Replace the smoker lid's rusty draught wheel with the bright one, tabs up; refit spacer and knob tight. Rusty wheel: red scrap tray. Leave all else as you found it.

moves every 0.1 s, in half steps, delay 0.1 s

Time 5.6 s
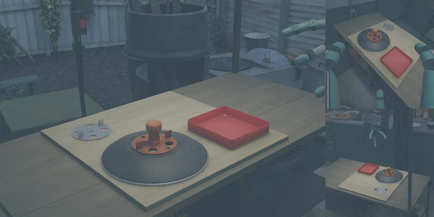C522 R569560462417553516535528589148t500416653i573542653m427542653e647557411

hold
B502500503
B506500512
B511500526
B517501538
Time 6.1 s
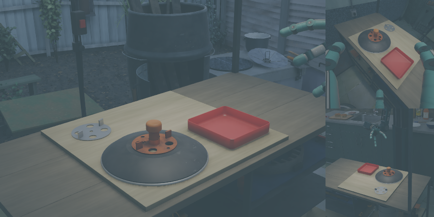C522 R567559461416553514533528590148t500416653i573542653m427542653e646557412

R496502502 B522501549
B527501558
B530502566
B533502573
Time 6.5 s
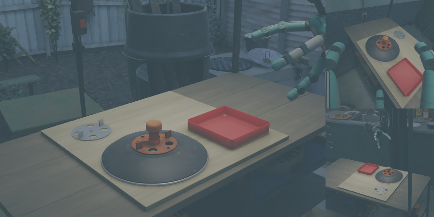C522 R551560455415553501519528594148t500416653i573542653m427542653e638557418

R498500498 B535502576
B536503577
B536503578
B534502573
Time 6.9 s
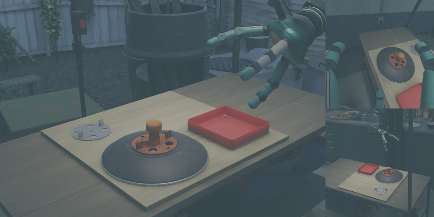C522 R529559442417553482497528596148t500416653i573542653m427542653e623557425

B532502567
B529502563
B525502556
B520501544
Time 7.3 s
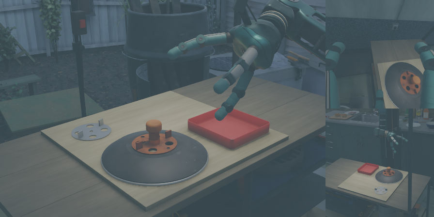C522 R513560427423553465478529593148t500416653i573542653m427542653e608557430

R502500500 B515501532
B510501520
hold
R504498502
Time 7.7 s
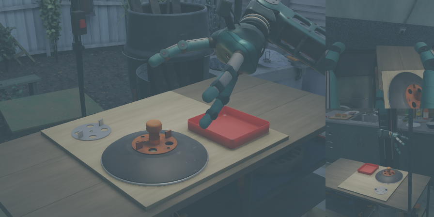C522 R507560419426553459470529591148t500416653i573542653m427542653e600557430

hold
R502498500
hold
hold
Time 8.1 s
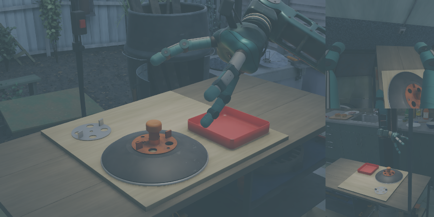C522 R508560420426553459470528591148t500416653i573542653m427542653e600557431

hold
hold
hold
R496504510494506488500t500505500i495497500m505497500 B500500500
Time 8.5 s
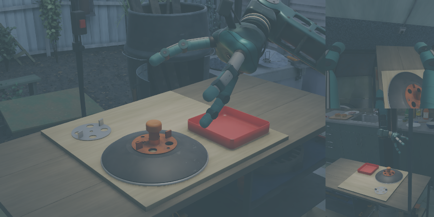C522 R507560420426553459470528591148t500416653i573542653m427542653e600557431

R490512522488514474500t500511500i491495500m509495500
R487518536483520462500t500511500i490494500m510494500
R485522542481526454500t500509500i491495500m509495500
R483522546481532452500t500506500i491495500m509495500
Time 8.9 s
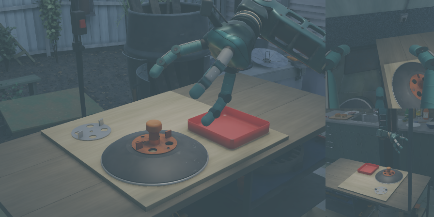C522 R506563425434564461488542590128t500427653i562536653m438536653e597556433

R483522544483534452500t500505500i491495500m509495500
R483522544485536452500t500505500i491495500m509495500
R483522544487538452500t500507500i491495500m509495500
R483524546491540454500t500508500i490494500m510494500
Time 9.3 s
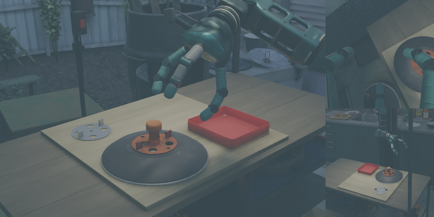C522 R502568435451581467527550582107t500435653i552530653m448530653e590553437

R483524546493542456500t500508500i490494500m510494500
R483524544495542456500t500508500i490494500m510494500
R483522542497544456500t500508500i490494500m510494500
R481522542501544458500t500508500i489494500m511494500
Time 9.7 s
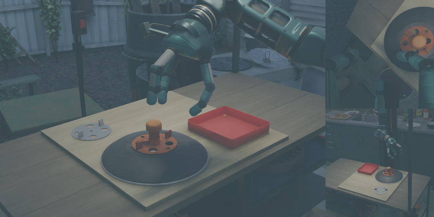C522 R499574445472592474566538565081t500445653i540523653m460523653e583550441

R481524544505546460500t500509500i495497500m505497500
R483524544507546460500t500512500i495497500m505497500
R483524544509546462500t500512500
R481524546511548464500t500503499i494497498m506497498
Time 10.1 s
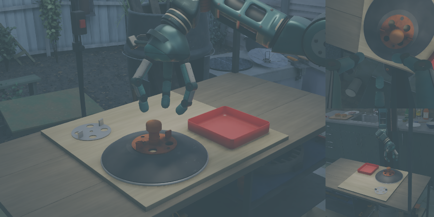C522 R496579455495598483592512538060t500458653i531518653m469518653e574544444

R481524544515548464500t500513496i482489493m518489493
R483524544519546464500t500503499i497499499m503499499
R483524542519544468500t500512497i490494496m510494496
R487520534518536476500t500498502i510506503m490506503
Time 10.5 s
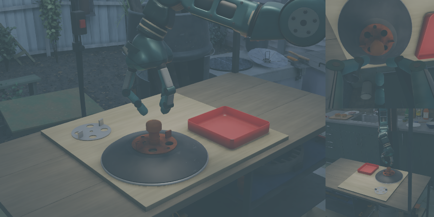C522 R493585465518598491598483503038t500468651i521512650m479512650e562535445

R488514524514524482500t500497502i509505503m491505503
R494506512510512490500
hold
hold
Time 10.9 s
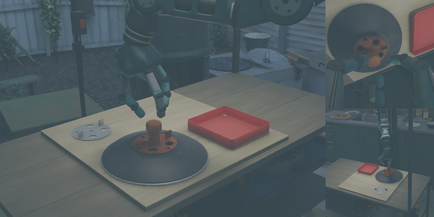C522 R491587470528596496595472486051t500466652i529517652m471517652e553525446

hold
R496510490500498502500t500503499i497498499m503498499
R490520482500496502500t500508498i490494497m510494497
R492528484500496500500t500503499i496498499m504498499
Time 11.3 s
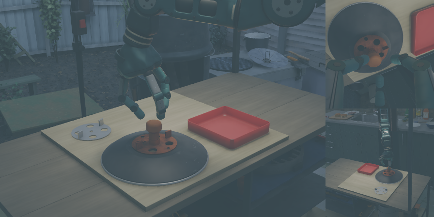C522 R491589468527596496595473487048t500468652i528516652m472516652e554526446

R496528492t500498501i502501501m498501501
R500528498
R500522500
R500514502
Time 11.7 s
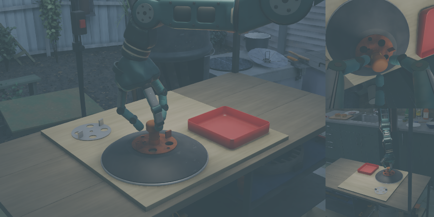C522 R490595467528596497595472488046t500468652i527516652m473516652e552524445

hold
hold
hold
Rt500503500i498499500m502499500
Rt500505500i496498500m504498500
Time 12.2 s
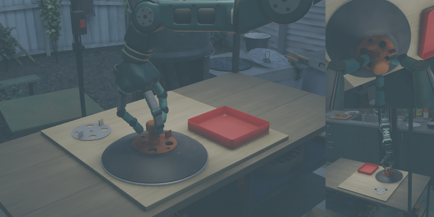C522 R490596467527596497595473488047t500468653i528516652m472516652e552524445

Rt500505500
Rt500505500i496498500m504498500
Rt500505500i496498500m504498500
Rt500505500i496498500m504498500
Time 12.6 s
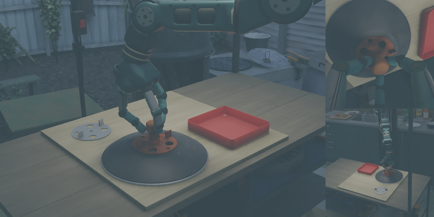C522 R490596467527596497595473488037t500474653i523513652m477513652e552524445

Rt500500499i496498500m504498500
Rt500499499i499500500m504498500
Rt500508497i493496497m507496497
Rt500521492i478487488m521488488
Rt500526488i471483482m527484482
hold
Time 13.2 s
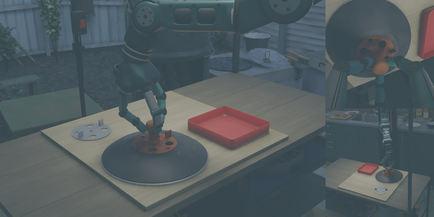C522 R489596467527596497595473488029t500477652i520512652m481511652e552524445

R502500500500498500500t500526486i469482478m530483479
R502500500500488500500t500529484i466480475m533481476
R502502498498474498500t500531482i463478471m536479472
R502502496498446498500
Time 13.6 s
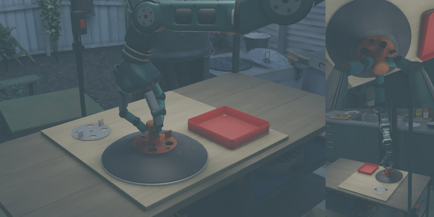C522 R489596467527596499596473494028t500478652i520511652m481511652e552525445

R504502496500418498500
R504502494500396500500
R506502494500384498500
R508502496498380498500
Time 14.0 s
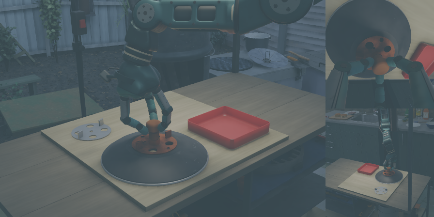C522 R490596467523596515581473552027t500478651i520511652m482511652e552524445

R508502496498378498500
R508500498500378498500
R508500498500378498500
R508500500500380498500
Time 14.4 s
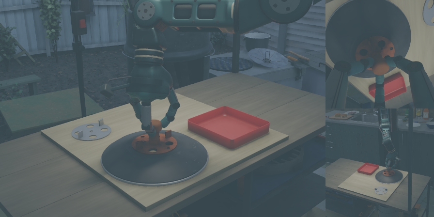C522 R490596466502596528510472596027t500478651i520511652m482511652e552524445

R508500500500380498500
R508500502502380498500
R506500502502380498500
R506500504502380498500
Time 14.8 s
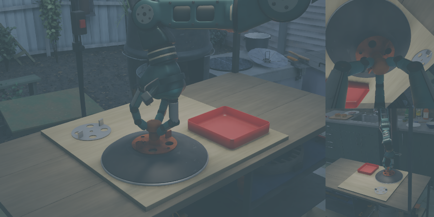C522 R491596467480596519431472567027t500478651i520511652m482511652e552523445

R504500504502378500500
R502500504502378500500
R500500504502378500500
R498500504502380500500
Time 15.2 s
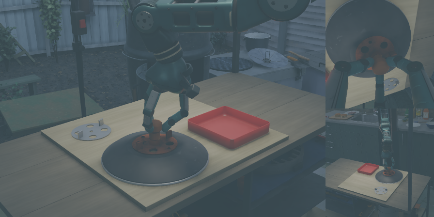C522 R491596467473596496405472488027t500478651i520511652m481511652e551523445

R498500504502380500500
R496500504502378502500
R494500504502378502500
R494500502500378502500
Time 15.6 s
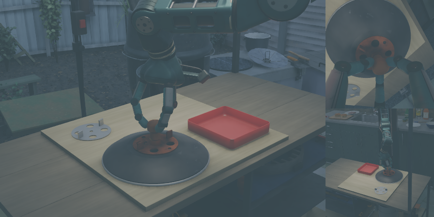C522 R491596467486596476450472418027t500478651i520511652m481511652e551523445

R492500502500378502500
R492500500500378504500
R492500500500378504500t500530483i463478470m536480471
R492500498500378504500
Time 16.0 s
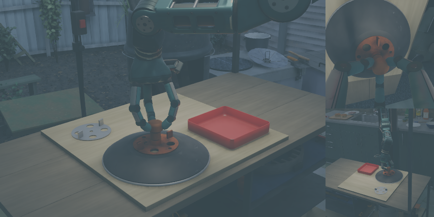C522 R491596467511596474533472410027t500478651i520511652m482511652e551523445

R494498498498388502500
R494498500498430502500
R496500502498474504500
hold
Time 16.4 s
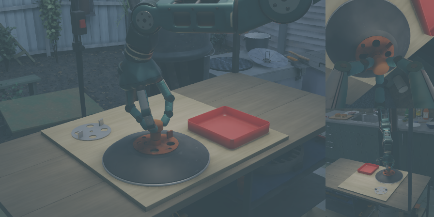C522 R490595467524596485581472448027t500478651i520511652m481511652e552524445

R496498504500500502500
hold
hold
Rt500523488i470482479m529484480
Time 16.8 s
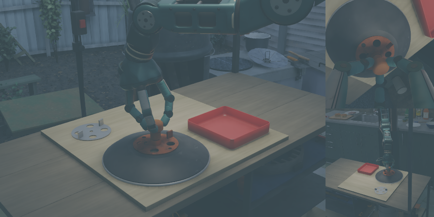C522 R490595467524596486581472449028t500478651i520511652m481511652e552525445

Rt500508497i489493495m511494495
Rt500499500i501500500m500500501
Rt500499500m499500500
Rt500499500i501501500m499500500
Rt500498500i501501500m499500499
Rt500494500i505503500m496502499
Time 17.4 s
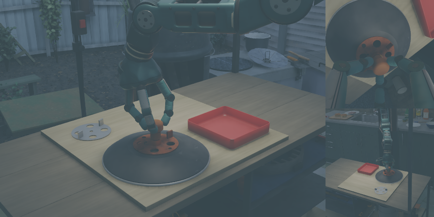C522 R490595467524596486581472449033t500476652i522513652m478513653e552524445

R498500500m495503499
hold
Rt500498501
R500500500500508500500m500500501
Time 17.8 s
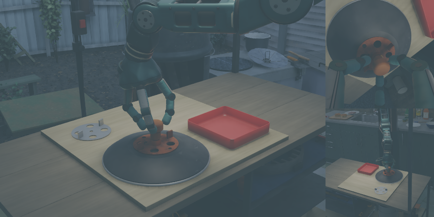C522 R490595468523596486581473448044t500470652i526515652m473515652e552524445

R506498500498550500500
R510498500498594500500
R510500500500616500500
R508500500502620500500
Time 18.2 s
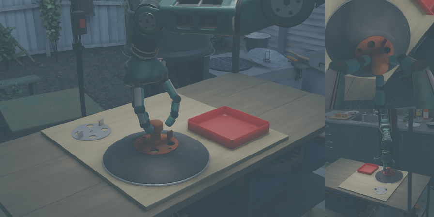C522 R491595467514596476550472418045t500469653i527515653m474515653e553525445

R506500500500622500500
R504500500500622500500
R504500500500620498500
R504500496500620498500
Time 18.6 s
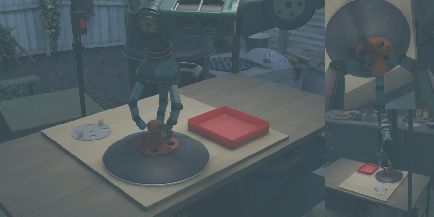C522 R492595467489596474466472410045t500469653i527515653m474515653e554526444

R504498496500620500500
R504500496500620500500
R502500494498620500500
R502500494498620500500
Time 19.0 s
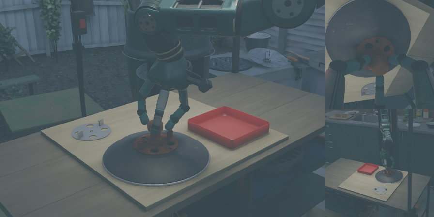C522 R492595466473596492409472471045t500469653i527515653m474515653e553526444

R500500496498620498500
R498500496498620498500
R498498496500622500500
R498500496500620500500
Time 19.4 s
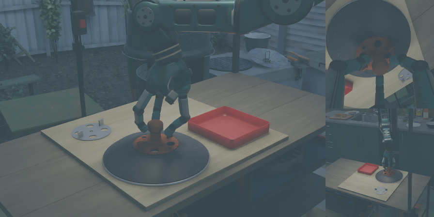C522 R492595466477596516420472553045t500469653i527515653m474515653e552524445

R496500498500620500500
R494498500500622500500
R494500500498622502500
R494500502498620502500
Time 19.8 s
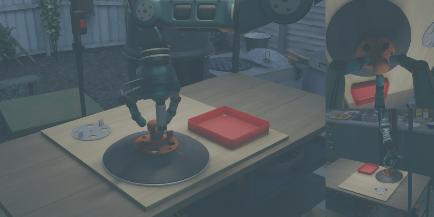C522 R491595466499596528492472596045t500469653i527515653m474515653e552524445

R496500504500620500500
R496500504500620500500
R496500504500620502500
R498500504502620502500
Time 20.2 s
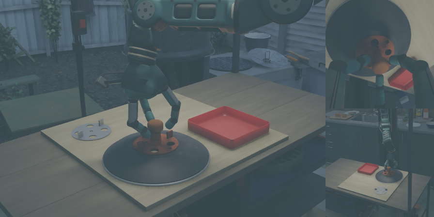C522 R491595466521596519570472566045t500469653i527515653m474515653e552524445

R498500504502620500500
R498500504500612500500
R498500504500572502500
hold
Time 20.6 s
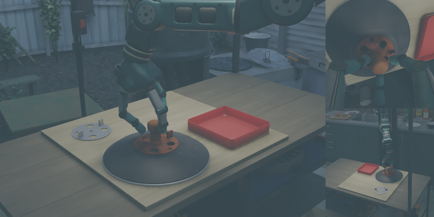C522 R490595467528596497596472493045t500469653i527515653m474515653e553525445

hold
hold
hold
hold
Rt500506500i496497500m505497500
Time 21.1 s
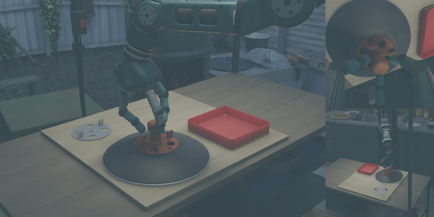C522 R490595467527596497595473488045t500469653i527515653m474515653e553526445

hold
Rt500506500i496497500m505497500
Ri495497500m505497500
Rt500500499m505497500
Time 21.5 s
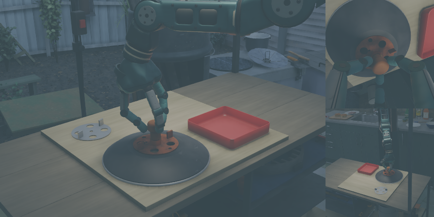C522 R490595467527596497596473489034t500475653i522513653m479512653e553526445

Rt500500499i498499500m501499499
Rt500515495i485491493m515491492
Rt500527487i471483481m529483480
Rt500534481i463478470m538478470
Rt500532481
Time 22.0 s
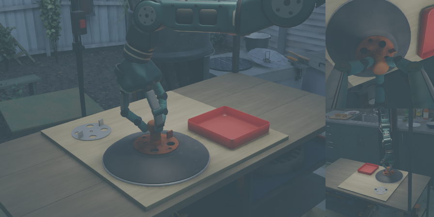C522 R490595467527596497596473489028t500477652i519511652m481511652e553526445

R502500498500474500500
R502500494500426498500
R504500492500392498500
R504500492500380498500
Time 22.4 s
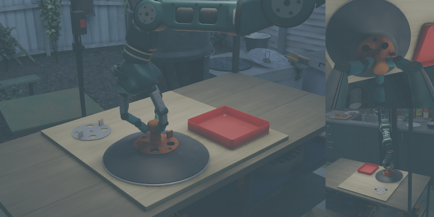C522 R490595466527596507593472522027t500478652i519511652m482511652e553526445

R506500494500380498500
R506500494498380498500
R508500496498380498500
R508500498500380500500
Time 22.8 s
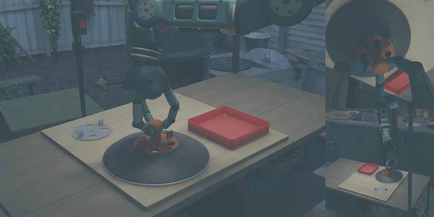C522 R491595466512596525541472587027t500478652i519511652m482511652e553525445

R508500498500380500500
R508500500502378498500
R508500502502378498500
R506500502502380498500
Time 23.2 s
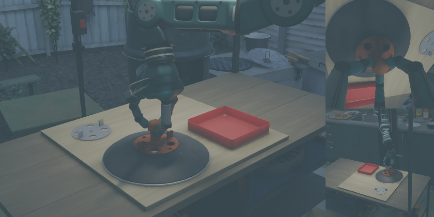C522 R491595466487596525457472586027t500478651i519511652m482511652e553525445

R506500504502380498500
R504500504502380500500
R502500506502380500500
R500500506502378500500
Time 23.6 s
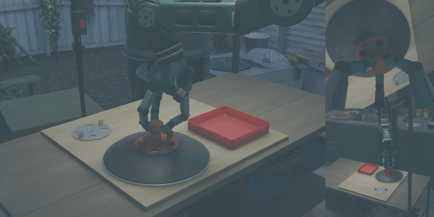C522 R492595466472596505406472521027t500478651i519511652m481511652e553525445

R498500506502378500500
R498500506502378500500t500530483
R496500504502378502500
R496500504502378502500
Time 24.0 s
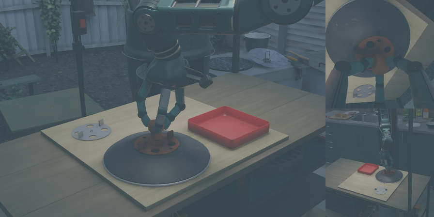C522 R492595467479596482425472439027t500478652i519511652m481511652e552524445

R494500504502378502500
R494500502502380502500
R492500502500380502500
R492500500500378502500
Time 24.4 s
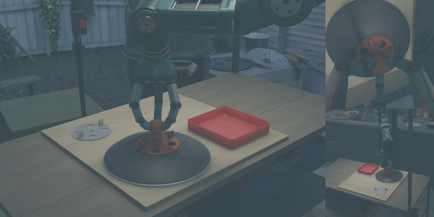C522 R491595467501596472501472404027t500478652i519511652m481511652e553525444

R494500498500378504500
R494502498498378504500
R494502498500406502500
R496502500500454502500
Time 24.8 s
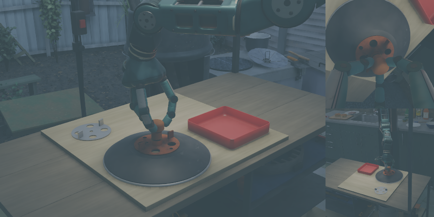C522 R491595467522596482575472440027t500478651i519511652m481511652e553526444

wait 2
Rt500523489i470483480m530483480
Rt500508497i489494495m511494495
Rt500499500i501500500m500500501
Rt500499500m499500500
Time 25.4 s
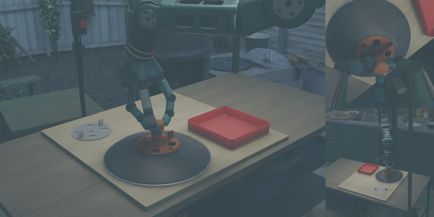C522 R491595467523596485581472449029t500477652i520511652m481511652e553526444

Rt500499500i501501500m499501500
Rt500498500i501501500m499501499
R498500502t500494500i505503500m495503499
Rt500493500i505503500m494503499
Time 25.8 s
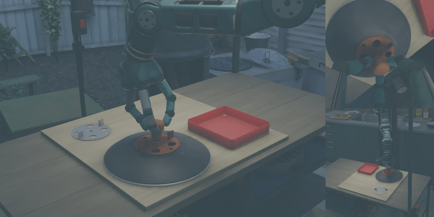C522 R491595467523596485581472449035t500475652i522513652m478513653e553526444

Rt500496500
Rm498501500
R500500500500508500500
R504498500500550500500
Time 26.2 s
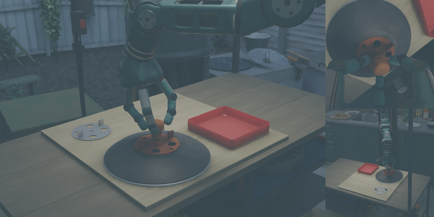C522 R491595467523596485581472448045t500469652i527515653m473516652e553526445

R508498500500594500500
R508500500500616500500
R506500502500620500500
R506498502500620500500
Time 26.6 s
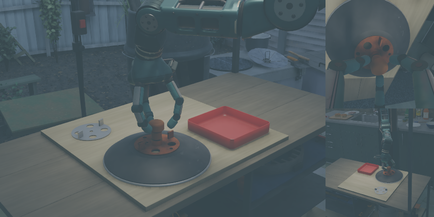C522 R492595466508596473530472409046t500469652i527516653m473516652e554527444

R506500500500620498500
R504500498500622498500
R504500496500622498500
R504500496500620500500
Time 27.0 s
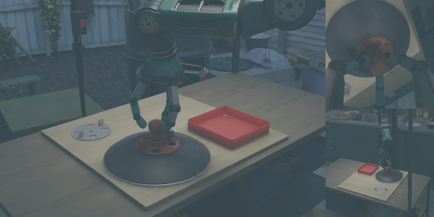C522 R492595466484596477447472420046t500469652i527516653m473516652e554527444

R504500496500620500500
R502500494500620498500
R500498494500620498500
R498498496500620500500
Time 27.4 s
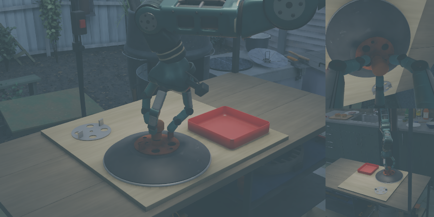C522 R493595466472596498404472492046t500469652i527516653m473516652e554527444

R498500496498620500500
R498500496498620500500
R498500498500620500500
R496500498500620500500
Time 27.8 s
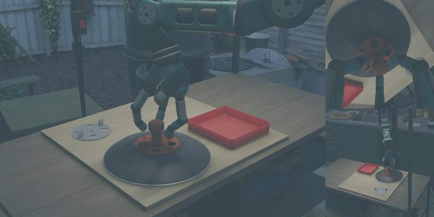C522 R492595465481596520434472570046t500469652i527516653m473516652e553526444

R496500498500622500500
R496500500500620502500
R496500502500620502500
R496500502500620502500
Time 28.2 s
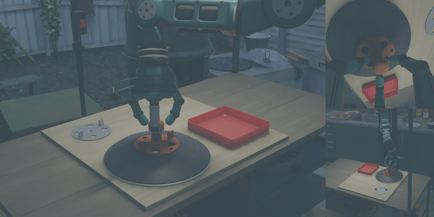C522 R492595465504596528513472595046t500469652i527516653m473516652e553526444

R494500504500620502500
R496502504500620500500
R496500506500620500500
R498500506500620502500
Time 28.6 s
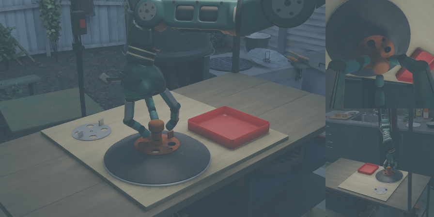C522 R491595466525596514582471549046t500469652i527516653m473516652e553526444

R498500504500612502500
R498500502500572502500
hold
hold
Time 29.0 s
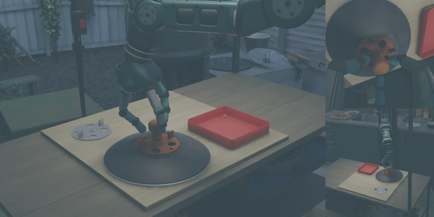C522 R491595466527596496595472488046t500469652i527516653m473516652e554526444

hold
Rt500504501i495497500m503498501
hold
Rt500505500m504498500
Rt500506500i495497500m505497500
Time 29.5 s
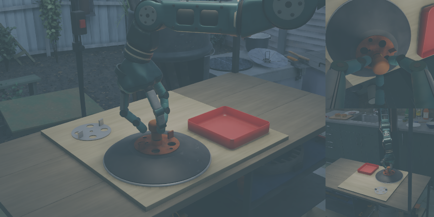C522 R491595466527596496595472489040t500472653i524514653m475515653e554526444

Rt500506500i495497500m505497500
Rt500501500i499500500m505497500
Rm505497500
Rt500509496i490494495m508495496
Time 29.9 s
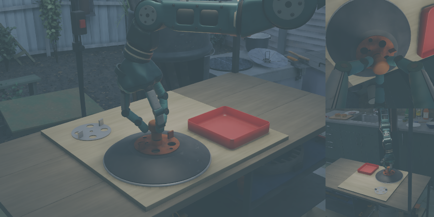C522 R491595466527596496595472489032t500475653i522513653m480511653e554526444

Rt500521490i475485486m521488487
Rt500527487i469482480m528484481
R502500498500474500500t500525488
R504500496500426498500i470482481
R504500494500392498500
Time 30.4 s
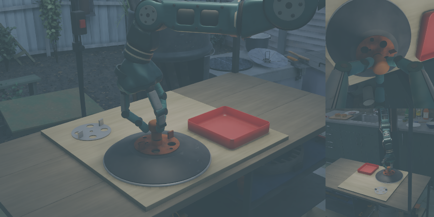C522 R491595466527596501596473503028t500478652i520512652m482511652e554527444

R504500494500382500500t500525487i468481479m529484480
R506500494500380500500t500528485i465479475m532482477
R506500496500378498500t500531482i462478471m535480473
R506500498498378498500t500532481i461477469m536479471
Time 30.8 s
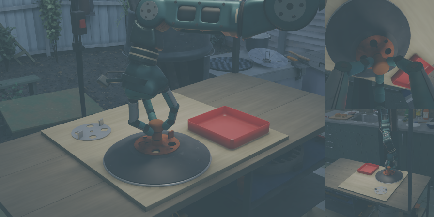C522 R491595465517596523559472575028t500478652i520512652m482510652e554527444

R506500498498380498500i461477469
R506500500500380498500i461477469
R506500500502378498500
R506500500500378500500
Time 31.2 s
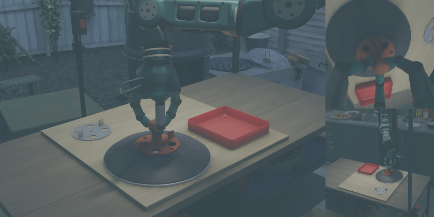C522 R492595466493596527477472593027t500479652i520512652m482510652e554526444

R504500502500380500500
R504500502502380498500
R502500504502380498500
R502500504502380500500
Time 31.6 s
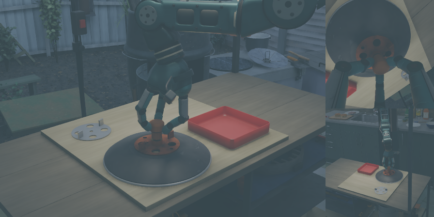C522 R493595466475596511413472541027t500479652i520512652m482510652e554526444

R500500504502378500500
R498500504502378500500
R498500504502378502500
R496500504502378502500
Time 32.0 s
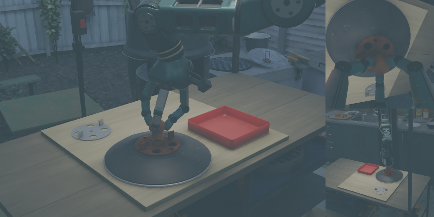C522 R492595466475596487414472458027t500479652i520512652m482510652e553526444

R494500504502378502500
R494500502502378502500
R494500502500378502500
R494500500500378502500t500531482i461477469m537480470
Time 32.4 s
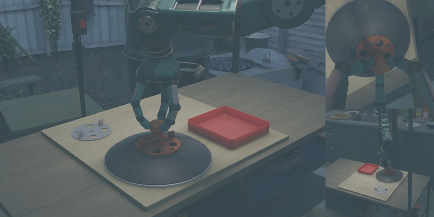C522 R492595466495596472480472406027t500479652i520512652m482510652e553526444

R494500500500378504500
R494500498500378504500
R494500498500380502500i461476469m537480470
R496502500500406502500i461476469m537480470
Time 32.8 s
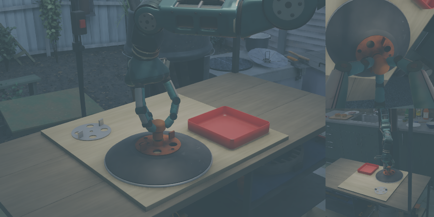C522 R492595466519596479561472426027t500479652i520512652m482510652e554526444

R496502502500454502500i461476469m537480470
R498500504498488502500i461476469m537480470
R498500504498498502500i461476469m537480470
Ri461476469m537480470
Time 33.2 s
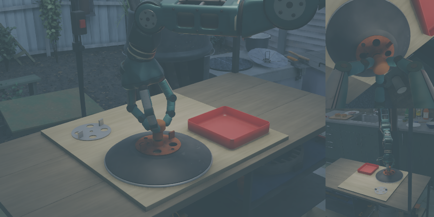C522 R491595466524596485581472449027t500479652i520512652m482510652e554527444

Ri461476469m537480470
Rt500517493i478486488m521489488
Rt500501500i499500500m501500500
Rt500499500i501500500m499500500
R498502504t500499500i501501500m499500500
R498502504t500498499i501501499m499500499
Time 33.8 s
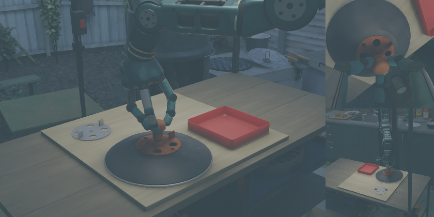C522 R491595466524596485582472449032t500477652i522513653m479512653e554527444

Rt500498499i502501499m499500499
Rt500493500i505503500m495503499
Ri504502500m494503499
Rt500496501m495503500
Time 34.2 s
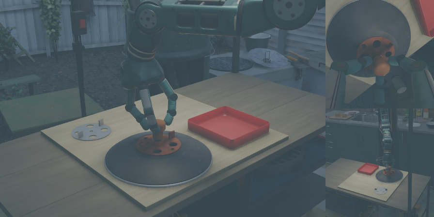C522 R491595466524596485581472449041t500472652i525515652m476514652e554527444

Rm498501501
R502500500500526500500m500500501
R508498498502570502500
R510498498504600502500
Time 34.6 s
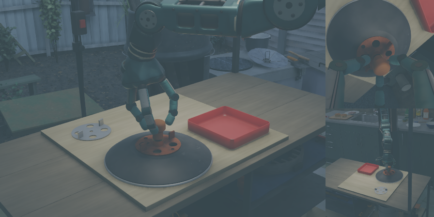C522 R491595466521596482573472438046t500469653i527515652m473516653e554527444

R508500500504610502500
R506500500504612500500
R504500500504612500500
R504500498504612500500
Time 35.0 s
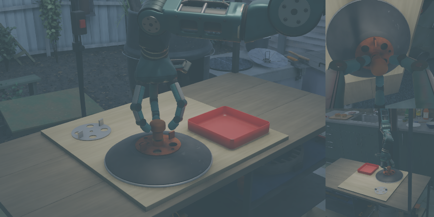C522 R493595466501597475505475403045t500469653i527515652m473516653e556529442

R504500498504612498500
R504500500502588498500
R500498500502544498500
hold
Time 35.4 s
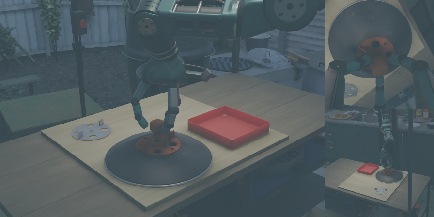C522 R493595466486597482441477423045t500469653i527515652m473516653e553527442

R500500500
hold
Rt500505500i496498500m505497500
hold
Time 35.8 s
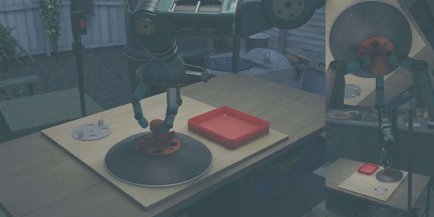C522 R493595466486598483439478423045t500470653i527515652m473516653e553526442

Rt500505500i496498500m505497500
Rt500505500i496498500m505497500
Rt500505500i496498500m501500500
Rt500505500i496498500m500500499
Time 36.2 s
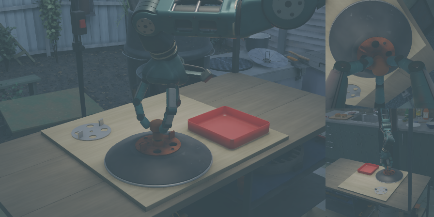C522 R493595466486598483440478423033t500476653i522512652m478513653e553526442

Rt500500499i496498500
Rt500507497i492496497m511494496
Rt500519491i479488487m525485487
Rt500524488i472484481m531482481
R498500500498474500500
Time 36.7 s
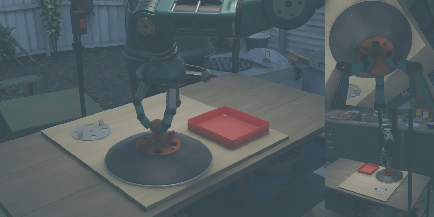C522 R493595466486598483440478423028t500479652i519511652m479512652e553526442

R496498500498430500500t500523488m531482481
R494498500498398502500t500526486i470483478m534480477
R494498498500386502500t500529483i466481474m537479473
R494498498500384502500t500531481i464480471m539477470
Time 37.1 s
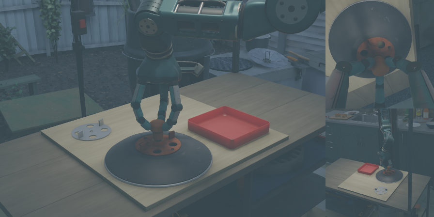C522 R493595466498597477488477403027t500479652i518511652m479512652e554528442

R494498496500384500500
R496496496500386500500
R496494496498388502500t500530482
R496492496498414502500
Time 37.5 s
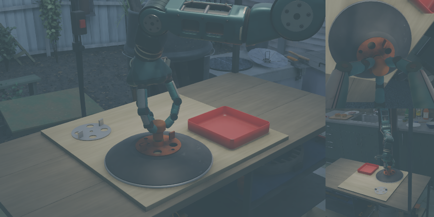C522 R492595466516597484564477427027t500480651i518510652m479512652e557531442

R500494498500458502500
hold
hold
hold
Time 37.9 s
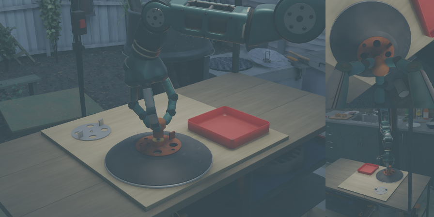C522 R492594466519598489583478449027t500480651i518510651m479512652e558532442

R500490500
R502476502
R504462508500502500500
R508454520500508500500
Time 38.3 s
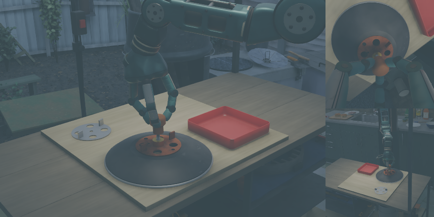C522 R492591466519597488583478448027t500480651i518510651m479512652e558532442

R515452550500516500500
R523454578500524502500
R528458592500528502500
R530460598500530502500
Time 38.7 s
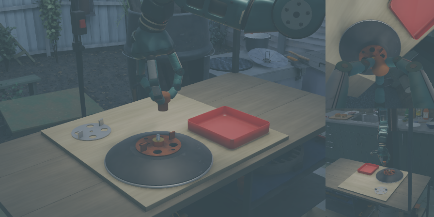C522 R496581478516598486575479437027t500480651i518510651m479512652e559531447

R532462597500530500500
R532462595502530500500
R532462595502530500500
R532462597500530500500
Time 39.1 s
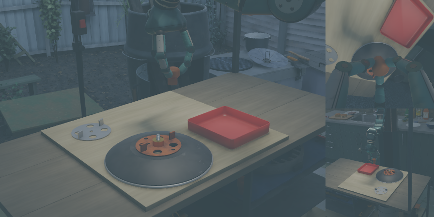C522 R502572499511598483559480422027t500480651i518510651m479512652e560526458

R530462598500530500500
R530462594500528500500i464481471
R525470576500524500500i464481471
R519478554500518500500i464481471
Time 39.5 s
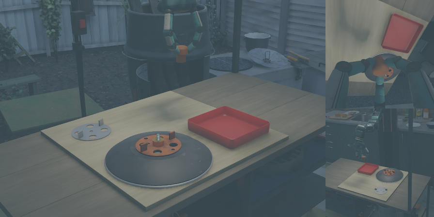C522 R509564519508598480541479411027t500480651i518510651m479512652e561516470

R508488528i464481472
Ri464481472
Ri464481472
Ri464481471
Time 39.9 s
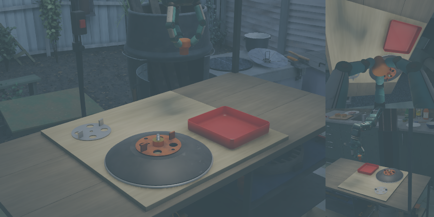C522 R510562524506598480536479409027t500480651i518510651m479512652e561510475

Ri464481471
R500506500i464481471e502508500
R500516500i464481471e502520500
R500530500i464481471e502532500
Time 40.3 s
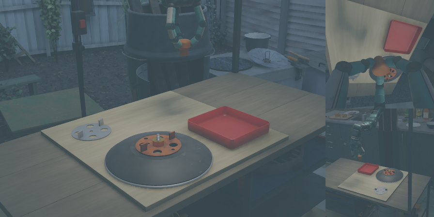C522 R510564524506598480536479409027t500480651i518510651m479512652e561510475

R500540500i464481471e502540500
R500550500i464481471e502544500
R500554500i464481471e502546500
R500550500i464481471e502546500
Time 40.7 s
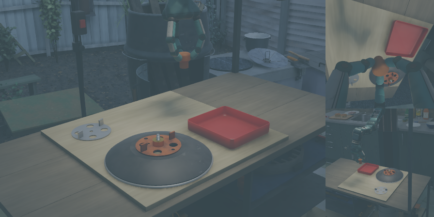C522 R510573524507598480536479409027t500480651i518510651m479512652e561518475

R500544500i464481471e502544500
R500542500i464481471e502542500
R500542500i464481471e502542500
R500542500i464482471e500542500
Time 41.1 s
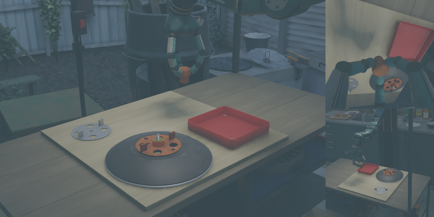C522 R510583524507598480536479409027t500480651i518510651m479512652e561528475

R500540500t499530482i464482471e500542500
R500540500t499530482i464482471m539477470e500542500
R500540500t499530482i464482472m539477470e500542500
R500540500t499530482i464482472m539477470e500542500
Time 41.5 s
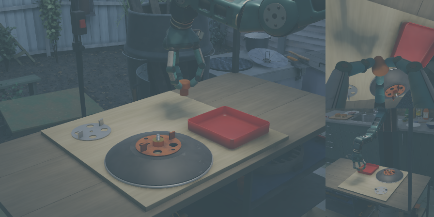C522 R510592524507598480536479409027t500480651i518510651m479512652e561537475

R500540500t499530482i464482472m539477470e500542500
R500542500t499530482i464482472m539477470e502542500
R500540500t499530482i463482472m539477470e500542500
R500532500t499530482i463482472m539477470e500542502
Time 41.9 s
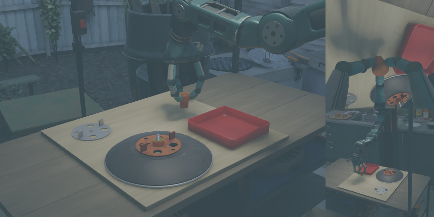C522 R510601524507598480536479409027t500480651i518510651m479512652e561546475

R500520500t499530482i463482471m539477470e500532502
Rt499530482i463482471m539477470
Rt499530482i463482472m539477470
Rt499530482i463482472m539477470
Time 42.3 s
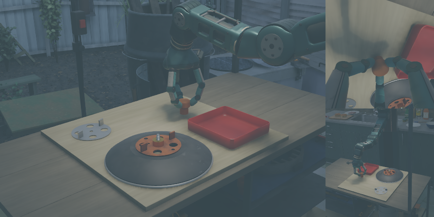C522 R510605524507598480536479409027t500480651i518510651m479512652e561553475

Rt499530482i463482472m539477470
R500502500i463482472m539477470
R500504500t499530483i463482472m539477470
R500510500t499530483i463482472m539477470
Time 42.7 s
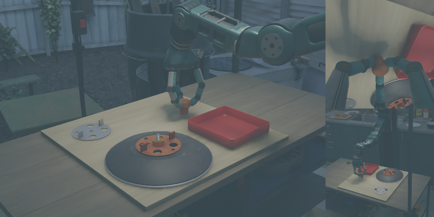C522 R510605524507598480536479409027t500480651i518510651m479512652e561552475

R500516500i463482472m539477470
R500518500i463482472m539477470
R500514500t499530482i463482472m539477470
R500508500t499530482i463482472m539477470
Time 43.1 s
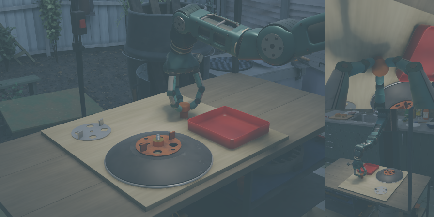C522 R510608524507598480536479409027t500480652i518510651m479512652e561553475

R500502500500502502500i463482472m539476470
Rt499529483i463482472m539476470
R500502500500500500500t499529483i463482472m539476470
Rt499530482i463482472m539476469
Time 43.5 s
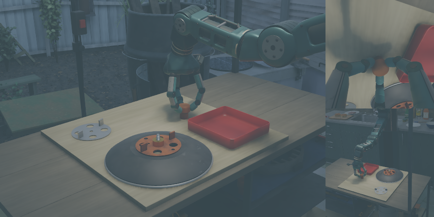C522 R510608524506598480536479409027t500480652i518510651m479512652e561553475

Rt499530483i463483472m539477470
Rt499523488i471486481m531481480
Rt500508497i489495495m512493495
Rt500499500i500500501m500500501
Rt500499500i501500500m499500500
Rt500499499i501500499m499501499
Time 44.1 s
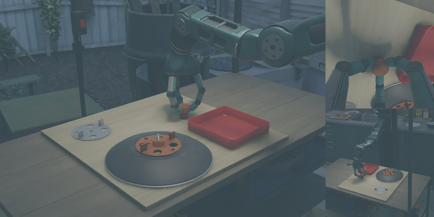C522 R510608524506598480536479409030t500479652i519511652m478513653e561553475

Rt500498499i501501499m499501499
Rt500494500i505503500m496502500
Rt500491501i507504501m495503500
Rt500494501m496502500
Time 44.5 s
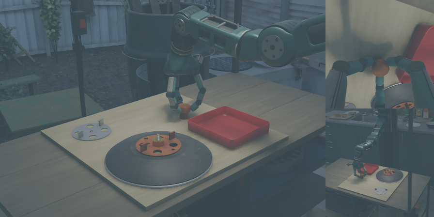C522 R510609524506598480536479409036t500475651i522512651m475514652e561553475

Rm499500500
hold
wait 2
R500498500
R500494500
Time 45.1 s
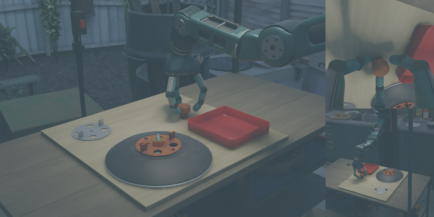C522 R510609524506598480536479409046t500469652i527516652m473516653e561553475

R500476500
R500454500
R498434492500498500500
R496428480502496500500
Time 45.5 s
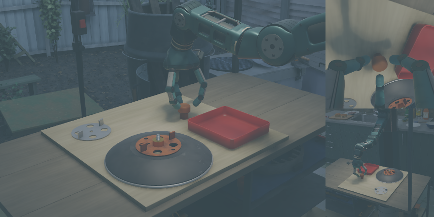C522 R510604524506598480536479409046t500469652i527516652m473516653e561553475

R485446450504492502500
R477470422506488504500
R472490404506484504500
R472502398508484504500
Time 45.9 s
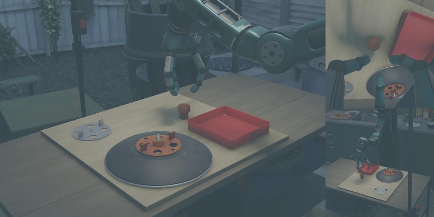C522 R508592515505599484541483410046t500469652i527516652m473516653e559557469

R470508398508484504500
R470506398508482504500
R470506400508482504500
R472506400508484504500
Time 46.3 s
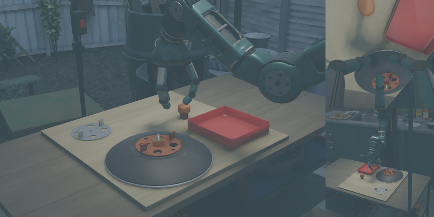C522 R501593493503600491553491415046t500469652i527516652m473516653e558568455

R470506400508484504500
R472506404508484502500
R477506422506486502500
R485504444504490502500
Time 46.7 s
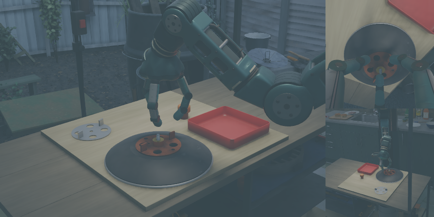C522 R495594472501600498563498422046t500469652i527516652m473516653e557574442

R492502472
R498500492
hold
hold
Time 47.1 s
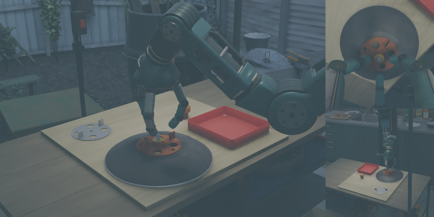C522 R493594465500600500566500425046t500469652i527516652m473516653e557575437

R500514500t500503500i498499500m503499500
R500530500t500505500i496498500m504497500
R500536500t500504500
R500530502t500508497i490494496m510494496
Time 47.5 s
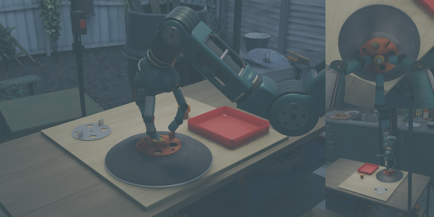C522 R493597465500600500566500425041t500472652i526515652m475515653e558576437

R500526502t500501500i499499500m501499500
R500522500t500498501
R500514500
R500504500
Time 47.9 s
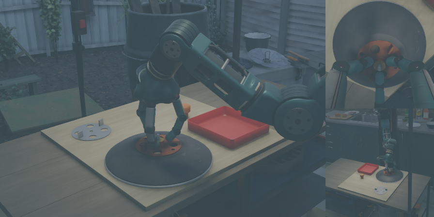C522 R493603465500600500566500425033t500475652i522512652m479512652e560578437

hold
hold
Rt500503500i498499500m502499500
Rt500505500i496498500m504498500
Rt500505500m504498500
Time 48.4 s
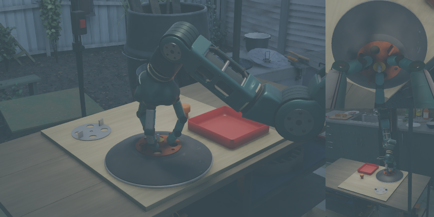C522 R493604465500600500566500425035t500474653i523513652m478513652e560578437

Rt500505500i496498500m504497500
Rt500505500i496498500m504497500
Rt500501500i496498500m504497500
Rt500499500i496498500m501500500
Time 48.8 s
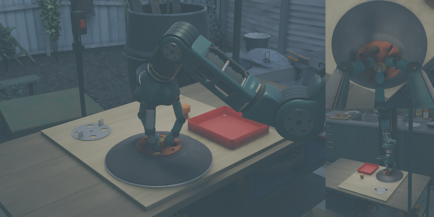C522 R493604465500600500566500425024t500480653i518510652m483510653e560578437

Rt500503499i499499499m502499499
Rt500509497i494496497m508495496
Rt500512495i489494494m513492493
R500498500
R502486498
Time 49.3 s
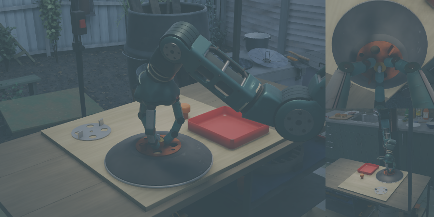C522 R493604465500600500566500425020t500482653i516509652m484509652e560578437

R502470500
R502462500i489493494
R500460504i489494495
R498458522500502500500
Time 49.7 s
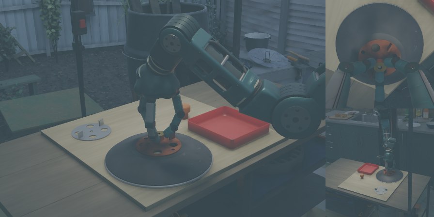C522 R493599465500600500566500425020t500482652i516509652m484509652e558577437

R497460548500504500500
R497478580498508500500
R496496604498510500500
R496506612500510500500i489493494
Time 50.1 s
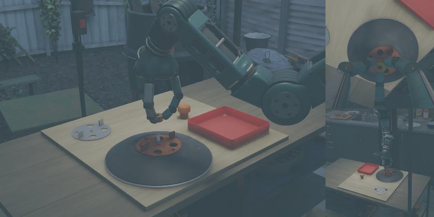C522 R492592474500600500564500423020t500482652i516509652m484509652e555571443

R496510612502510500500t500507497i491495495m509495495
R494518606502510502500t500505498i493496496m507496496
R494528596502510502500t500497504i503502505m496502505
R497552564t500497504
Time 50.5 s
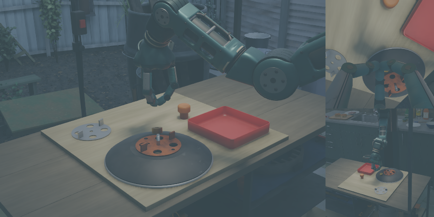C522 R491594498500600499558499418000t500491648i507504648m494504647e554563456

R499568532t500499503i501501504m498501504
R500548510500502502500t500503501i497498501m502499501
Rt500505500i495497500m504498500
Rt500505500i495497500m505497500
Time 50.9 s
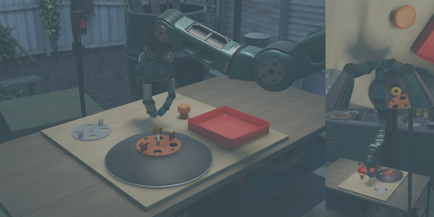C522 R491605508500600499555499417004t500490653i509505653m491505653e555561460

R500498500500500500500i498499499m503498500
R500486498t500498500i501501499m499501500
R500470492496498500500t500489499i509505499m491505499
R500466478492496498500t500483499i515509499m484509499
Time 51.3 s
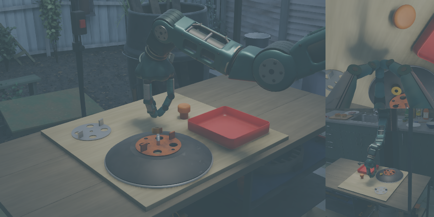C522 R491604508500600499555499416001t500492654i508505654m492504654e555561460

R501472468488494498500t500483499i515509499m485509499
R501482458484492498500i510506500
R501490454482490498500
R501494452480490498500
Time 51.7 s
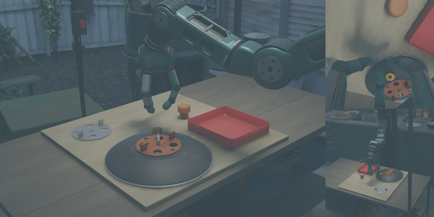C522 R491598501501600491558492419037t500473652i523513652m477513652e554560460

R503498454480490498500
R503500456482492498500
R501500460484492500500
R500500476490496500500
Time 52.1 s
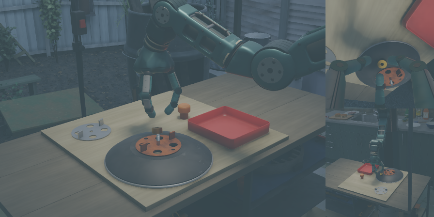C522 R492597490503597477564481425040t500471652i524514653m475514652e554561459

R500500492496498500500
hold
hold
R502514498
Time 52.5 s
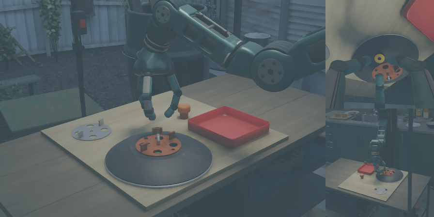C522 R491597487503596473566478428040t500471652i524514653m475514652e554561459

R502526494498502500500
R502530490
R502526492500500500500
R500524494
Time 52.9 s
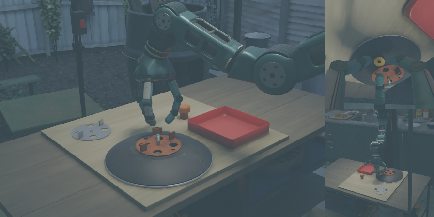C522 R492601486503596472565477428040t500471652i524514653m475514652e555563458

R500520494
R500512496
hold
hold
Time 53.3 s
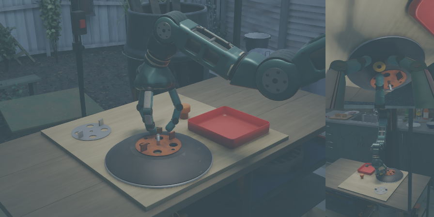C522 R492605485503596473565477428040t500471652i524514653m475514652e556565457

Rt500502500i497498500m502499500
Rt500504500i495497500m504498500
Rt500504500
Rt500504500i495497500m504498500
Rt500504500i495497500m504498500
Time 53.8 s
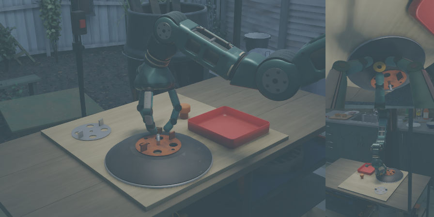C522 R492605485503596473565477428032t500475652i520511653m479512652e556565457

Rt500504500i495497500m504498500
Rt500504500i495497499m504498500
Rt500499500i499500499m504498500
Rt500501500i498499499m501500500
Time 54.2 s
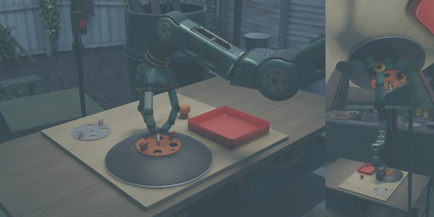C522 R492605485503596473565477428023t500479653i516509653m483510653e556565457

Rt500506498i492495496m506497497
Rt500510496i487492494m511494494
Ri487493494
R502498500m511494494
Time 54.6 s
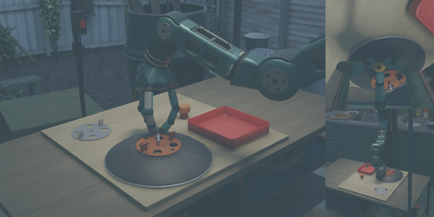C522 R492605485503596473565477428020t500480652i514508652m484509652e556565457

R500484506
R498472516504502500500
R497476538512506500500
R499488558520510500500
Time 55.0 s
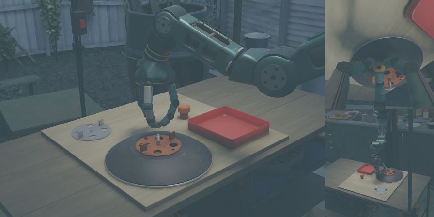C522 R491602487503597475564479426020t500480652i514508652m484509652e556564457

R497498572526512502500
R497508574528514502500
R497524562526512502500t500509496i487493493m511494494
R499538546520508502500t500510495i486492492m513493493
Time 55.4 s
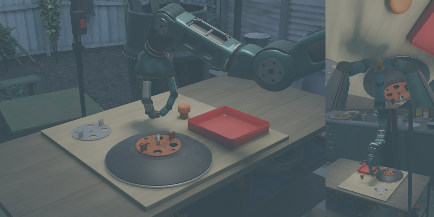C522 R491602503501600493557494418020t500480652i514508652m484509652e555561459

R498544524512504502500t500511495i484492491m515492492
R500540508t500512495i483491491m515491492
R500530500t500509496i486493492m513493493
R500520500t500507497i488494494m511494495
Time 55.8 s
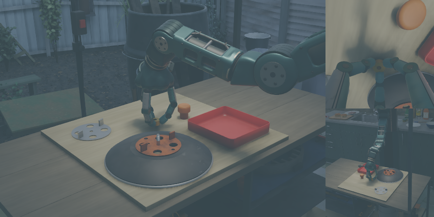C522 R491611508500600500555500417019t500481652i514508652m484509652e556563459

R500510500i488495494
Ri488495494
Ri488495494
Ri488495494
Rt500506498i491496496m508495496
Rt500502499i497499499m503498499
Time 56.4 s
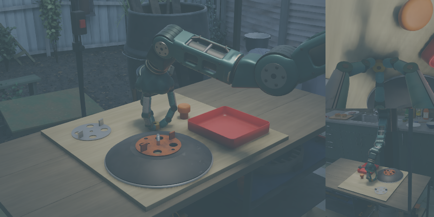C522 R491613508500600500555500417020t500481652i514508652m483510652e556563459

Rt500499500i501500500m499500500
Rt500499500m499501500
Rt500498500i501501500m499501500
Rt500498500i502501500m498501500
Rt500497500i503502500m497502500
Rt500498500i504502500
Ri505503500
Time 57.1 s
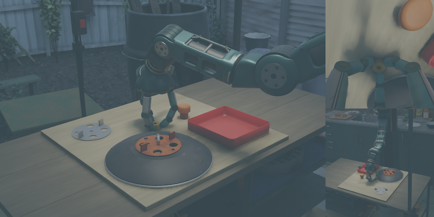C522 R491613508500600500555500417027t500477652i517510653m480511652e556563459

Rt500499500
hold
hold
hold
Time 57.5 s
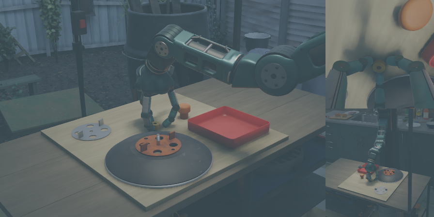C522 R491613508500600500555500417033t500475652i522513653m479512652e556563459

hold
R500494500
R500474500
R500448500
R500426498
R502418494
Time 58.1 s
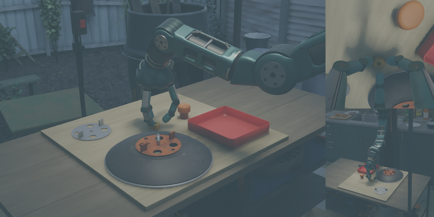C522 R491608508500600500555500417034t500475652i522513653m479512652e556563459

R509428470496498502500
R517446442494494504500
R525474416492490506500
R530496399492488508500
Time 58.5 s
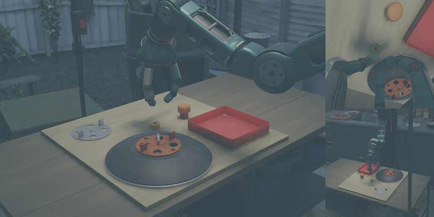C522 R492592501497600498557500418034t500475652i522513653m479512652e555563458

R534508391492488510500
R532510397490488508500
R527510416492490506500
R519506440494492504500
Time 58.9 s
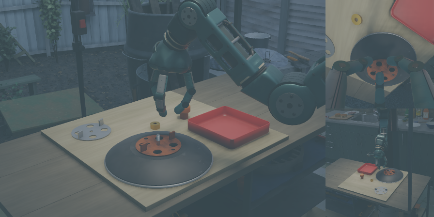C522 R499592480490599493564501423034t500475652i522513653m479512652e562576448

R509504468496496502500
R504502490
hold
hold
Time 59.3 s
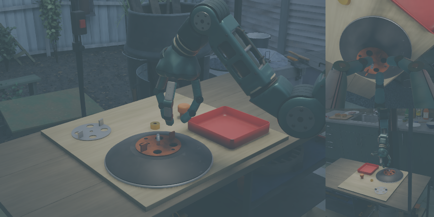C522 R501593471488599490566500425034t500475652i522513653m479512652e565580444

R500516500t500502500i497498500m502499500
R500532500t500505500i495497500m504498500
R500538500m504498500
R500534500t500501500i497499499m502499499
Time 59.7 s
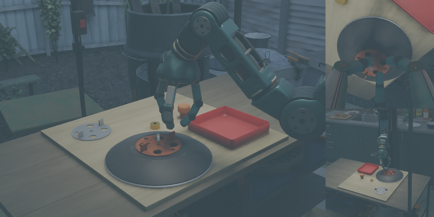C522 R502596471489599490566500425029t500477652i520511653m480511652e566582444

R500530500t500505498i492496497m508496497
R500522500t500502499i497499499m502499499
R500512500t500506498i493496497m507496497
Rt500509496i489494494m511494494
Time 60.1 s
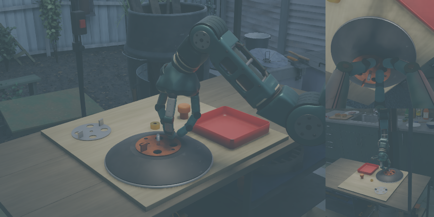C522 R501603471489599490566500425017t500482651i514508651m486508651e569584442

Rt500499501i501500501m499500501
R500500500t500494503i508504504m493504504
Rt500499501i501501502m498501502
Rt500515493i482490489m517490490
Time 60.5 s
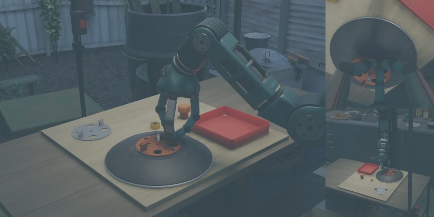C522 R501603471489599490566500425014t500483651i512507651m488507650e569584442

Rt500526484i468482475m531482476
Rt500495503i506503504m497502504
Rt500499501i502501502m498501502
Rt500511494i487493491m512493492
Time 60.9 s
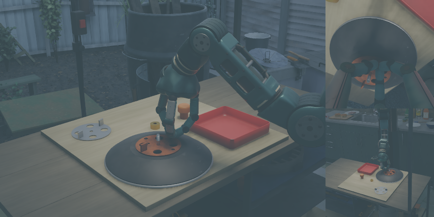C522 R501603471489599490566500425001t500487650i506504648m494504648e569584442

Rt500524485i472484476m526485477
Rt500526482i471483472m529483473
R500498500t500525483i471483473
R500488500
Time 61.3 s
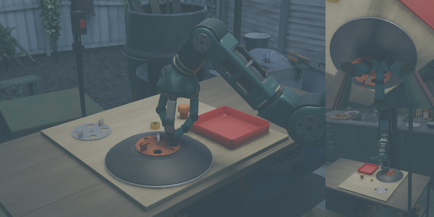C522 R501603471489599490566500425000t500488650i505503648m495503648e569584442

R500476500
R500470500
R500470500
R502468500
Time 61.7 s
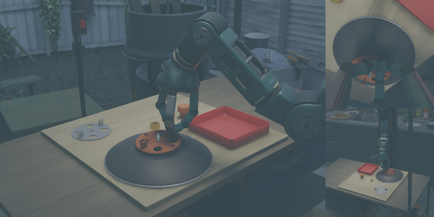C522 R501600471489599490566500425000t500488649i505503648m495503648e568583443

R502464500
R500462500498500500500
R500462500
R500474500
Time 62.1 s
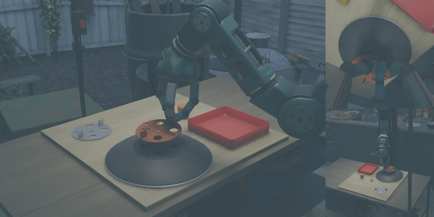C522 R501592471489599490566500425000t500488649i505503648m495503648e565580444

hold
hold
hold
B505500500
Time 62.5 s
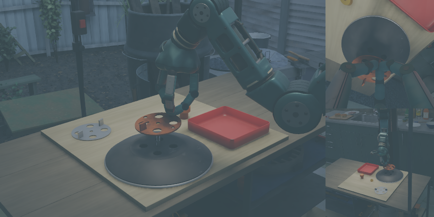C522 R501589471489599489566499425000t500488649i505503648m495503648e563578445

B517500500
B531500500
B537500500
B533500500
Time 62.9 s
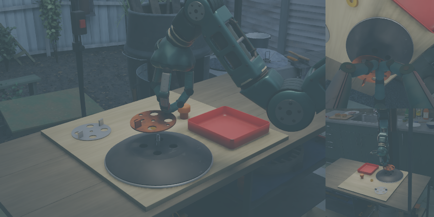C522 R497588474488599490566500425000t500488649i505503648m495503648e558578449

B519500500
hold
hold
hold
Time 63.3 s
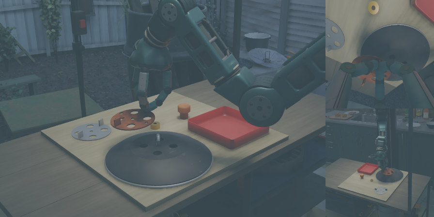C522 R487590481490599489566499425000t500488649i505503648m495503648e550578454

hold
hold
hold
hold
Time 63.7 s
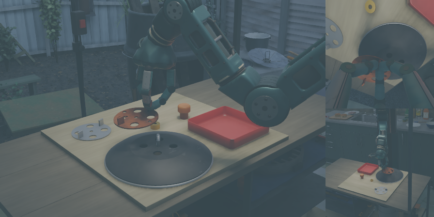C522 R488590480489599489566499425000t500488649i505503648m495503648e550578454

hold
hold
R520500508502508502500
R546500515506518502500
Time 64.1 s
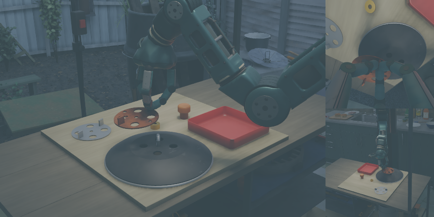C522 R489589480489599489566499425000t500488649i505503648m495503648e550578454

R572498523508528504500
R590498526510534504500
R597498530510538506500
R597500530510538508500
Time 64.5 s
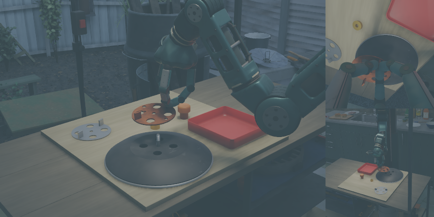C522 R503589485485599498551506414000t500488649i505503648m495503648e558585453

R595502530508536508500
R595504530508534508500
R593508530506530506500
R588516529506522504500
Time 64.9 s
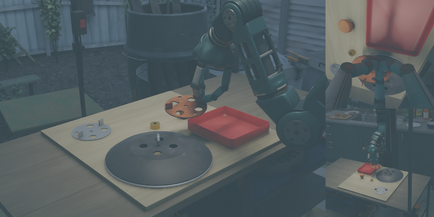C522 R523590491479597509526514404000t500488649i505503648m495503648e570592451

R580526527504514504500
R572530523502508502500
R558528519
R542522515500502500500
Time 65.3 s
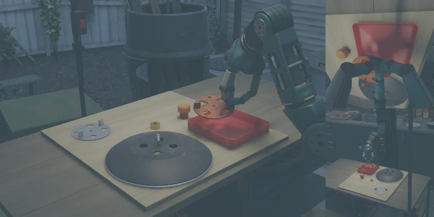C522 R540595497478596514513517402000t500488649i505503648m495503648e583597448

R522514508
R508504502
R500498500502500500500
R500498500
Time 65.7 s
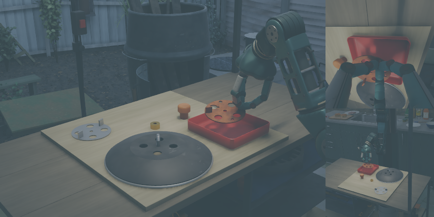C522 R546598499478596514513517402000t500488649i505503648m495503648e589599446

hold
R500502500
R498514506
R496530512
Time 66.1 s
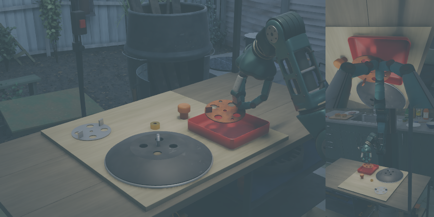C522 R546598499478596515513518402000t500488649i505503648m495503648e589599446

R496540510
R498540502
R500532498
R500524498
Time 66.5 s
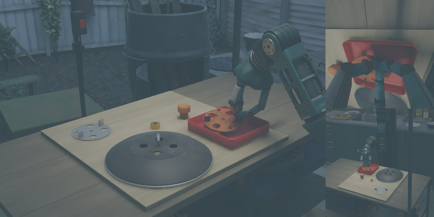C522 R545606501478596515513518402000t500488649i505503648m495503648e593600442

R500518500
R500516500
R500510500
Rt500526483
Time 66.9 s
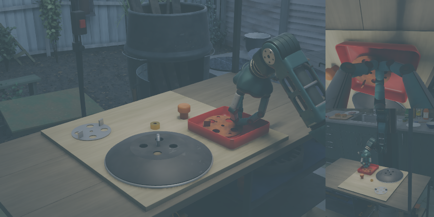C522 R545610501478596515513518402000t500488650i505503648m495503648e595601440

hold
hold
R500504498t500514493i484491489m515491489
Rt500500499i499500500m501500500
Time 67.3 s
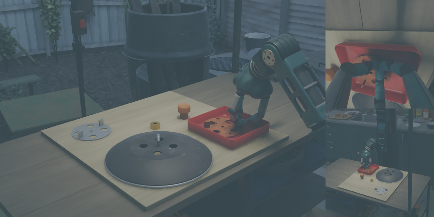C522 R545611501478596515512518402000t500488650i505503648m495503648e596601440

Rt500499500i501500500m499500500
Rt500499499i501501499m499501499
Rt500499499i501501499m499501499
hold
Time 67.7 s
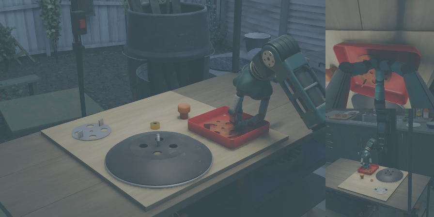C522 R545611501478596515513518402005t500485650i507504649m493504648e596601439

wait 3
R500498500
R500486500
R500462500
R492442500500498498500i501500500m499500500
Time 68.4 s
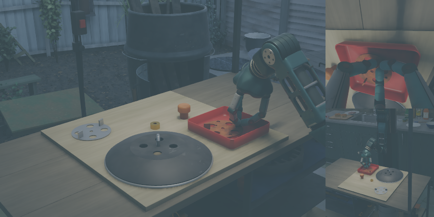C522 R545609501478596515513518402006t500484650i508505648m492505648e595601440

R478430500502494498500t500499501i505503502m495503502
R452438497502488498500t500498502i507504503m494504503
R424460493502482496500t500497502i506504503m494504503
R404480494502478496500i504502502m496503502
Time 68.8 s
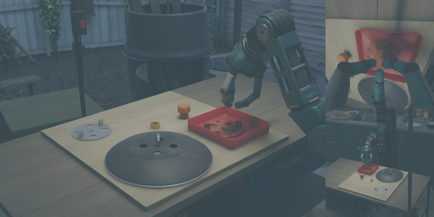C522 R538596501478596515519519404015t500483651i513508650m487507650e585598448

R394492492502476496500m497502502
R392498492504474496500t500499501i502501501
R392498492504474498500
R392498492504474498500
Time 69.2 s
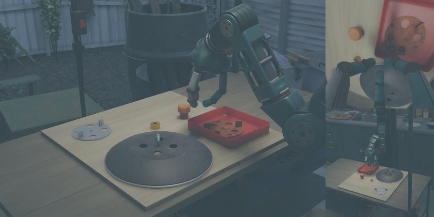C522 R516594499480597513537520409021t500481652i516509652m484510652e572592452

R392498492504474498500
R392500492504474500500
R392500492504474500500
R392498492504474500500
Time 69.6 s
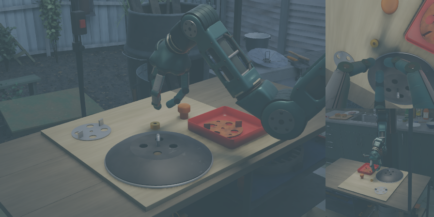C522 R492594497479597511554521419022t500481653i517510652m483510653e560586453

R392498492504474500500
R392498492504474500500
R392498492504472498500
R394500494504474500500
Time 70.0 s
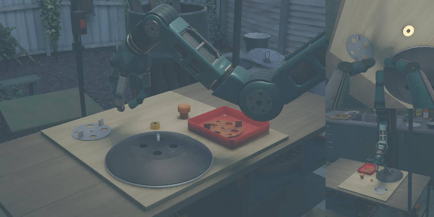C522 R469593495480597510569521431022t500481653i517510652m483510653e547575455

R392500494504474500500
R404498494504476500500
R426498495502482502500
R456500497500490502500
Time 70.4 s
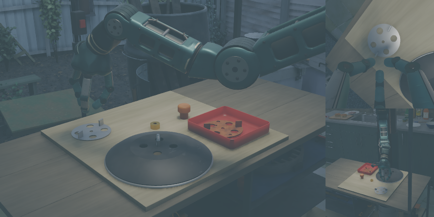C522 R448593493480598509581521446022t500481653i517510652m483510653e535558457

R482500500
hold
hold
hold
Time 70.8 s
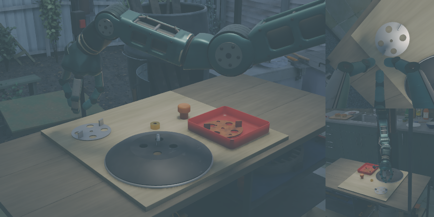C522 R444593493480598508583522448022t500481653i517510652m483510653e531552457

hold
R500502502
R500510502e502514500
R500526500e502530500
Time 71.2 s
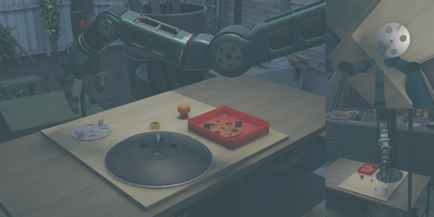C522 R444593493479597508582522448022t500481653i517510652m483510653e531552457

R500540500e502542500
R498542500e502544500
R500536500e502536500
R500518500e504518500
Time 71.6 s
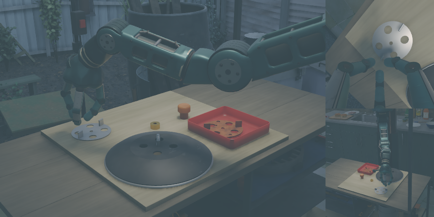C522 R444602493479598508582522448022t500481653i517510652m483510653e531560457

hold
hold
hold
hold
R502516500502498500500
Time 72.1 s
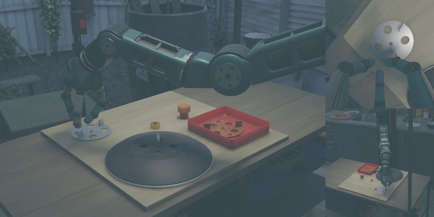C522 R444603493479597508582522448022t500481653i517510652m483510653e531562457

R502528500502496500500
R502532500
R500526500500498500500
R502524500
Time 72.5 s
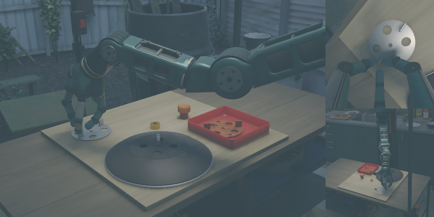C522 R444608493479597509583522449022t500481653i517510652m483510653e532564457

R500520500
R500514500
hold
hold
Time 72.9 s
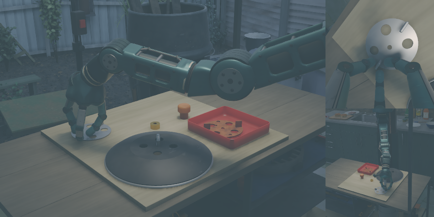C522 R444612493479597508584522450022t500481653i517510652m483510653e533565457

Rt500503500i498499500m503499500
Rt500505500i496498500m504497500
Rt500506500m505497500
Rt500506500i496498501m505497500
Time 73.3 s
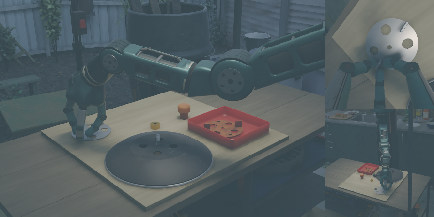C522 R444612493479597508584522450015t500484653i514508652m486508653e533565457

Rt500506500i496498501m505497500
Rt500500499i496498500m505497499
Ri495497499m501499499
Rt500509496i492496495m508495495
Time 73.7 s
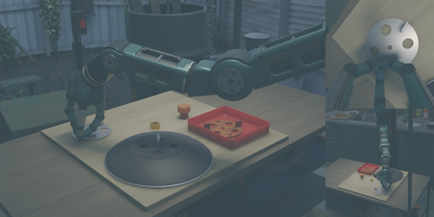C522 R444612493479597508584522450007t500487653i510506653m491505653e533565457

Rt500522489i480488486m521487485
Rt500532480i470482473m532481472
R500494500t500534477i466480467m534480467
R500476500t500532479i470483472m532482471
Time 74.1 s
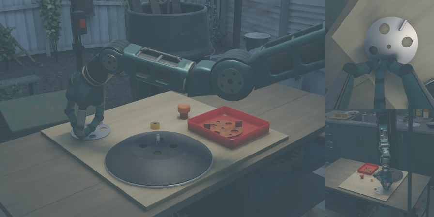C522 R444612493479597508584522450000t500488653i506503651m494504651e533565457

R500458502t500532478i470483471m532481469
R498446502t500530479m531482470
R500446500t500525485i476486480m525485479
R500464500t500527483i474485477m528484476
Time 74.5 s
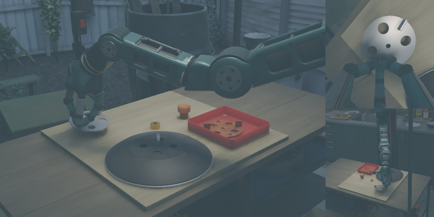C522 R444603493479597508584522450000t500489652i505503650m494503651e532563457

R500486500t500530480i471483473m531482472
Rt500532477i468482468m533481467
hold
hold
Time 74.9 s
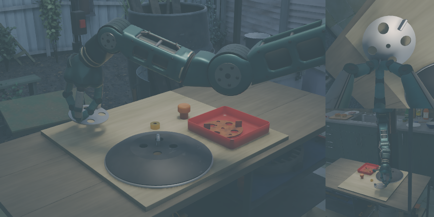C522 R444600493479597508584522450000t500489652i505503650m494503651e531562457

R502488500e502492498
R502472500e502476498
R500458500e500464498
R500456500e500462500
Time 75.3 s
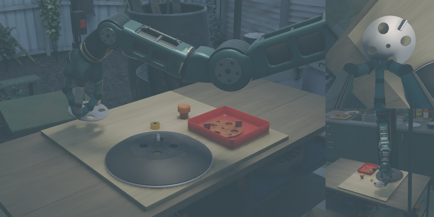C522 R444597493479597508584522450000t500489652i505503650m494503651e532560457

R500462500502500500500e500466498
R500476500e502474498
hold
hold
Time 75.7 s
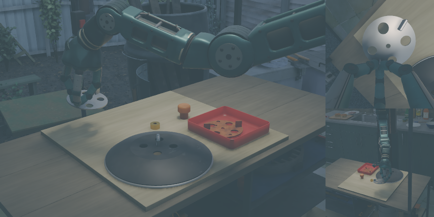C522 R444590493479597509584523450000t500489652i505503650m494503651e531552457

hold
hold
hold
B495500500
B484500500
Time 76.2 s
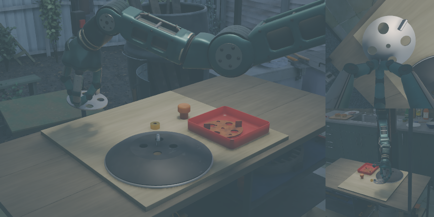C522 R444590493479597509584523450000t500489652i505503650m494503651e531552457

B474500500
R508492494 B474500500
B484500500
hold
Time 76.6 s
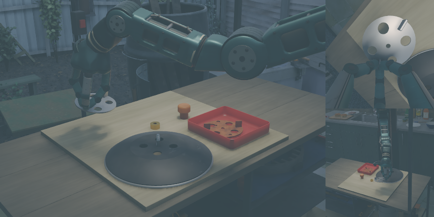C522 R451590488479597509584523450000t500489652i505503650m494503651e539552452

hold
hold
hold
hold
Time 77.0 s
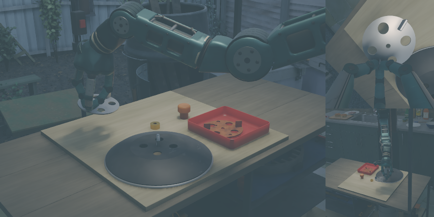C522 R451591488479597509584522450000t500489652i505503650m494503651e540553451

hold
hold
hold
hold
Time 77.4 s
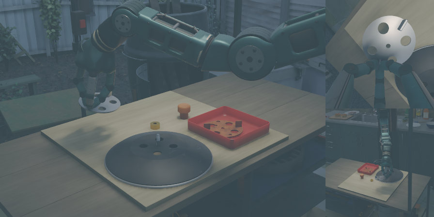C522 R452590487479597509584523450000t500489652i505503650m494503651e540552451

R520498482498506498500
R543496461496512496500
R561498443494518492500
R571498433492522490500
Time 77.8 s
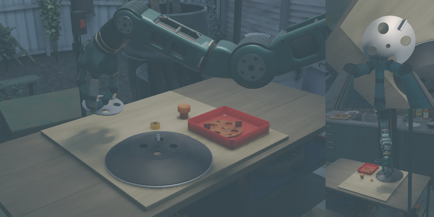C522 R456590484481598508582521446000t500489652i505503650m494503651e542557449

R577500427490524488500
R579500425490526488500
R579500427492526486500
R575502429492524486500
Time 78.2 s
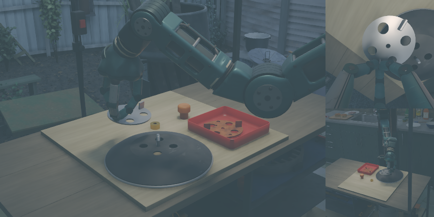C522 R472590469488599504572512432000t500489652i505503650m494503651e547569441

R555514447494518490500
R533524467496510492500
R516518486498506494500
hold
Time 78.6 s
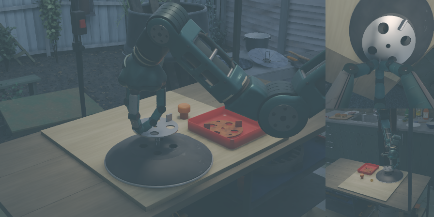C522 R484593457494600501563504422000t500489652i505503650m494503651e551575435

hold
hold
R502504500500500498500
R502508500498500498500
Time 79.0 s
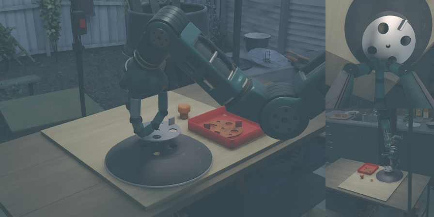C522 R485594457495600500562503422000t500489652i505503650m494503651e552576434

R500508502
R500506502
R500506500
R500506498
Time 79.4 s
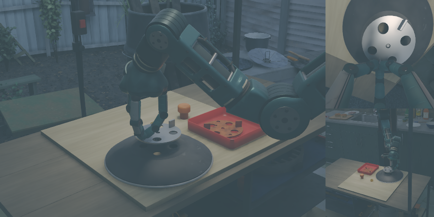C522 R485596457496600499562502421000t500489652i505503650m494503651e552576435

hold
hold
Rt500532478i468482467m533481468
hold
R502502500
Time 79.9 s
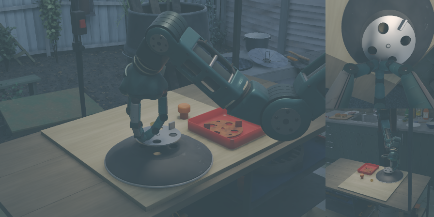C522 R485597457496600499562502422000t500489652i505503650m494503651e552576435

R502514500
R500526500
R500528500
R500522500
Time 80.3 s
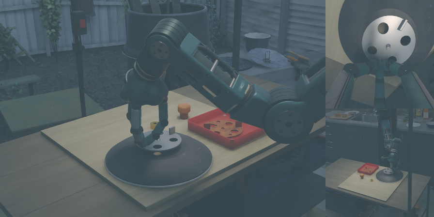C522 R485601457496600499562502422000t500489652i505503650m494503651e554578434

R500512500
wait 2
R502500500t500525485i474485477m527485478
Rt500509496i490495494m510494494
Rt500499500i501500500m499500500
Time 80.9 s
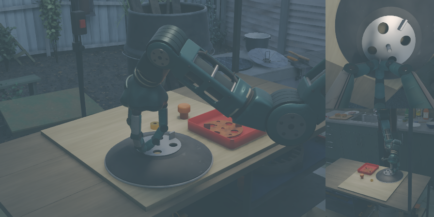C522 R485603457496600499562502422000t500489652i505503650m494503651e555579434

R500500500t500499500i501501500
Rt500499499i501501499m499501499
Rt500499499i501501499m498501499
Rt500496499i505503500m494503500
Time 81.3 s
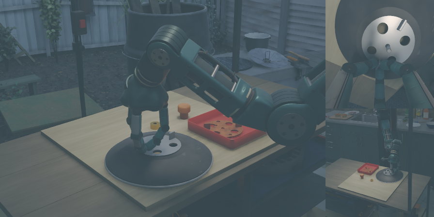C522 R485603457496600500562502422005t500486653i507504651m492505651e555579434

Rt500489499i513507501m487507501
Rt500486500i516509502m484509501
Rt500491500m489506501
hold
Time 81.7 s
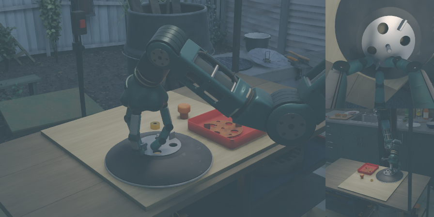C522 R485603457496600500562502422033t500473652i520512652m479512652e555579434

hold
hold
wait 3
R500494500
R500476500
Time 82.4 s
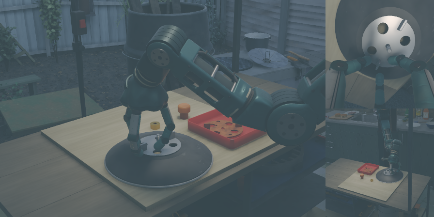C522 R485603457496600500562502422039t500472652i524514652m476514652e555579434

R500456504
R502446524
R505448548500502498500
R509468574500504498500
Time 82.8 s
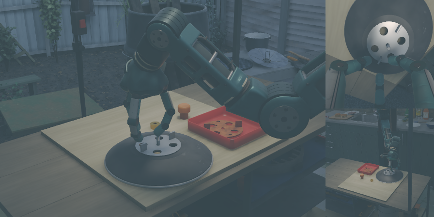C522 R485594460496600500562502421040t500472652i524514652m476514652e552576436

R512492594500504498500
R512504604500504498500
R510504604500506498500
R512504604500506498500
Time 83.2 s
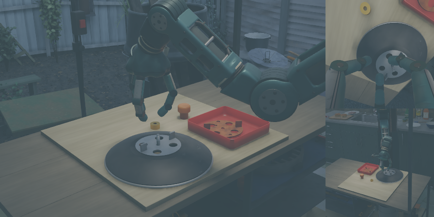C522 R488592480498600499559501419040t500472652i524514652m476514652e551572446

R512506602502504498500
R512514600502504498500
R510522590502506498500
R507532560
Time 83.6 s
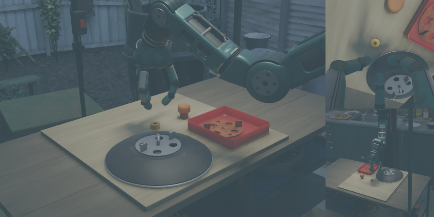C522 R490594502500600500556499417040t500472652i524514652m476514652e551567458

R502540526
R500528506
hold
hold
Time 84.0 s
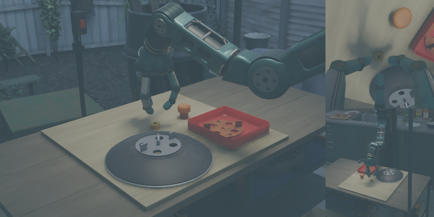C522 R491600508501600500555500417040t500472652i524514652m476514652e553566461

R500520500
R498538500
R498546498
R496542498
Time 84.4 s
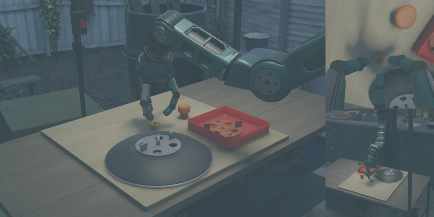C522 R490606508500600500555500417040t500472652i524514652m476514652e554567460

R498536498
R500528500
R502516500
hold
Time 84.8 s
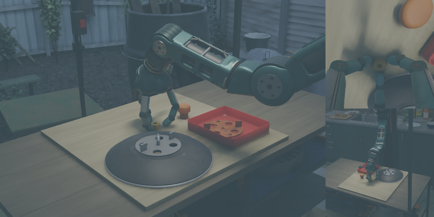C522 R490613507501600500555500417040t500472652i524514652m476514652e555569459

hold
Rt500502500i498499500m502499500
Rt500504500i496498500m504498500
hold
Rt500504500i496498500m504498500
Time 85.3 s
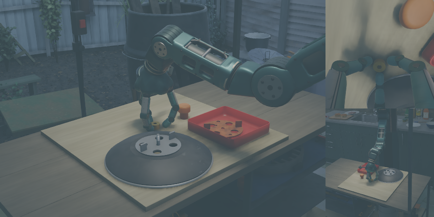C522 R490613507500600500555500417034t500475652i522513652m478513652e555570459

Rt500504500i496498500m504498500
Rt500504500i496498500m504498500
Rt500504500i496498500m504498500
Rt500504500i496498500m504498500
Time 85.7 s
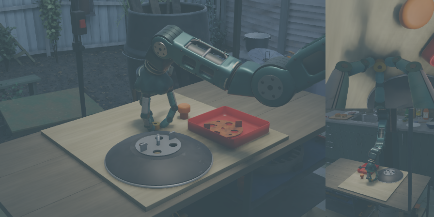C522 R490613507500600500555500417024t500479652i518510652m483510652e555570459

Rt500499500i499500500m504498500
Rt500504498i494497497m505497497
Rt500509496i488493494m511494494
Rt500513494i483490491m515491491
R500496500i484491491
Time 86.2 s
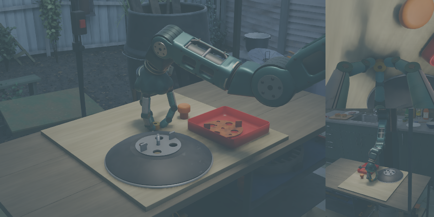C522 R490613507500600500555500417021t500481652i516509652m484509652e555570459

R500476500
R500452500
R500432500
R500424492
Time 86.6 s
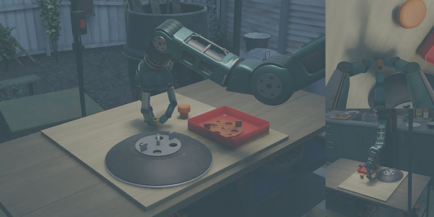C522 R490608507500600500555500417020t500482652i516509652m485509652e554568460

R501430468498496500500
R503446440498494500500
R505468416500492500500
R504484404500492500500
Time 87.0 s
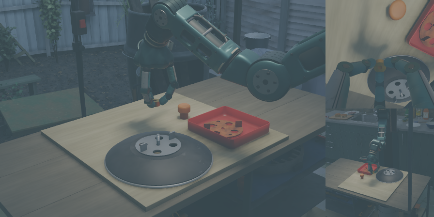C522 R491594501500600500557500418020t500482652i516509652m485509652e552567458

R506496398500492498500
R506500398498490498500
R506502400498490498500
R506502406498492498500
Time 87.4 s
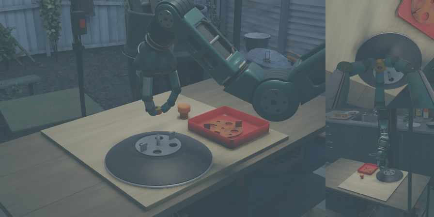C522 R492592480499600500562501422020t500482651i516509652m485509652e553573447

R503514432500494500500
R501524464500496500500
R502520488
hold
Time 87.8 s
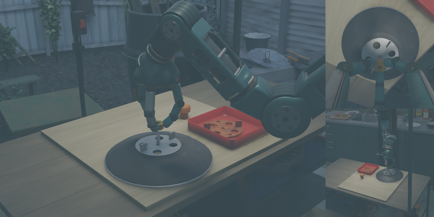C522 R493595465499600501566501425020t500482651i516509652m485509652e555578439

hold
R500500500
hold
R498504500498500498500
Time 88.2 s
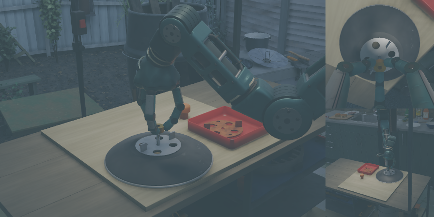C522 R493596465500600500566500425020t500482651i516509652m485509652e555578439

R498510502496500498500
R500510504
R500508502
R500508500
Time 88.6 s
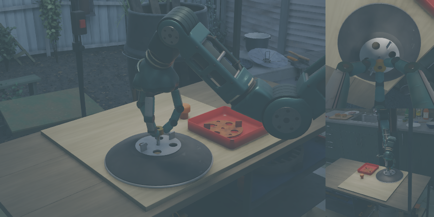C522 R492597465501600498566498425020t500482651i516509652m485509652e555578440

R500508500
hold
hold
hold
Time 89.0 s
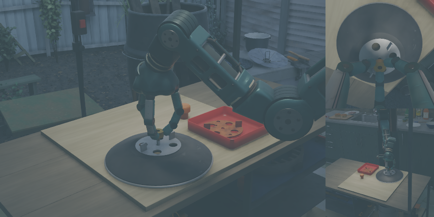C522 R492599465501600498566498425020t500482651i516509652m485509652e556579439

R500512500
R500524500
R502526500
R502520500t500511495m515490491
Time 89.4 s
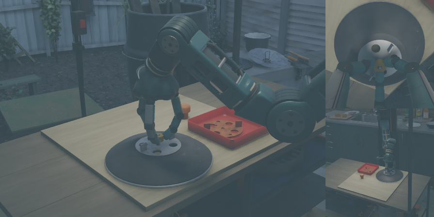C522 R492602465501600498566498425020t500482651i516509652m485509652e557580439

R500512500
hold
hold
Rt500508497i489493494m511493494
Rt500503499i496498498m504497498
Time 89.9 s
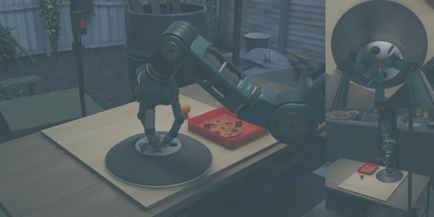C522 R492604465501600498566498425020t500482652i516509652m485509652e558581439

Rt500499500i501500500m499500500
Rt500499500
Rt500498500i501501500m499501500
Rt500498500i502501500m498501500
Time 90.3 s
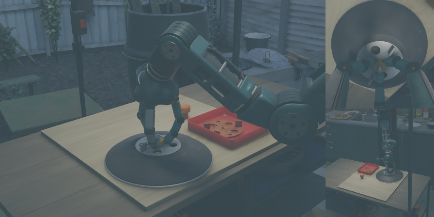C522 R492604465501600498566498425024t500480652i518510652m483510652e558581439

Rt500494500i506503500m494503500
Rt500489500i511506500m490506500
Ri509505500
Rt500494500
hold
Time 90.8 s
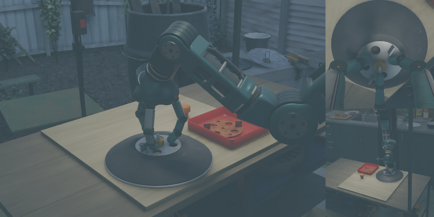C522 R492604465501600498566498425044t500470652i526515652m474515652e558581439

hold
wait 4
R500496500
R500476500
R502452502
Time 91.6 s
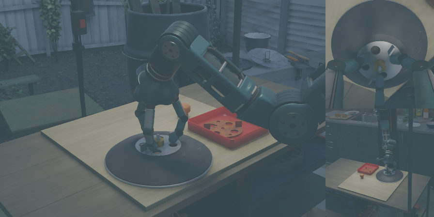C522 R492604465501600498566498425048t500468652i528516652m472516652e558581439

R506438516498502500500
R511438536496506498500
R517462566492512496500
R526486590490516494500
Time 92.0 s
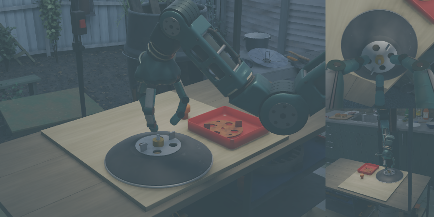C522 R494592469501600497564497424048t500468652i528516652m472516652e554576442

R530500604490518494500
R530504604490518494500
R530504602490518494500
R530504604490518494500
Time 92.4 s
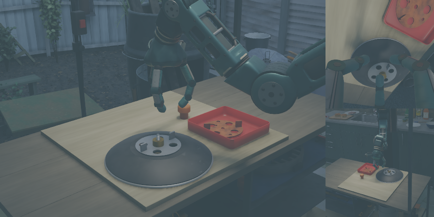C522 R500591489504599489554488417048t500468652i528516652m472516652e554570456

R530504604490516494500
R530506602492516494500
R530514598492516492500
R526524590494516494500
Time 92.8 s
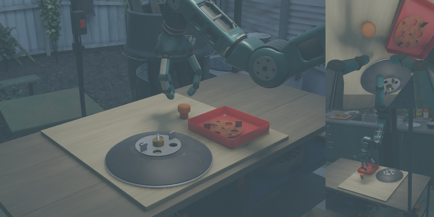C522 R506592511507598480542479412048t500468652i528516652m472516652e556561470

R517534558496510496500
R506540524
R500530504502502500500
hold
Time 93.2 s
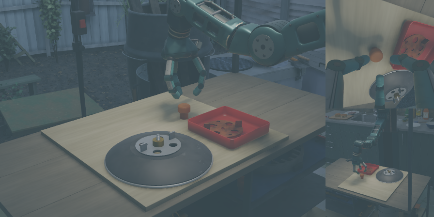C522 R510599524509596475535473410048t500467652i528516652m472516652e557554478

hold
hold
R500514500
R500526500
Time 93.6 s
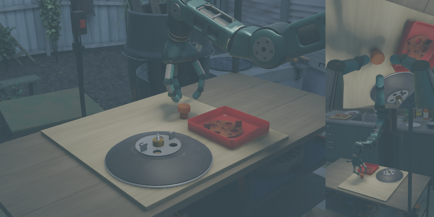C522 R510600524509597476534474410048t500467652i528516652m472516652e557555478

R502530498
R500526498
R500524500
R500522500
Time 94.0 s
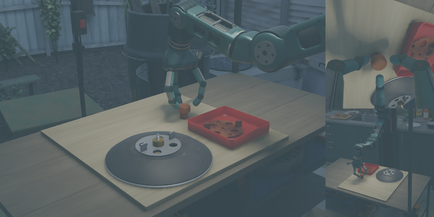C522 R510606524509597476534474410048t500467652i528516652m472516652e558557477

hold
R500504500
hold
hold
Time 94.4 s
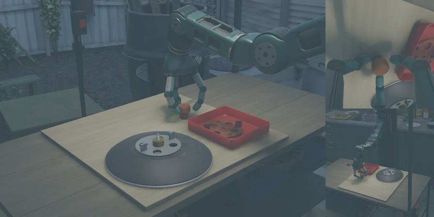C522 R510609524509597476534474410048t500467652i528516652m472516652e558558477

Rt500502500i498499500m502499500
Rt500504500i496498500m504498500
hold
Rt500504500i496498500m504498500
Rt500504500i496498500m504498500
Rt500504500i496498500m504498500
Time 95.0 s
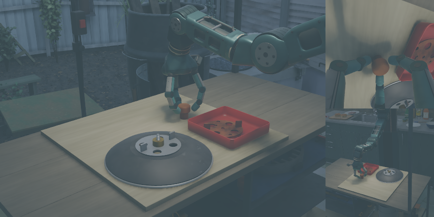C522 R510609524509597476534474410039t500472652i524514652m476514652e558558477

Rt500504500i496498500m504498500
Rt500504500i496498500m504498500
Rt500502499i496498498m504498498
Rt500508496i488493494m512493494
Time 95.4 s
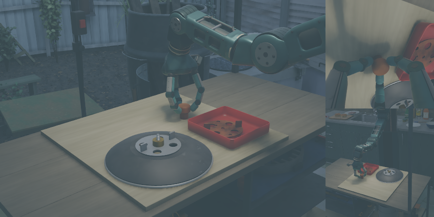C522 R510609524509597476534475410032t500476653i521512653m479512653e558558477

Rt500514494i481489490m519489490
Rt500515493i481489489m520489489
Ri481489490
hold
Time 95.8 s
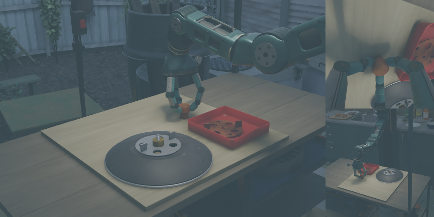C522 R510609524509597476534474410029t500477651i520511652m481511652e558558477

Rt500514494
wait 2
R500498500
R500490500e500490500
R500478500e500478500
R500468500e500468500
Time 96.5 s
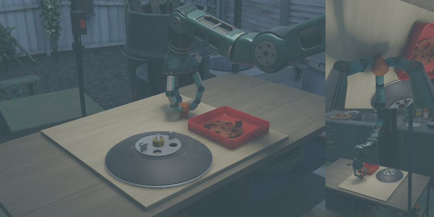C522 R510607524509597476534474410029t500477651i520511652m481511652e558557477

R500460500e500462500
R500450500e500458500
R500450500e500458500
R500458500e500460500
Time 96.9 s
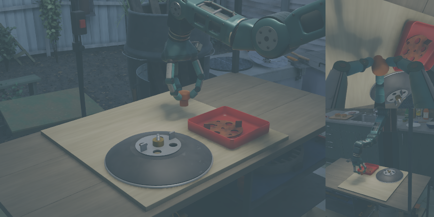C522 R510598524509597476534475409029t500477651i520511652m481511652e558549477

R502462500e500460500
R500460500e500458500
R500458498e500458500
R500456498e500458500
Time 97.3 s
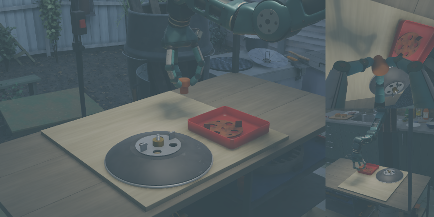C522 R510589524509597476534475410029t500477651i520511652m481511652e558540477

R500458500e500458500
R500458500e500460500
R500460500e500462500
R500464500e500462500
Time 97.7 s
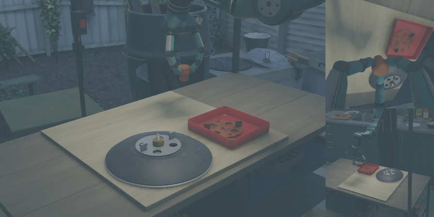C522 R510579524509597476534475410029t500477651i520511652m481511652e558531477

R500462500e500460500
R500462500e500460500
R500462500e500462500
R502462500e500462500
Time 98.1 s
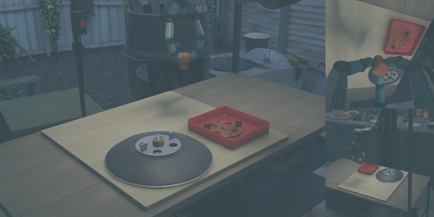C522 R510571524509597476534474410029t500477651i520511652m481511652e558523477

R500460500e500460500
R500460500e500460500
R500460500e500462500
R500464500e500462500
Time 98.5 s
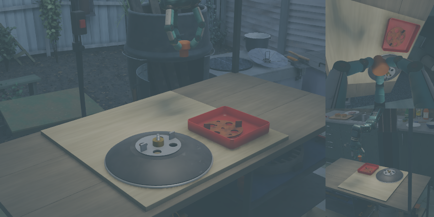C522 R510563524509597476534474410029t500477651i520511652m481511652e558514477

R500468500e502462498
R500476500e502466498
R500488500e502480498
R500496500
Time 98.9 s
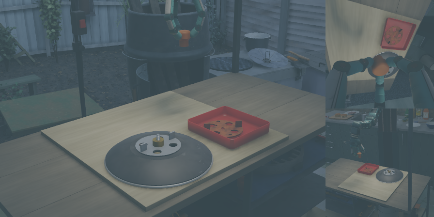C522 R510557524509597476534474410029t500477651i520511652m481511652e558506477

hold
hold
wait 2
R494510476500492500500
R485524450502486502500
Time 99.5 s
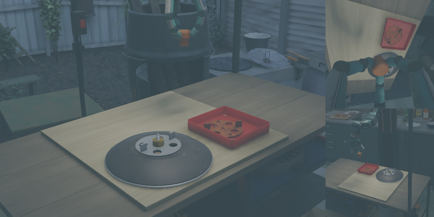C522 R510557524509597476534474410029t500477651i520511652m481511652e558506477

R477538428502480502500
R473544412502474502500
R472548406502472500500
R472550406502472500500
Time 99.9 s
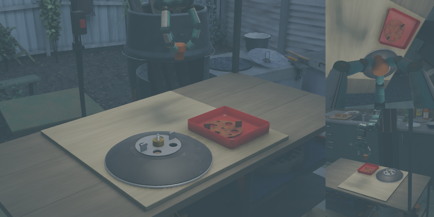C522 R506564510511597479547476415029t500477651i520511652m481511652e559516467

R470550406500472502500
R470550406500472502500
R470548406500474500500
R470548406500474500500
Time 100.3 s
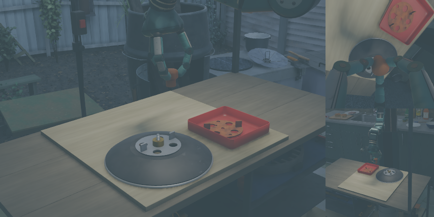C522 R499575490515597483564478427029t500477651i520511652m481511652e559524455

R470548406500472500500
R475548412500474500500
R481546436500482500500
R489542464500490502500
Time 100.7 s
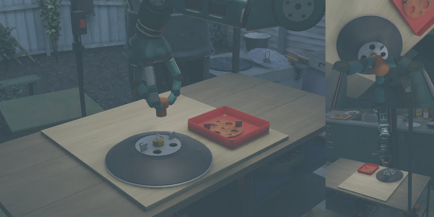C522 R493586470518597487577477441029t500477651i520511652m481511652e559528445

R496524486498496502500
R500508496
R500500502
hold
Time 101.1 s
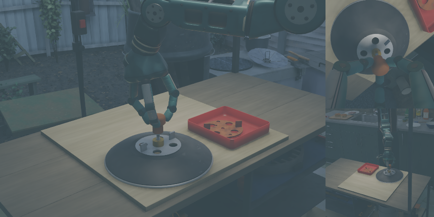C522 R492591465519597487580477445029t500477651i520511652m481511652e558528442

hold
R500502500502500502500
R502506502
R502508502502500502500
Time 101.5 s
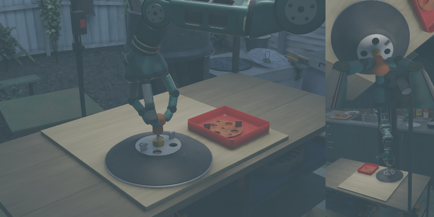C522 R492592465518598487580478445029t500477651i520511652m481511652e559528442

R500508502
R500508500
R500506500
R500504500
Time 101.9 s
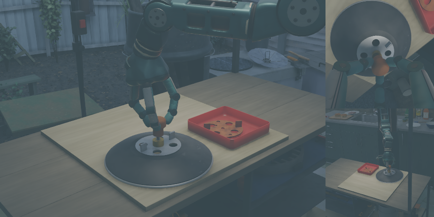C522 R492593465517598488580479444029t500477651i520511652m481511652e559529442

hold
hold
R500502500
R500504500i482490491m519488490
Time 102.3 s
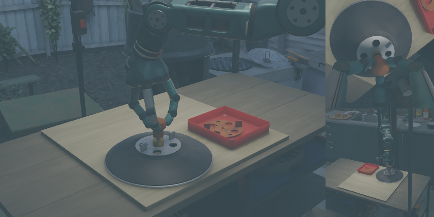C522 R492594465517598488580479444029t500477651i520511652m481511652e559529442

R498506500m519488490
R500506500500508500500m519488489
R502504500500548498500m519488489
R504502502498592500500m519487489
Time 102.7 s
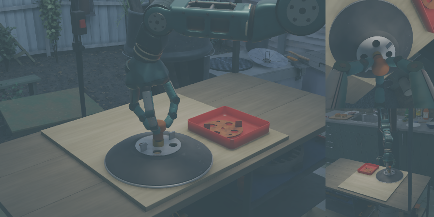C522 R492595465516598487577479439029t500477651i520511652m481511652e559529442

R504502502500614500500m519488489
R504502500500618498500m519488489
R504502500500620498500m519487489
R506502498500620500500m519488489
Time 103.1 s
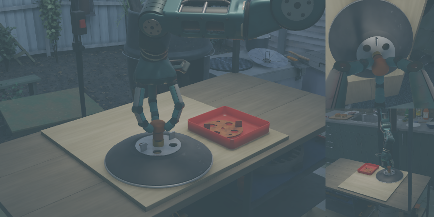C522 R492595465501598478507478403029t500477651i520511652m481511652e556526442

R504502498500618500500m519487489
R504502496500618498500m519487489
R504502496498620498500m519488489
R502502496498618500500m519487489
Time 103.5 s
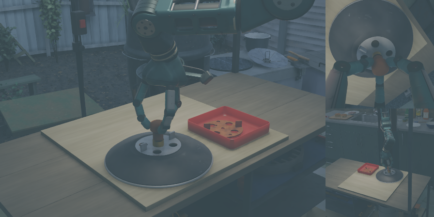C522 R493595465484598486429479433029t500477651i520511652m480511652e552522443

R502502496498618500500m519487489
R500502494498618500500m519487489
R500502494498618500500
R498502496498620500500
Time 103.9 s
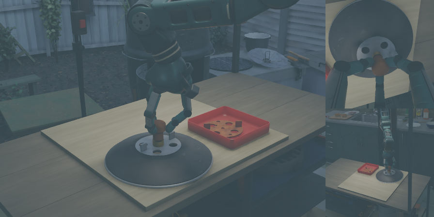C522 R493595465479598504403478512029t500477651i520511652m480511652e549518445

R498502496498620500500
R496502496498618502500
R496502498500618502500
R496502498500620502500
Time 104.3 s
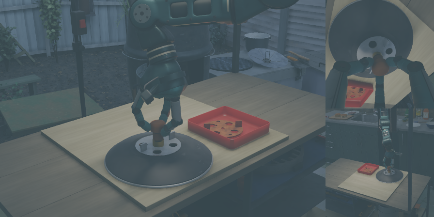C522 R493595464489598519448478582029t500477651i520511652m480511652e550518447

R496502500500620502500
R496502500500620502500
R496502502500620502500
R496502502500620504500
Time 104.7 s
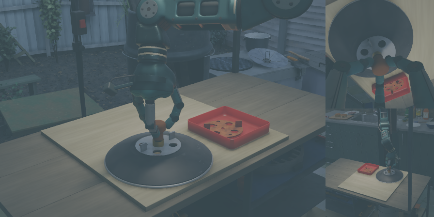C522 R492595464508598520531478593029t500477651i520511652m481511652e553522447

R498502502502620504500
R498502504502620502500
R498502504502618502500
R498502504502610502500
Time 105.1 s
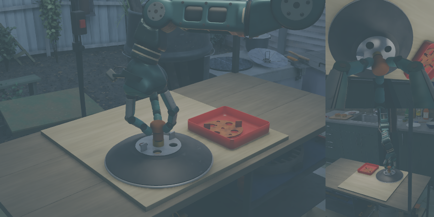C522 R492595465521598507591478535029t500477651i520511652m481511652e558527445

R498502502502570502500
R500502500502526502500
hold
R498502500502500500500
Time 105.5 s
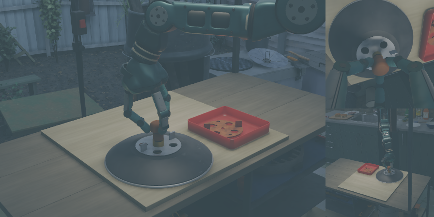C522 R492596465521598498598479494029t500477651i520511652m481511652e559528443

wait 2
Rt500510496i486493493m515491492
Rt500503499i495497498m505497498
Rt500499500i501500500m499500500
Rt500499500
Rt500498500i501501500m499501500
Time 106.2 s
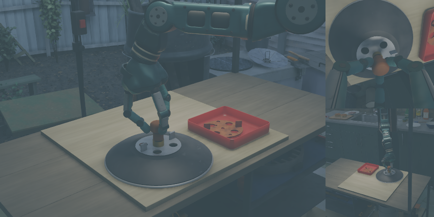C522 R492596465521598498597479494032t500476651i521512652m479512652e559528443

Rt500498500i501501500m498501500
R500500500t500495500i504502500m495503500
Ri505503500
Rt500497501i504502500
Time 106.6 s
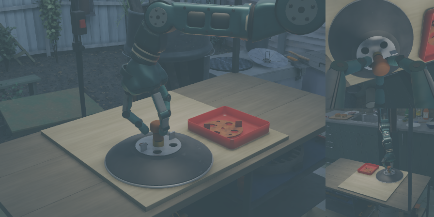C522 R492596465521598499597479494039t500472652i524514652m476514652e559529443

hold
R500498502500492500500
R500496498500452500500t500499500
R500494496500406500500
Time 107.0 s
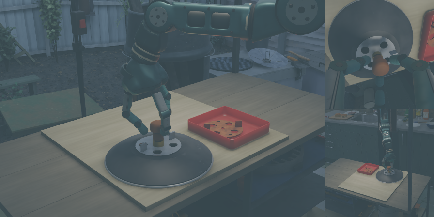C522 R492596465522598500598478500044t500470652i527516652m474515652e559529443

R502496496500384500500
R502498496500382500500
R504500498500382498500
R504500498500380498500
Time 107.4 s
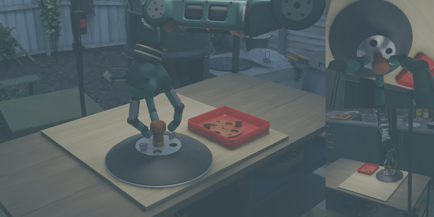C522 R492595464514598517565478573045t500469652i527516652m474515652e558527445

R504500500500380500500
R504498500500382500500
R504500502500382500500
R504500502500382500500
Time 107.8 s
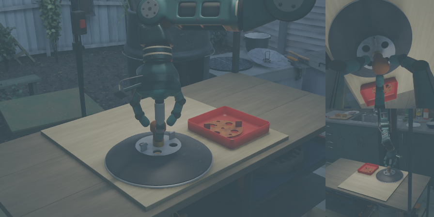C522 R493595464496597523484477596045t500469652i527516652m474515652e554523446

R504500502500382498500
R502498502500382498500
R502498504500382498500
R502500504500380500500
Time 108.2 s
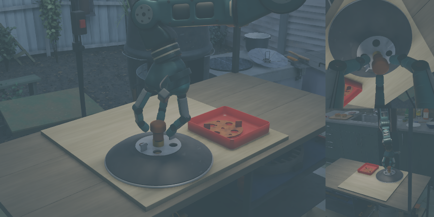C522 R493595465480597511416477549045t500469652i527516652m474515652e551520446

R500500504500380500500
R500500502500382500500
R498500502502382500500
R498500504502380500500
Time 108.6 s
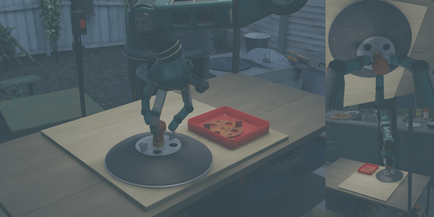C522 R493595465478597491409477466045t500469652i527516652m474515652e551520445

R496500502500380498500
R496500502500382500500
R496500500502382500500
R496502500502382500500
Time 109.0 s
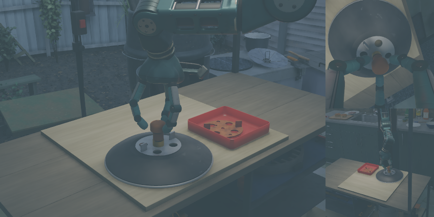C522 R493595466493597478469477408045t500469652i527516652m474515652e553523443

R494500498500382502500
R496500498500382502500
R496500498500380502500
R498500498500390500500
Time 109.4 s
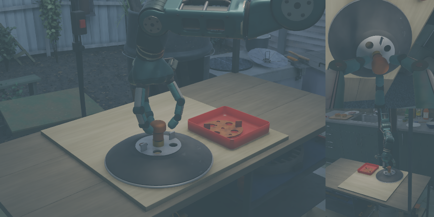C522 R492595465512597481552477418045t500469652i527516652m474515652e556527442

R500500500500430500500
hold
R500500500500496502500
R500500500
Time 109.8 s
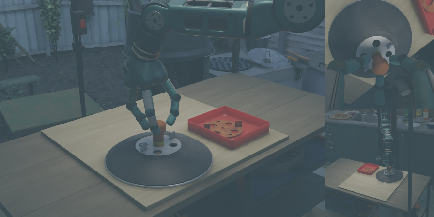C522 R492595465519597488581477446045t500469652i527516652m474515652e558528443

hold
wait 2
Rt500505500i496498500m504498500
hold
Rt500505500i496498500m504498500
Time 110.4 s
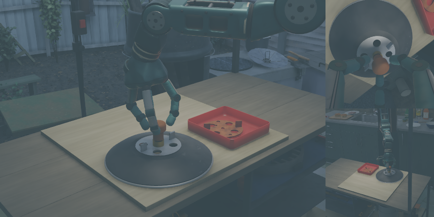C522 R492595465518598488582478447043t500470652i526515652m474515652e558528442

Rt500505500i496498500m504498500
Rt500505500i496498500m504498500
Rt500505500i496498500m504498500
Rt500501500i499499500m501499500
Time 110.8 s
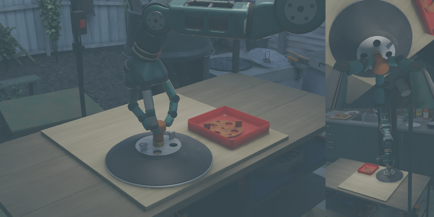C522 R492595465518598488582478446032t500477653i522513653m479512653e558528442

Rt500512494i484491492m516491492
Rt500524486i470483480m530483480
Rt500532480i463478470m537479470
R502500502500528498500t500530482i463479471m536479471
R504500502500574498500
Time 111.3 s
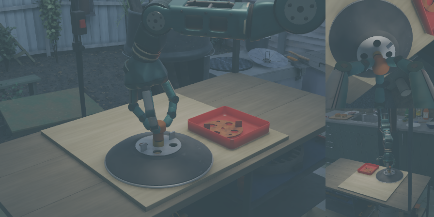C522 R492595465518598488580478445027t500479651i520511651m481511651e558528442

R506500502500608500500i464479472
R508498502500618500500
R508500500500620498500
R508500500500620498500
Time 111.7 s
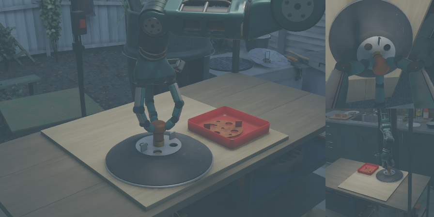C522 R492595466504597478519478404027t500479651i520511651m481511651e557527442

R506500498500620500500
R506500496498620500500
R506498496498620500500
R504500494498620498500
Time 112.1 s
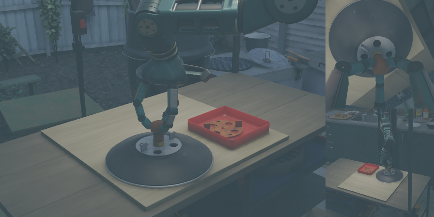C522 R493595466485597483437477426027t500480651i520511651m481511651e553524443

R502500494498620498500
R502498494498618500500
R500500494500618500500
R498500494500620500500
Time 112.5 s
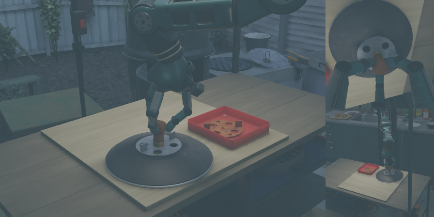C522 R493595465477597501403477503027t500480651i520511651m481511651e551520445

R498498494500620502500
R496500496498620502500
R494500496498620502500
R494500498500620502500
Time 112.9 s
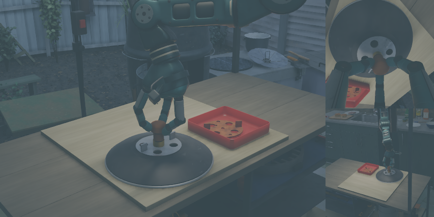C522 R493595464487597518441478577027t500480651i520511651m481511651e551520446

R494500498500620502500
R494500500500620500500
R494500502500620500500
R494500504502620502500
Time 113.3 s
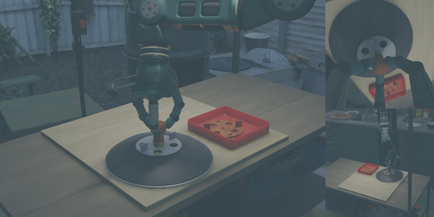C522 R493595464506597522523478595027t500480651i520511651m481511651e554523446

R496500504502620502500
R496500506502618500500
R498500506500620500500
R498500506502620500500
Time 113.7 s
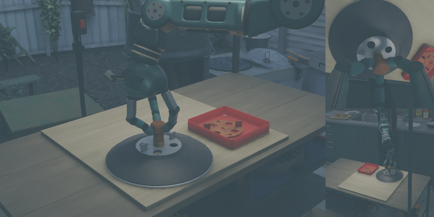C522 R492595464521597509588477541027t500480651i520511651m481511651e557526445

R498500504502592500500
R500500502502544502500
R500498502502512500500
hold
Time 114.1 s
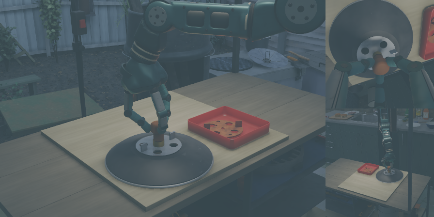C522 R492595465521598498597478490027t500480651i520511651m481511651e559528443

hold
Rt500515493i479488489m521489489
Rt500499500i499500500m501500500
Ri501500500m499500500
R500500500t500499500i501501500m499500500
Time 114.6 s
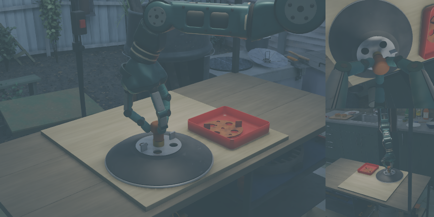C522 R492595465522598498597478490029t500478651i520512652m480511652e558528443

Rt500499499i501501499m499500499
Rt500498499i502501499m499501499
Rt500493501i505503500m495503500
Rm495503500
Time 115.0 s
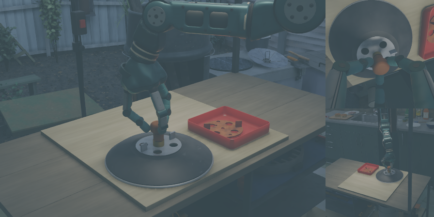C522 R492595465522597498597477490033t500476651i522513652m478513652e558528443

Ri503502501
hold
R502500498498474500500t500499500
R504500496498426500500
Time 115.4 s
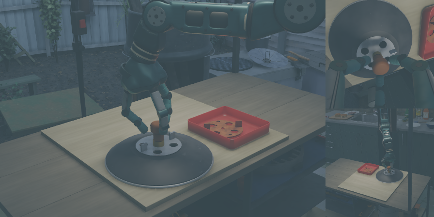C522 R492595465523597498597477490045t500470652i527515652m473515652e558528443

R504500496500392500500m500500501
R502500496500382500500
R502500496500380500500
R502500498500380500500
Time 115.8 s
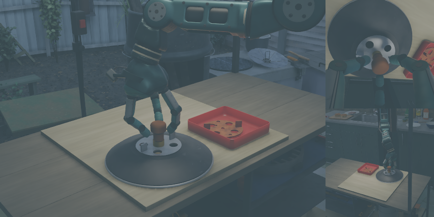C522 R493595464519597513581477554045t500470652i527516653m473516653e558527444

R504500500498380500500
R504500500498380500500
R504500500500382500500
R506500500500380500500
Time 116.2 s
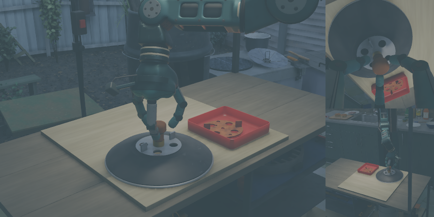C522 R493595464501597523509477597045t500470652i527516653m473516653e555524446

R504498502500380498500
R504500504500380498500
R502500504500380500500
R502500504500382500500
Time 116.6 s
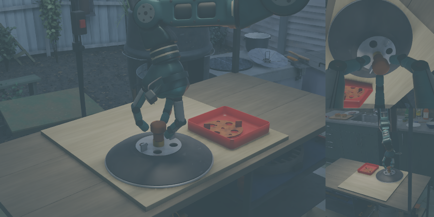C522 R493595465483597516430477567045t500470652i527516653m473516653e552520446

R500498504500382500500
R500498502500380498500
R498500502502380500500
R498500504502380500500
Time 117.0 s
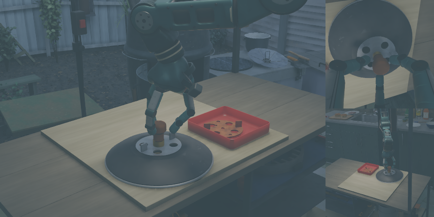C522 R493595465477597496403477488045t500470652i527516653m473515653e551520445

R498500504502380500500
R496500502500380500500
R496502500500380500500
R496500500502380500500
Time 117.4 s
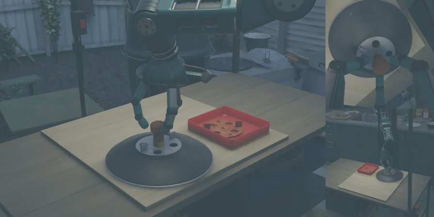C522 R493595466488597480449477417045t500470652i527516653m473515653e553523443

R496500500502380500500
R496500498500380500500
R496500498500382502500
R496500496500382502500
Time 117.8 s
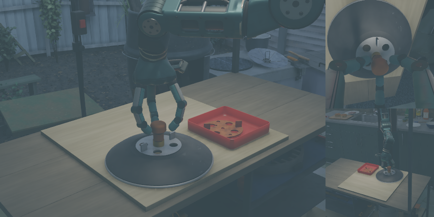C522 R493595465509597478533477408045t500470652i527516653m473515653e556526442

R498500498500408502500
R498500502500454502500
hold
hold
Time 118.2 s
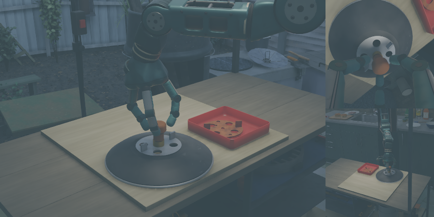C522 R492595465519597488581478446045t500470652i527516653m473515653e558528442

hold
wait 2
R502500498
hold
hold
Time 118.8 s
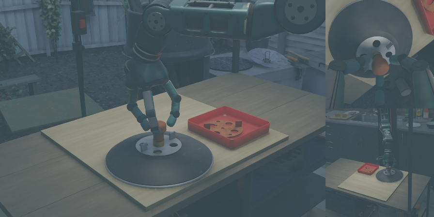C522 R492595465519597488581478446045t500470652i527516653m473515653e558528442

hold
Rt500504500i496497500m505497500
hold
Rt500504500i495497500m505497500
Rt500504500i495497500m505497499
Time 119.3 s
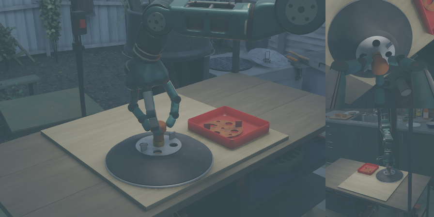C522 R492595465519597488581478446037t500473652i524514653m477513653e558528442

Rt500504500i495497500m505497500
Rt500499500i495497500m505497500
Rt500511495i485492492m515492492
Rt500523488i472484481m528484480
R500500502t500532482i463478469m537478469
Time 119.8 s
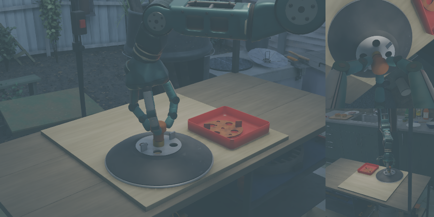C522 R492595465519597488581478446030t500475652i520511653m481511653e558528442

Ri464479471
R500498502500526500500t500530483m536479471
R504498504500574498500
R504498504500608498500
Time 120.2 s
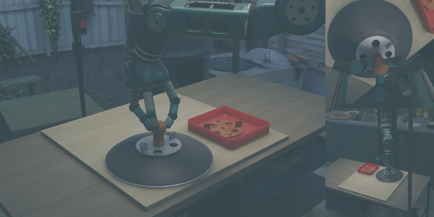C522 R492596465517598486577478440027t500477651i519511652m482511652e559529442

R506498504500618498500
R506498502500620500500
R506498500500620500500
R506498500500620500500
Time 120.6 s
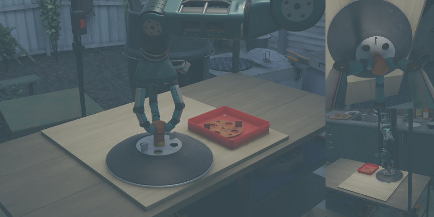C522 R493596465501597477507477403027t500477651i519511652m482511652e556526442

R506498498498620498500
R506498496498620498500
R506498496498618500500
R504498494498618500500
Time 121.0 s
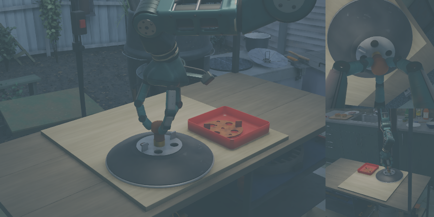C522 R493596465483597485429477434027t500477651i519511652m482511652e553523443

R504498494498620500500
R502498494498620500500
R500498496500620500500
R498498496500620500500
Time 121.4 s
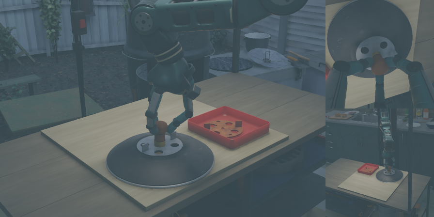C522 R494596465477597503404477514027t500477651i519511652m482511652e551520445

R498498496498620502500
R496498496500620502500
R494498496500620502500
R494498498500620502500
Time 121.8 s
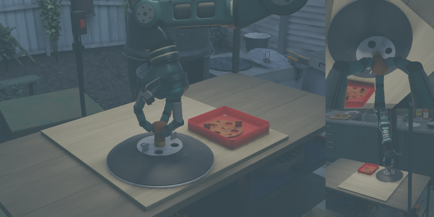C522 R493596464489597520450477584027t500477651i519511652m482511652e552521446

R494498500500620502500
R494498500500620502500
R494498502502620502500
R494498502502618502500
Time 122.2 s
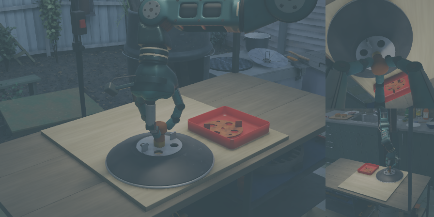C522 R493596464508597521534478591027t500477651i519511652m482511652e555524446

R496498504502618500500
R496498504502620500500
R498498506502620500500
R498498504502592502500
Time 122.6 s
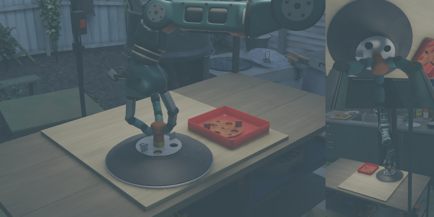C522 R492596464522597507592477531027t500477651i519511652m482511652e558527444

R500498502502546500500
R500498500t500529484i464479471m536478470
hold
hold
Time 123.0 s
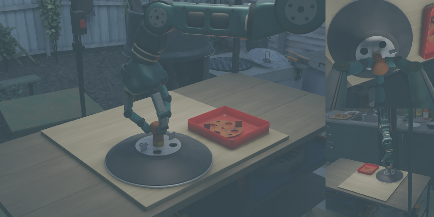C522 R492596465522597498597478490027t500477651i519511652m482511652e559528443

R500498500500500500500t500515493i480488488m520488488
Rt500501500i499500500m501500500
Rt500499500i501500500m499500500
Rt500499500i501501500m499500500
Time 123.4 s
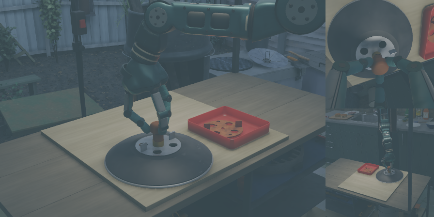C522 R492596465522598498597478490030t500476652i520512653m480511653e559529443

Rt500499499i501501499m499500499
Rt500498499i501501499m499501499
Rt500494501i505503500m494503500
hold
Rt500497501
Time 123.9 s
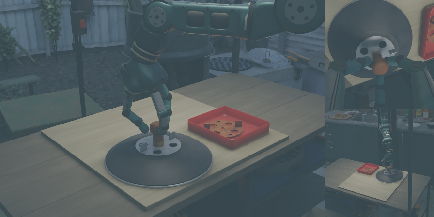C522 R492595465522597498597478490040t500471652i524514652m476514652e559528443

hold
R500500498500474500500
R500500496500430500500
R500500496500398500500
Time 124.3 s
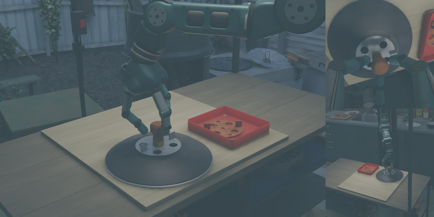C522 R492596465522597501597477504045t500469652i526515652m473515653e559528443

R502500496500388500500
R502500498500386500500
R504500498500384500500
R504498498498386500500
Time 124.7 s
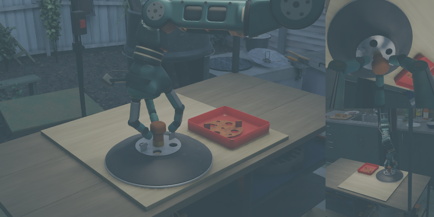C522 R492596464514597518563477574045t500469652i526515652m473515653e557527445

R504500500498386498500
R504500502500386500500
R504500500500386500500
R504498500500386500500
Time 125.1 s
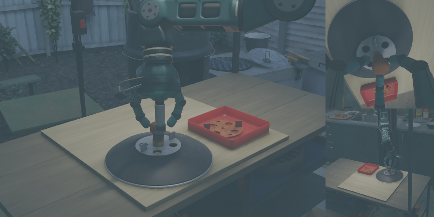C522 R493596464496597523485477596045t500469652i526515652m473515653e554523446

R504498502500386498500
R504500502500412498500
R500498500500458498500
hold
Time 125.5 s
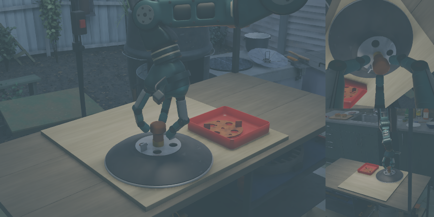C522 R494596464482597514426477563045t500469652i526515652m473515653e551520446

R500500500500500500500
hold
R500500500
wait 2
R498500500
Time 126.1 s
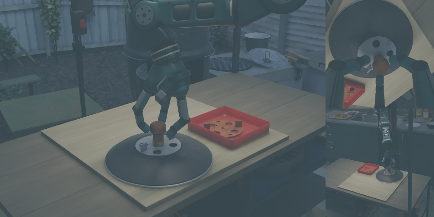C522 R493596464483597514425477562045t500469652i526515652m473515653e551520446

hold
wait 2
Rt500504500i496498500m505497500
hold
Rt500504500i496498500m505497500
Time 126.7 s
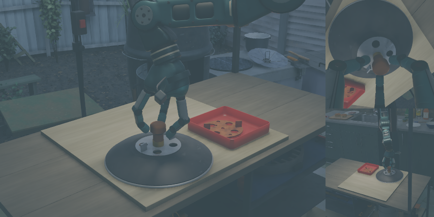C522 R493596464482597514425477563043t500470652i526515652m474515653e551520446

Rt500504500i496498500m505497500
Rt500504500i496498500m505497500
Rt500504500i499500500m501500499
Rt500504500m500500499
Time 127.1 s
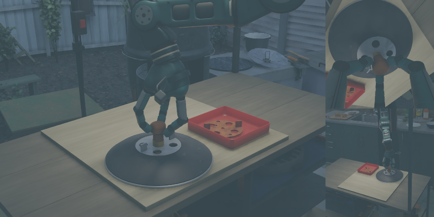C522 R493596464482597514425477563032t500476652i522512653m479512653e551520446

Rt500505498i491495496m510494496
Rt500516492i476486487m526485486
Rt500527484i464479474m537479473
R498500500500522500500t500529482i462478470m539477469
R496500498500562500500t500528483
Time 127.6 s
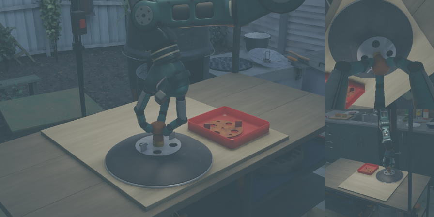C522 R493596464483597515426478564027t500480651i520511652m481511652e551520446

R496500498500590500500
R494502498500598502500
R494502500500600502500i462479471
R494502500500600500500
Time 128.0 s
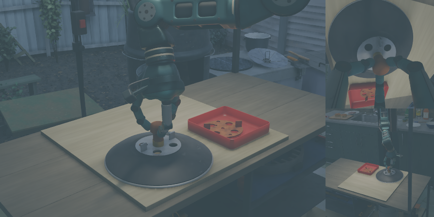C522 R493596464495597522480477595027t500480651i520511652m481511652e552521446

R494504502500600500500
R496504502500600502500
R496504504500592502500
R498504504500580500500
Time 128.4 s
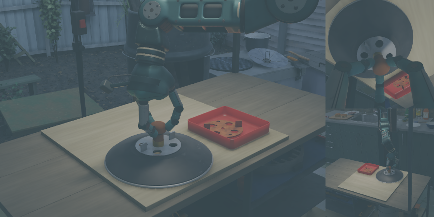C522 R492596464511597520549477584027t500480651i520511652m481511652e555524446

R498504504500570500500
R500504504502568500500
R502506504502554500500t500524486i462480471m540478469
R502506500502528500500i462480471m541478468
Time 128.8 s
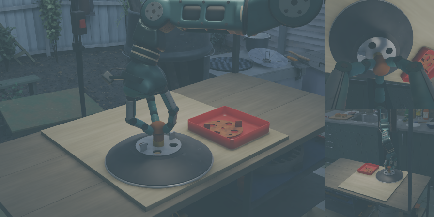C522 R491596464519597511584478550025t500483649i519511652m479512653e556526445

R504506500t500521488i462480471m541478468
Ri462481471m542478467
Ri462481471m542478467
R504506502500514500500i462481471m542478467
R504506504500536500500t500520489i461482471m542479467
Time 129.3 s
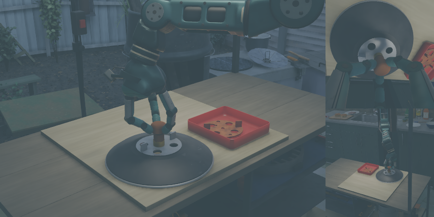C522 R491596464520597510587478544025t500484649i519511652m479512653e557526445

R504506502500540498500i461482471m542479467
R504506500502524498500i461483471m543479467
Ri462484471m544478466
Rt500519490i462484472m545478466
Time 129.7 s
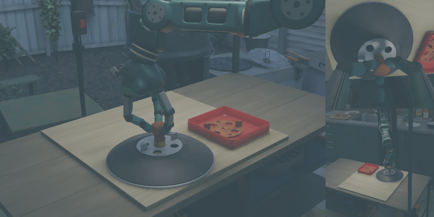C522 R491596465521598506594478527025t500485648i518510651m477513653e557527444

Ri462485472m545478466
R504506500t500510496i479491489m526488487
Rt500500499i499500500m501500500
R504506500t500499500i501500500m499500500
Rt500498500i501501500
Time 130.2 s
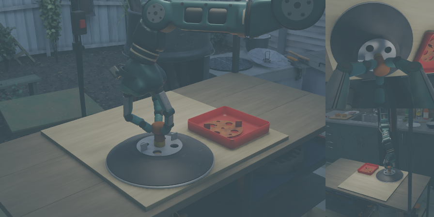C522 R491595465521598506594478526026t500484649i518510652m476514654e557527444

Rt500498500i501501499m500500499
Rt500497500i502501499m499500499
Rt500488502i508505500m494503499
Rt500479503i515509501m491505499
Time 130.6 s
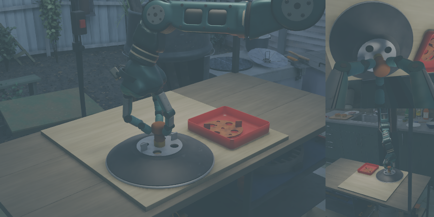C522 R491596465522597506594478525032t500481649i521512651m474515653e558527444

Rt500483503i512507501m493504499
Rt500492502i506503501
Rm499500500
hold
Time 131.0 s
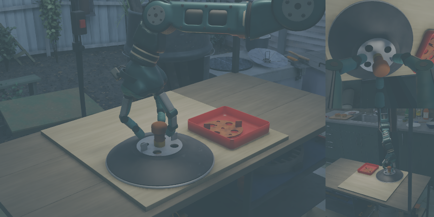C522 R492596465522597506594477525061t500462653i534519653m466519652e558527444

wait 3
R500498500
R500486500
R500468500
R506450498500500504500
R516438496500500514500
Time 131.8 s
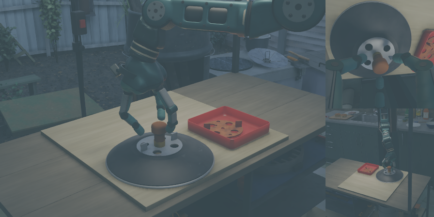C522 R492593465522597506594477525060t500462653i533519653m467519652e558528444

R530442491502502524500
R544454487503502534500
R554464485503502540500
R558468483503502546500
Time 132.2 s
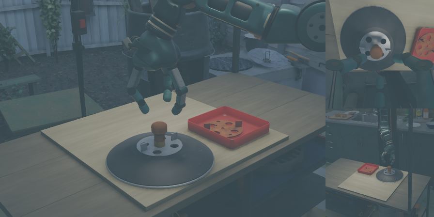C522 R497581463505600508597494524060t500462653i533519653m467519652e571538440

R554472483503500544500
R544478485503500536500
R528486492502502524500
R512494496
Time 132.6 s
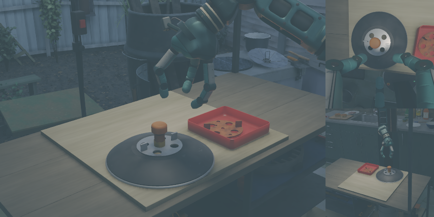C522 R507574460474596510594523524060t500462653i533519653m467519653e594548433

R502500500500500502500
hold
hold
hold
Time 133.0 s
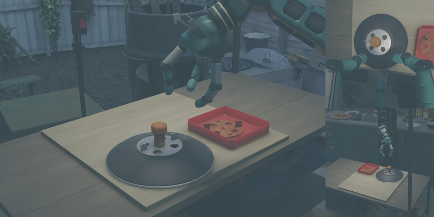C522 R508574459469595511593528524060t500462653i533519653m467519653e598549431

hold
R502498500
hold
hold
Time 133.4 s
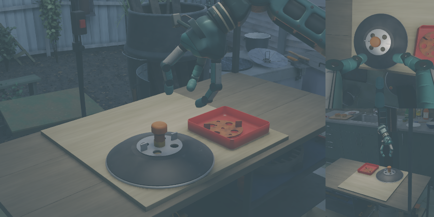C522 R508574459469595511593528524060t500462653i533519653m467519653e598549431

hold
hold
hold
hold
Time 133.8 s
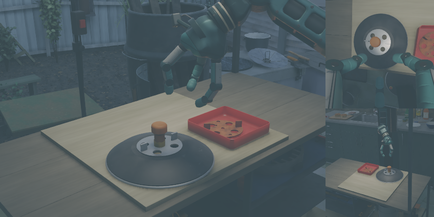C522 R508574459469595511593528524060t500462653i533519653m467519653e598549431

hold
hold
hold
hold
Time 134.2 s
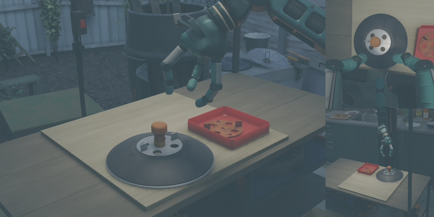C522 R509574459469595511593528524060t500462653i533519653m467519653e598549431

done
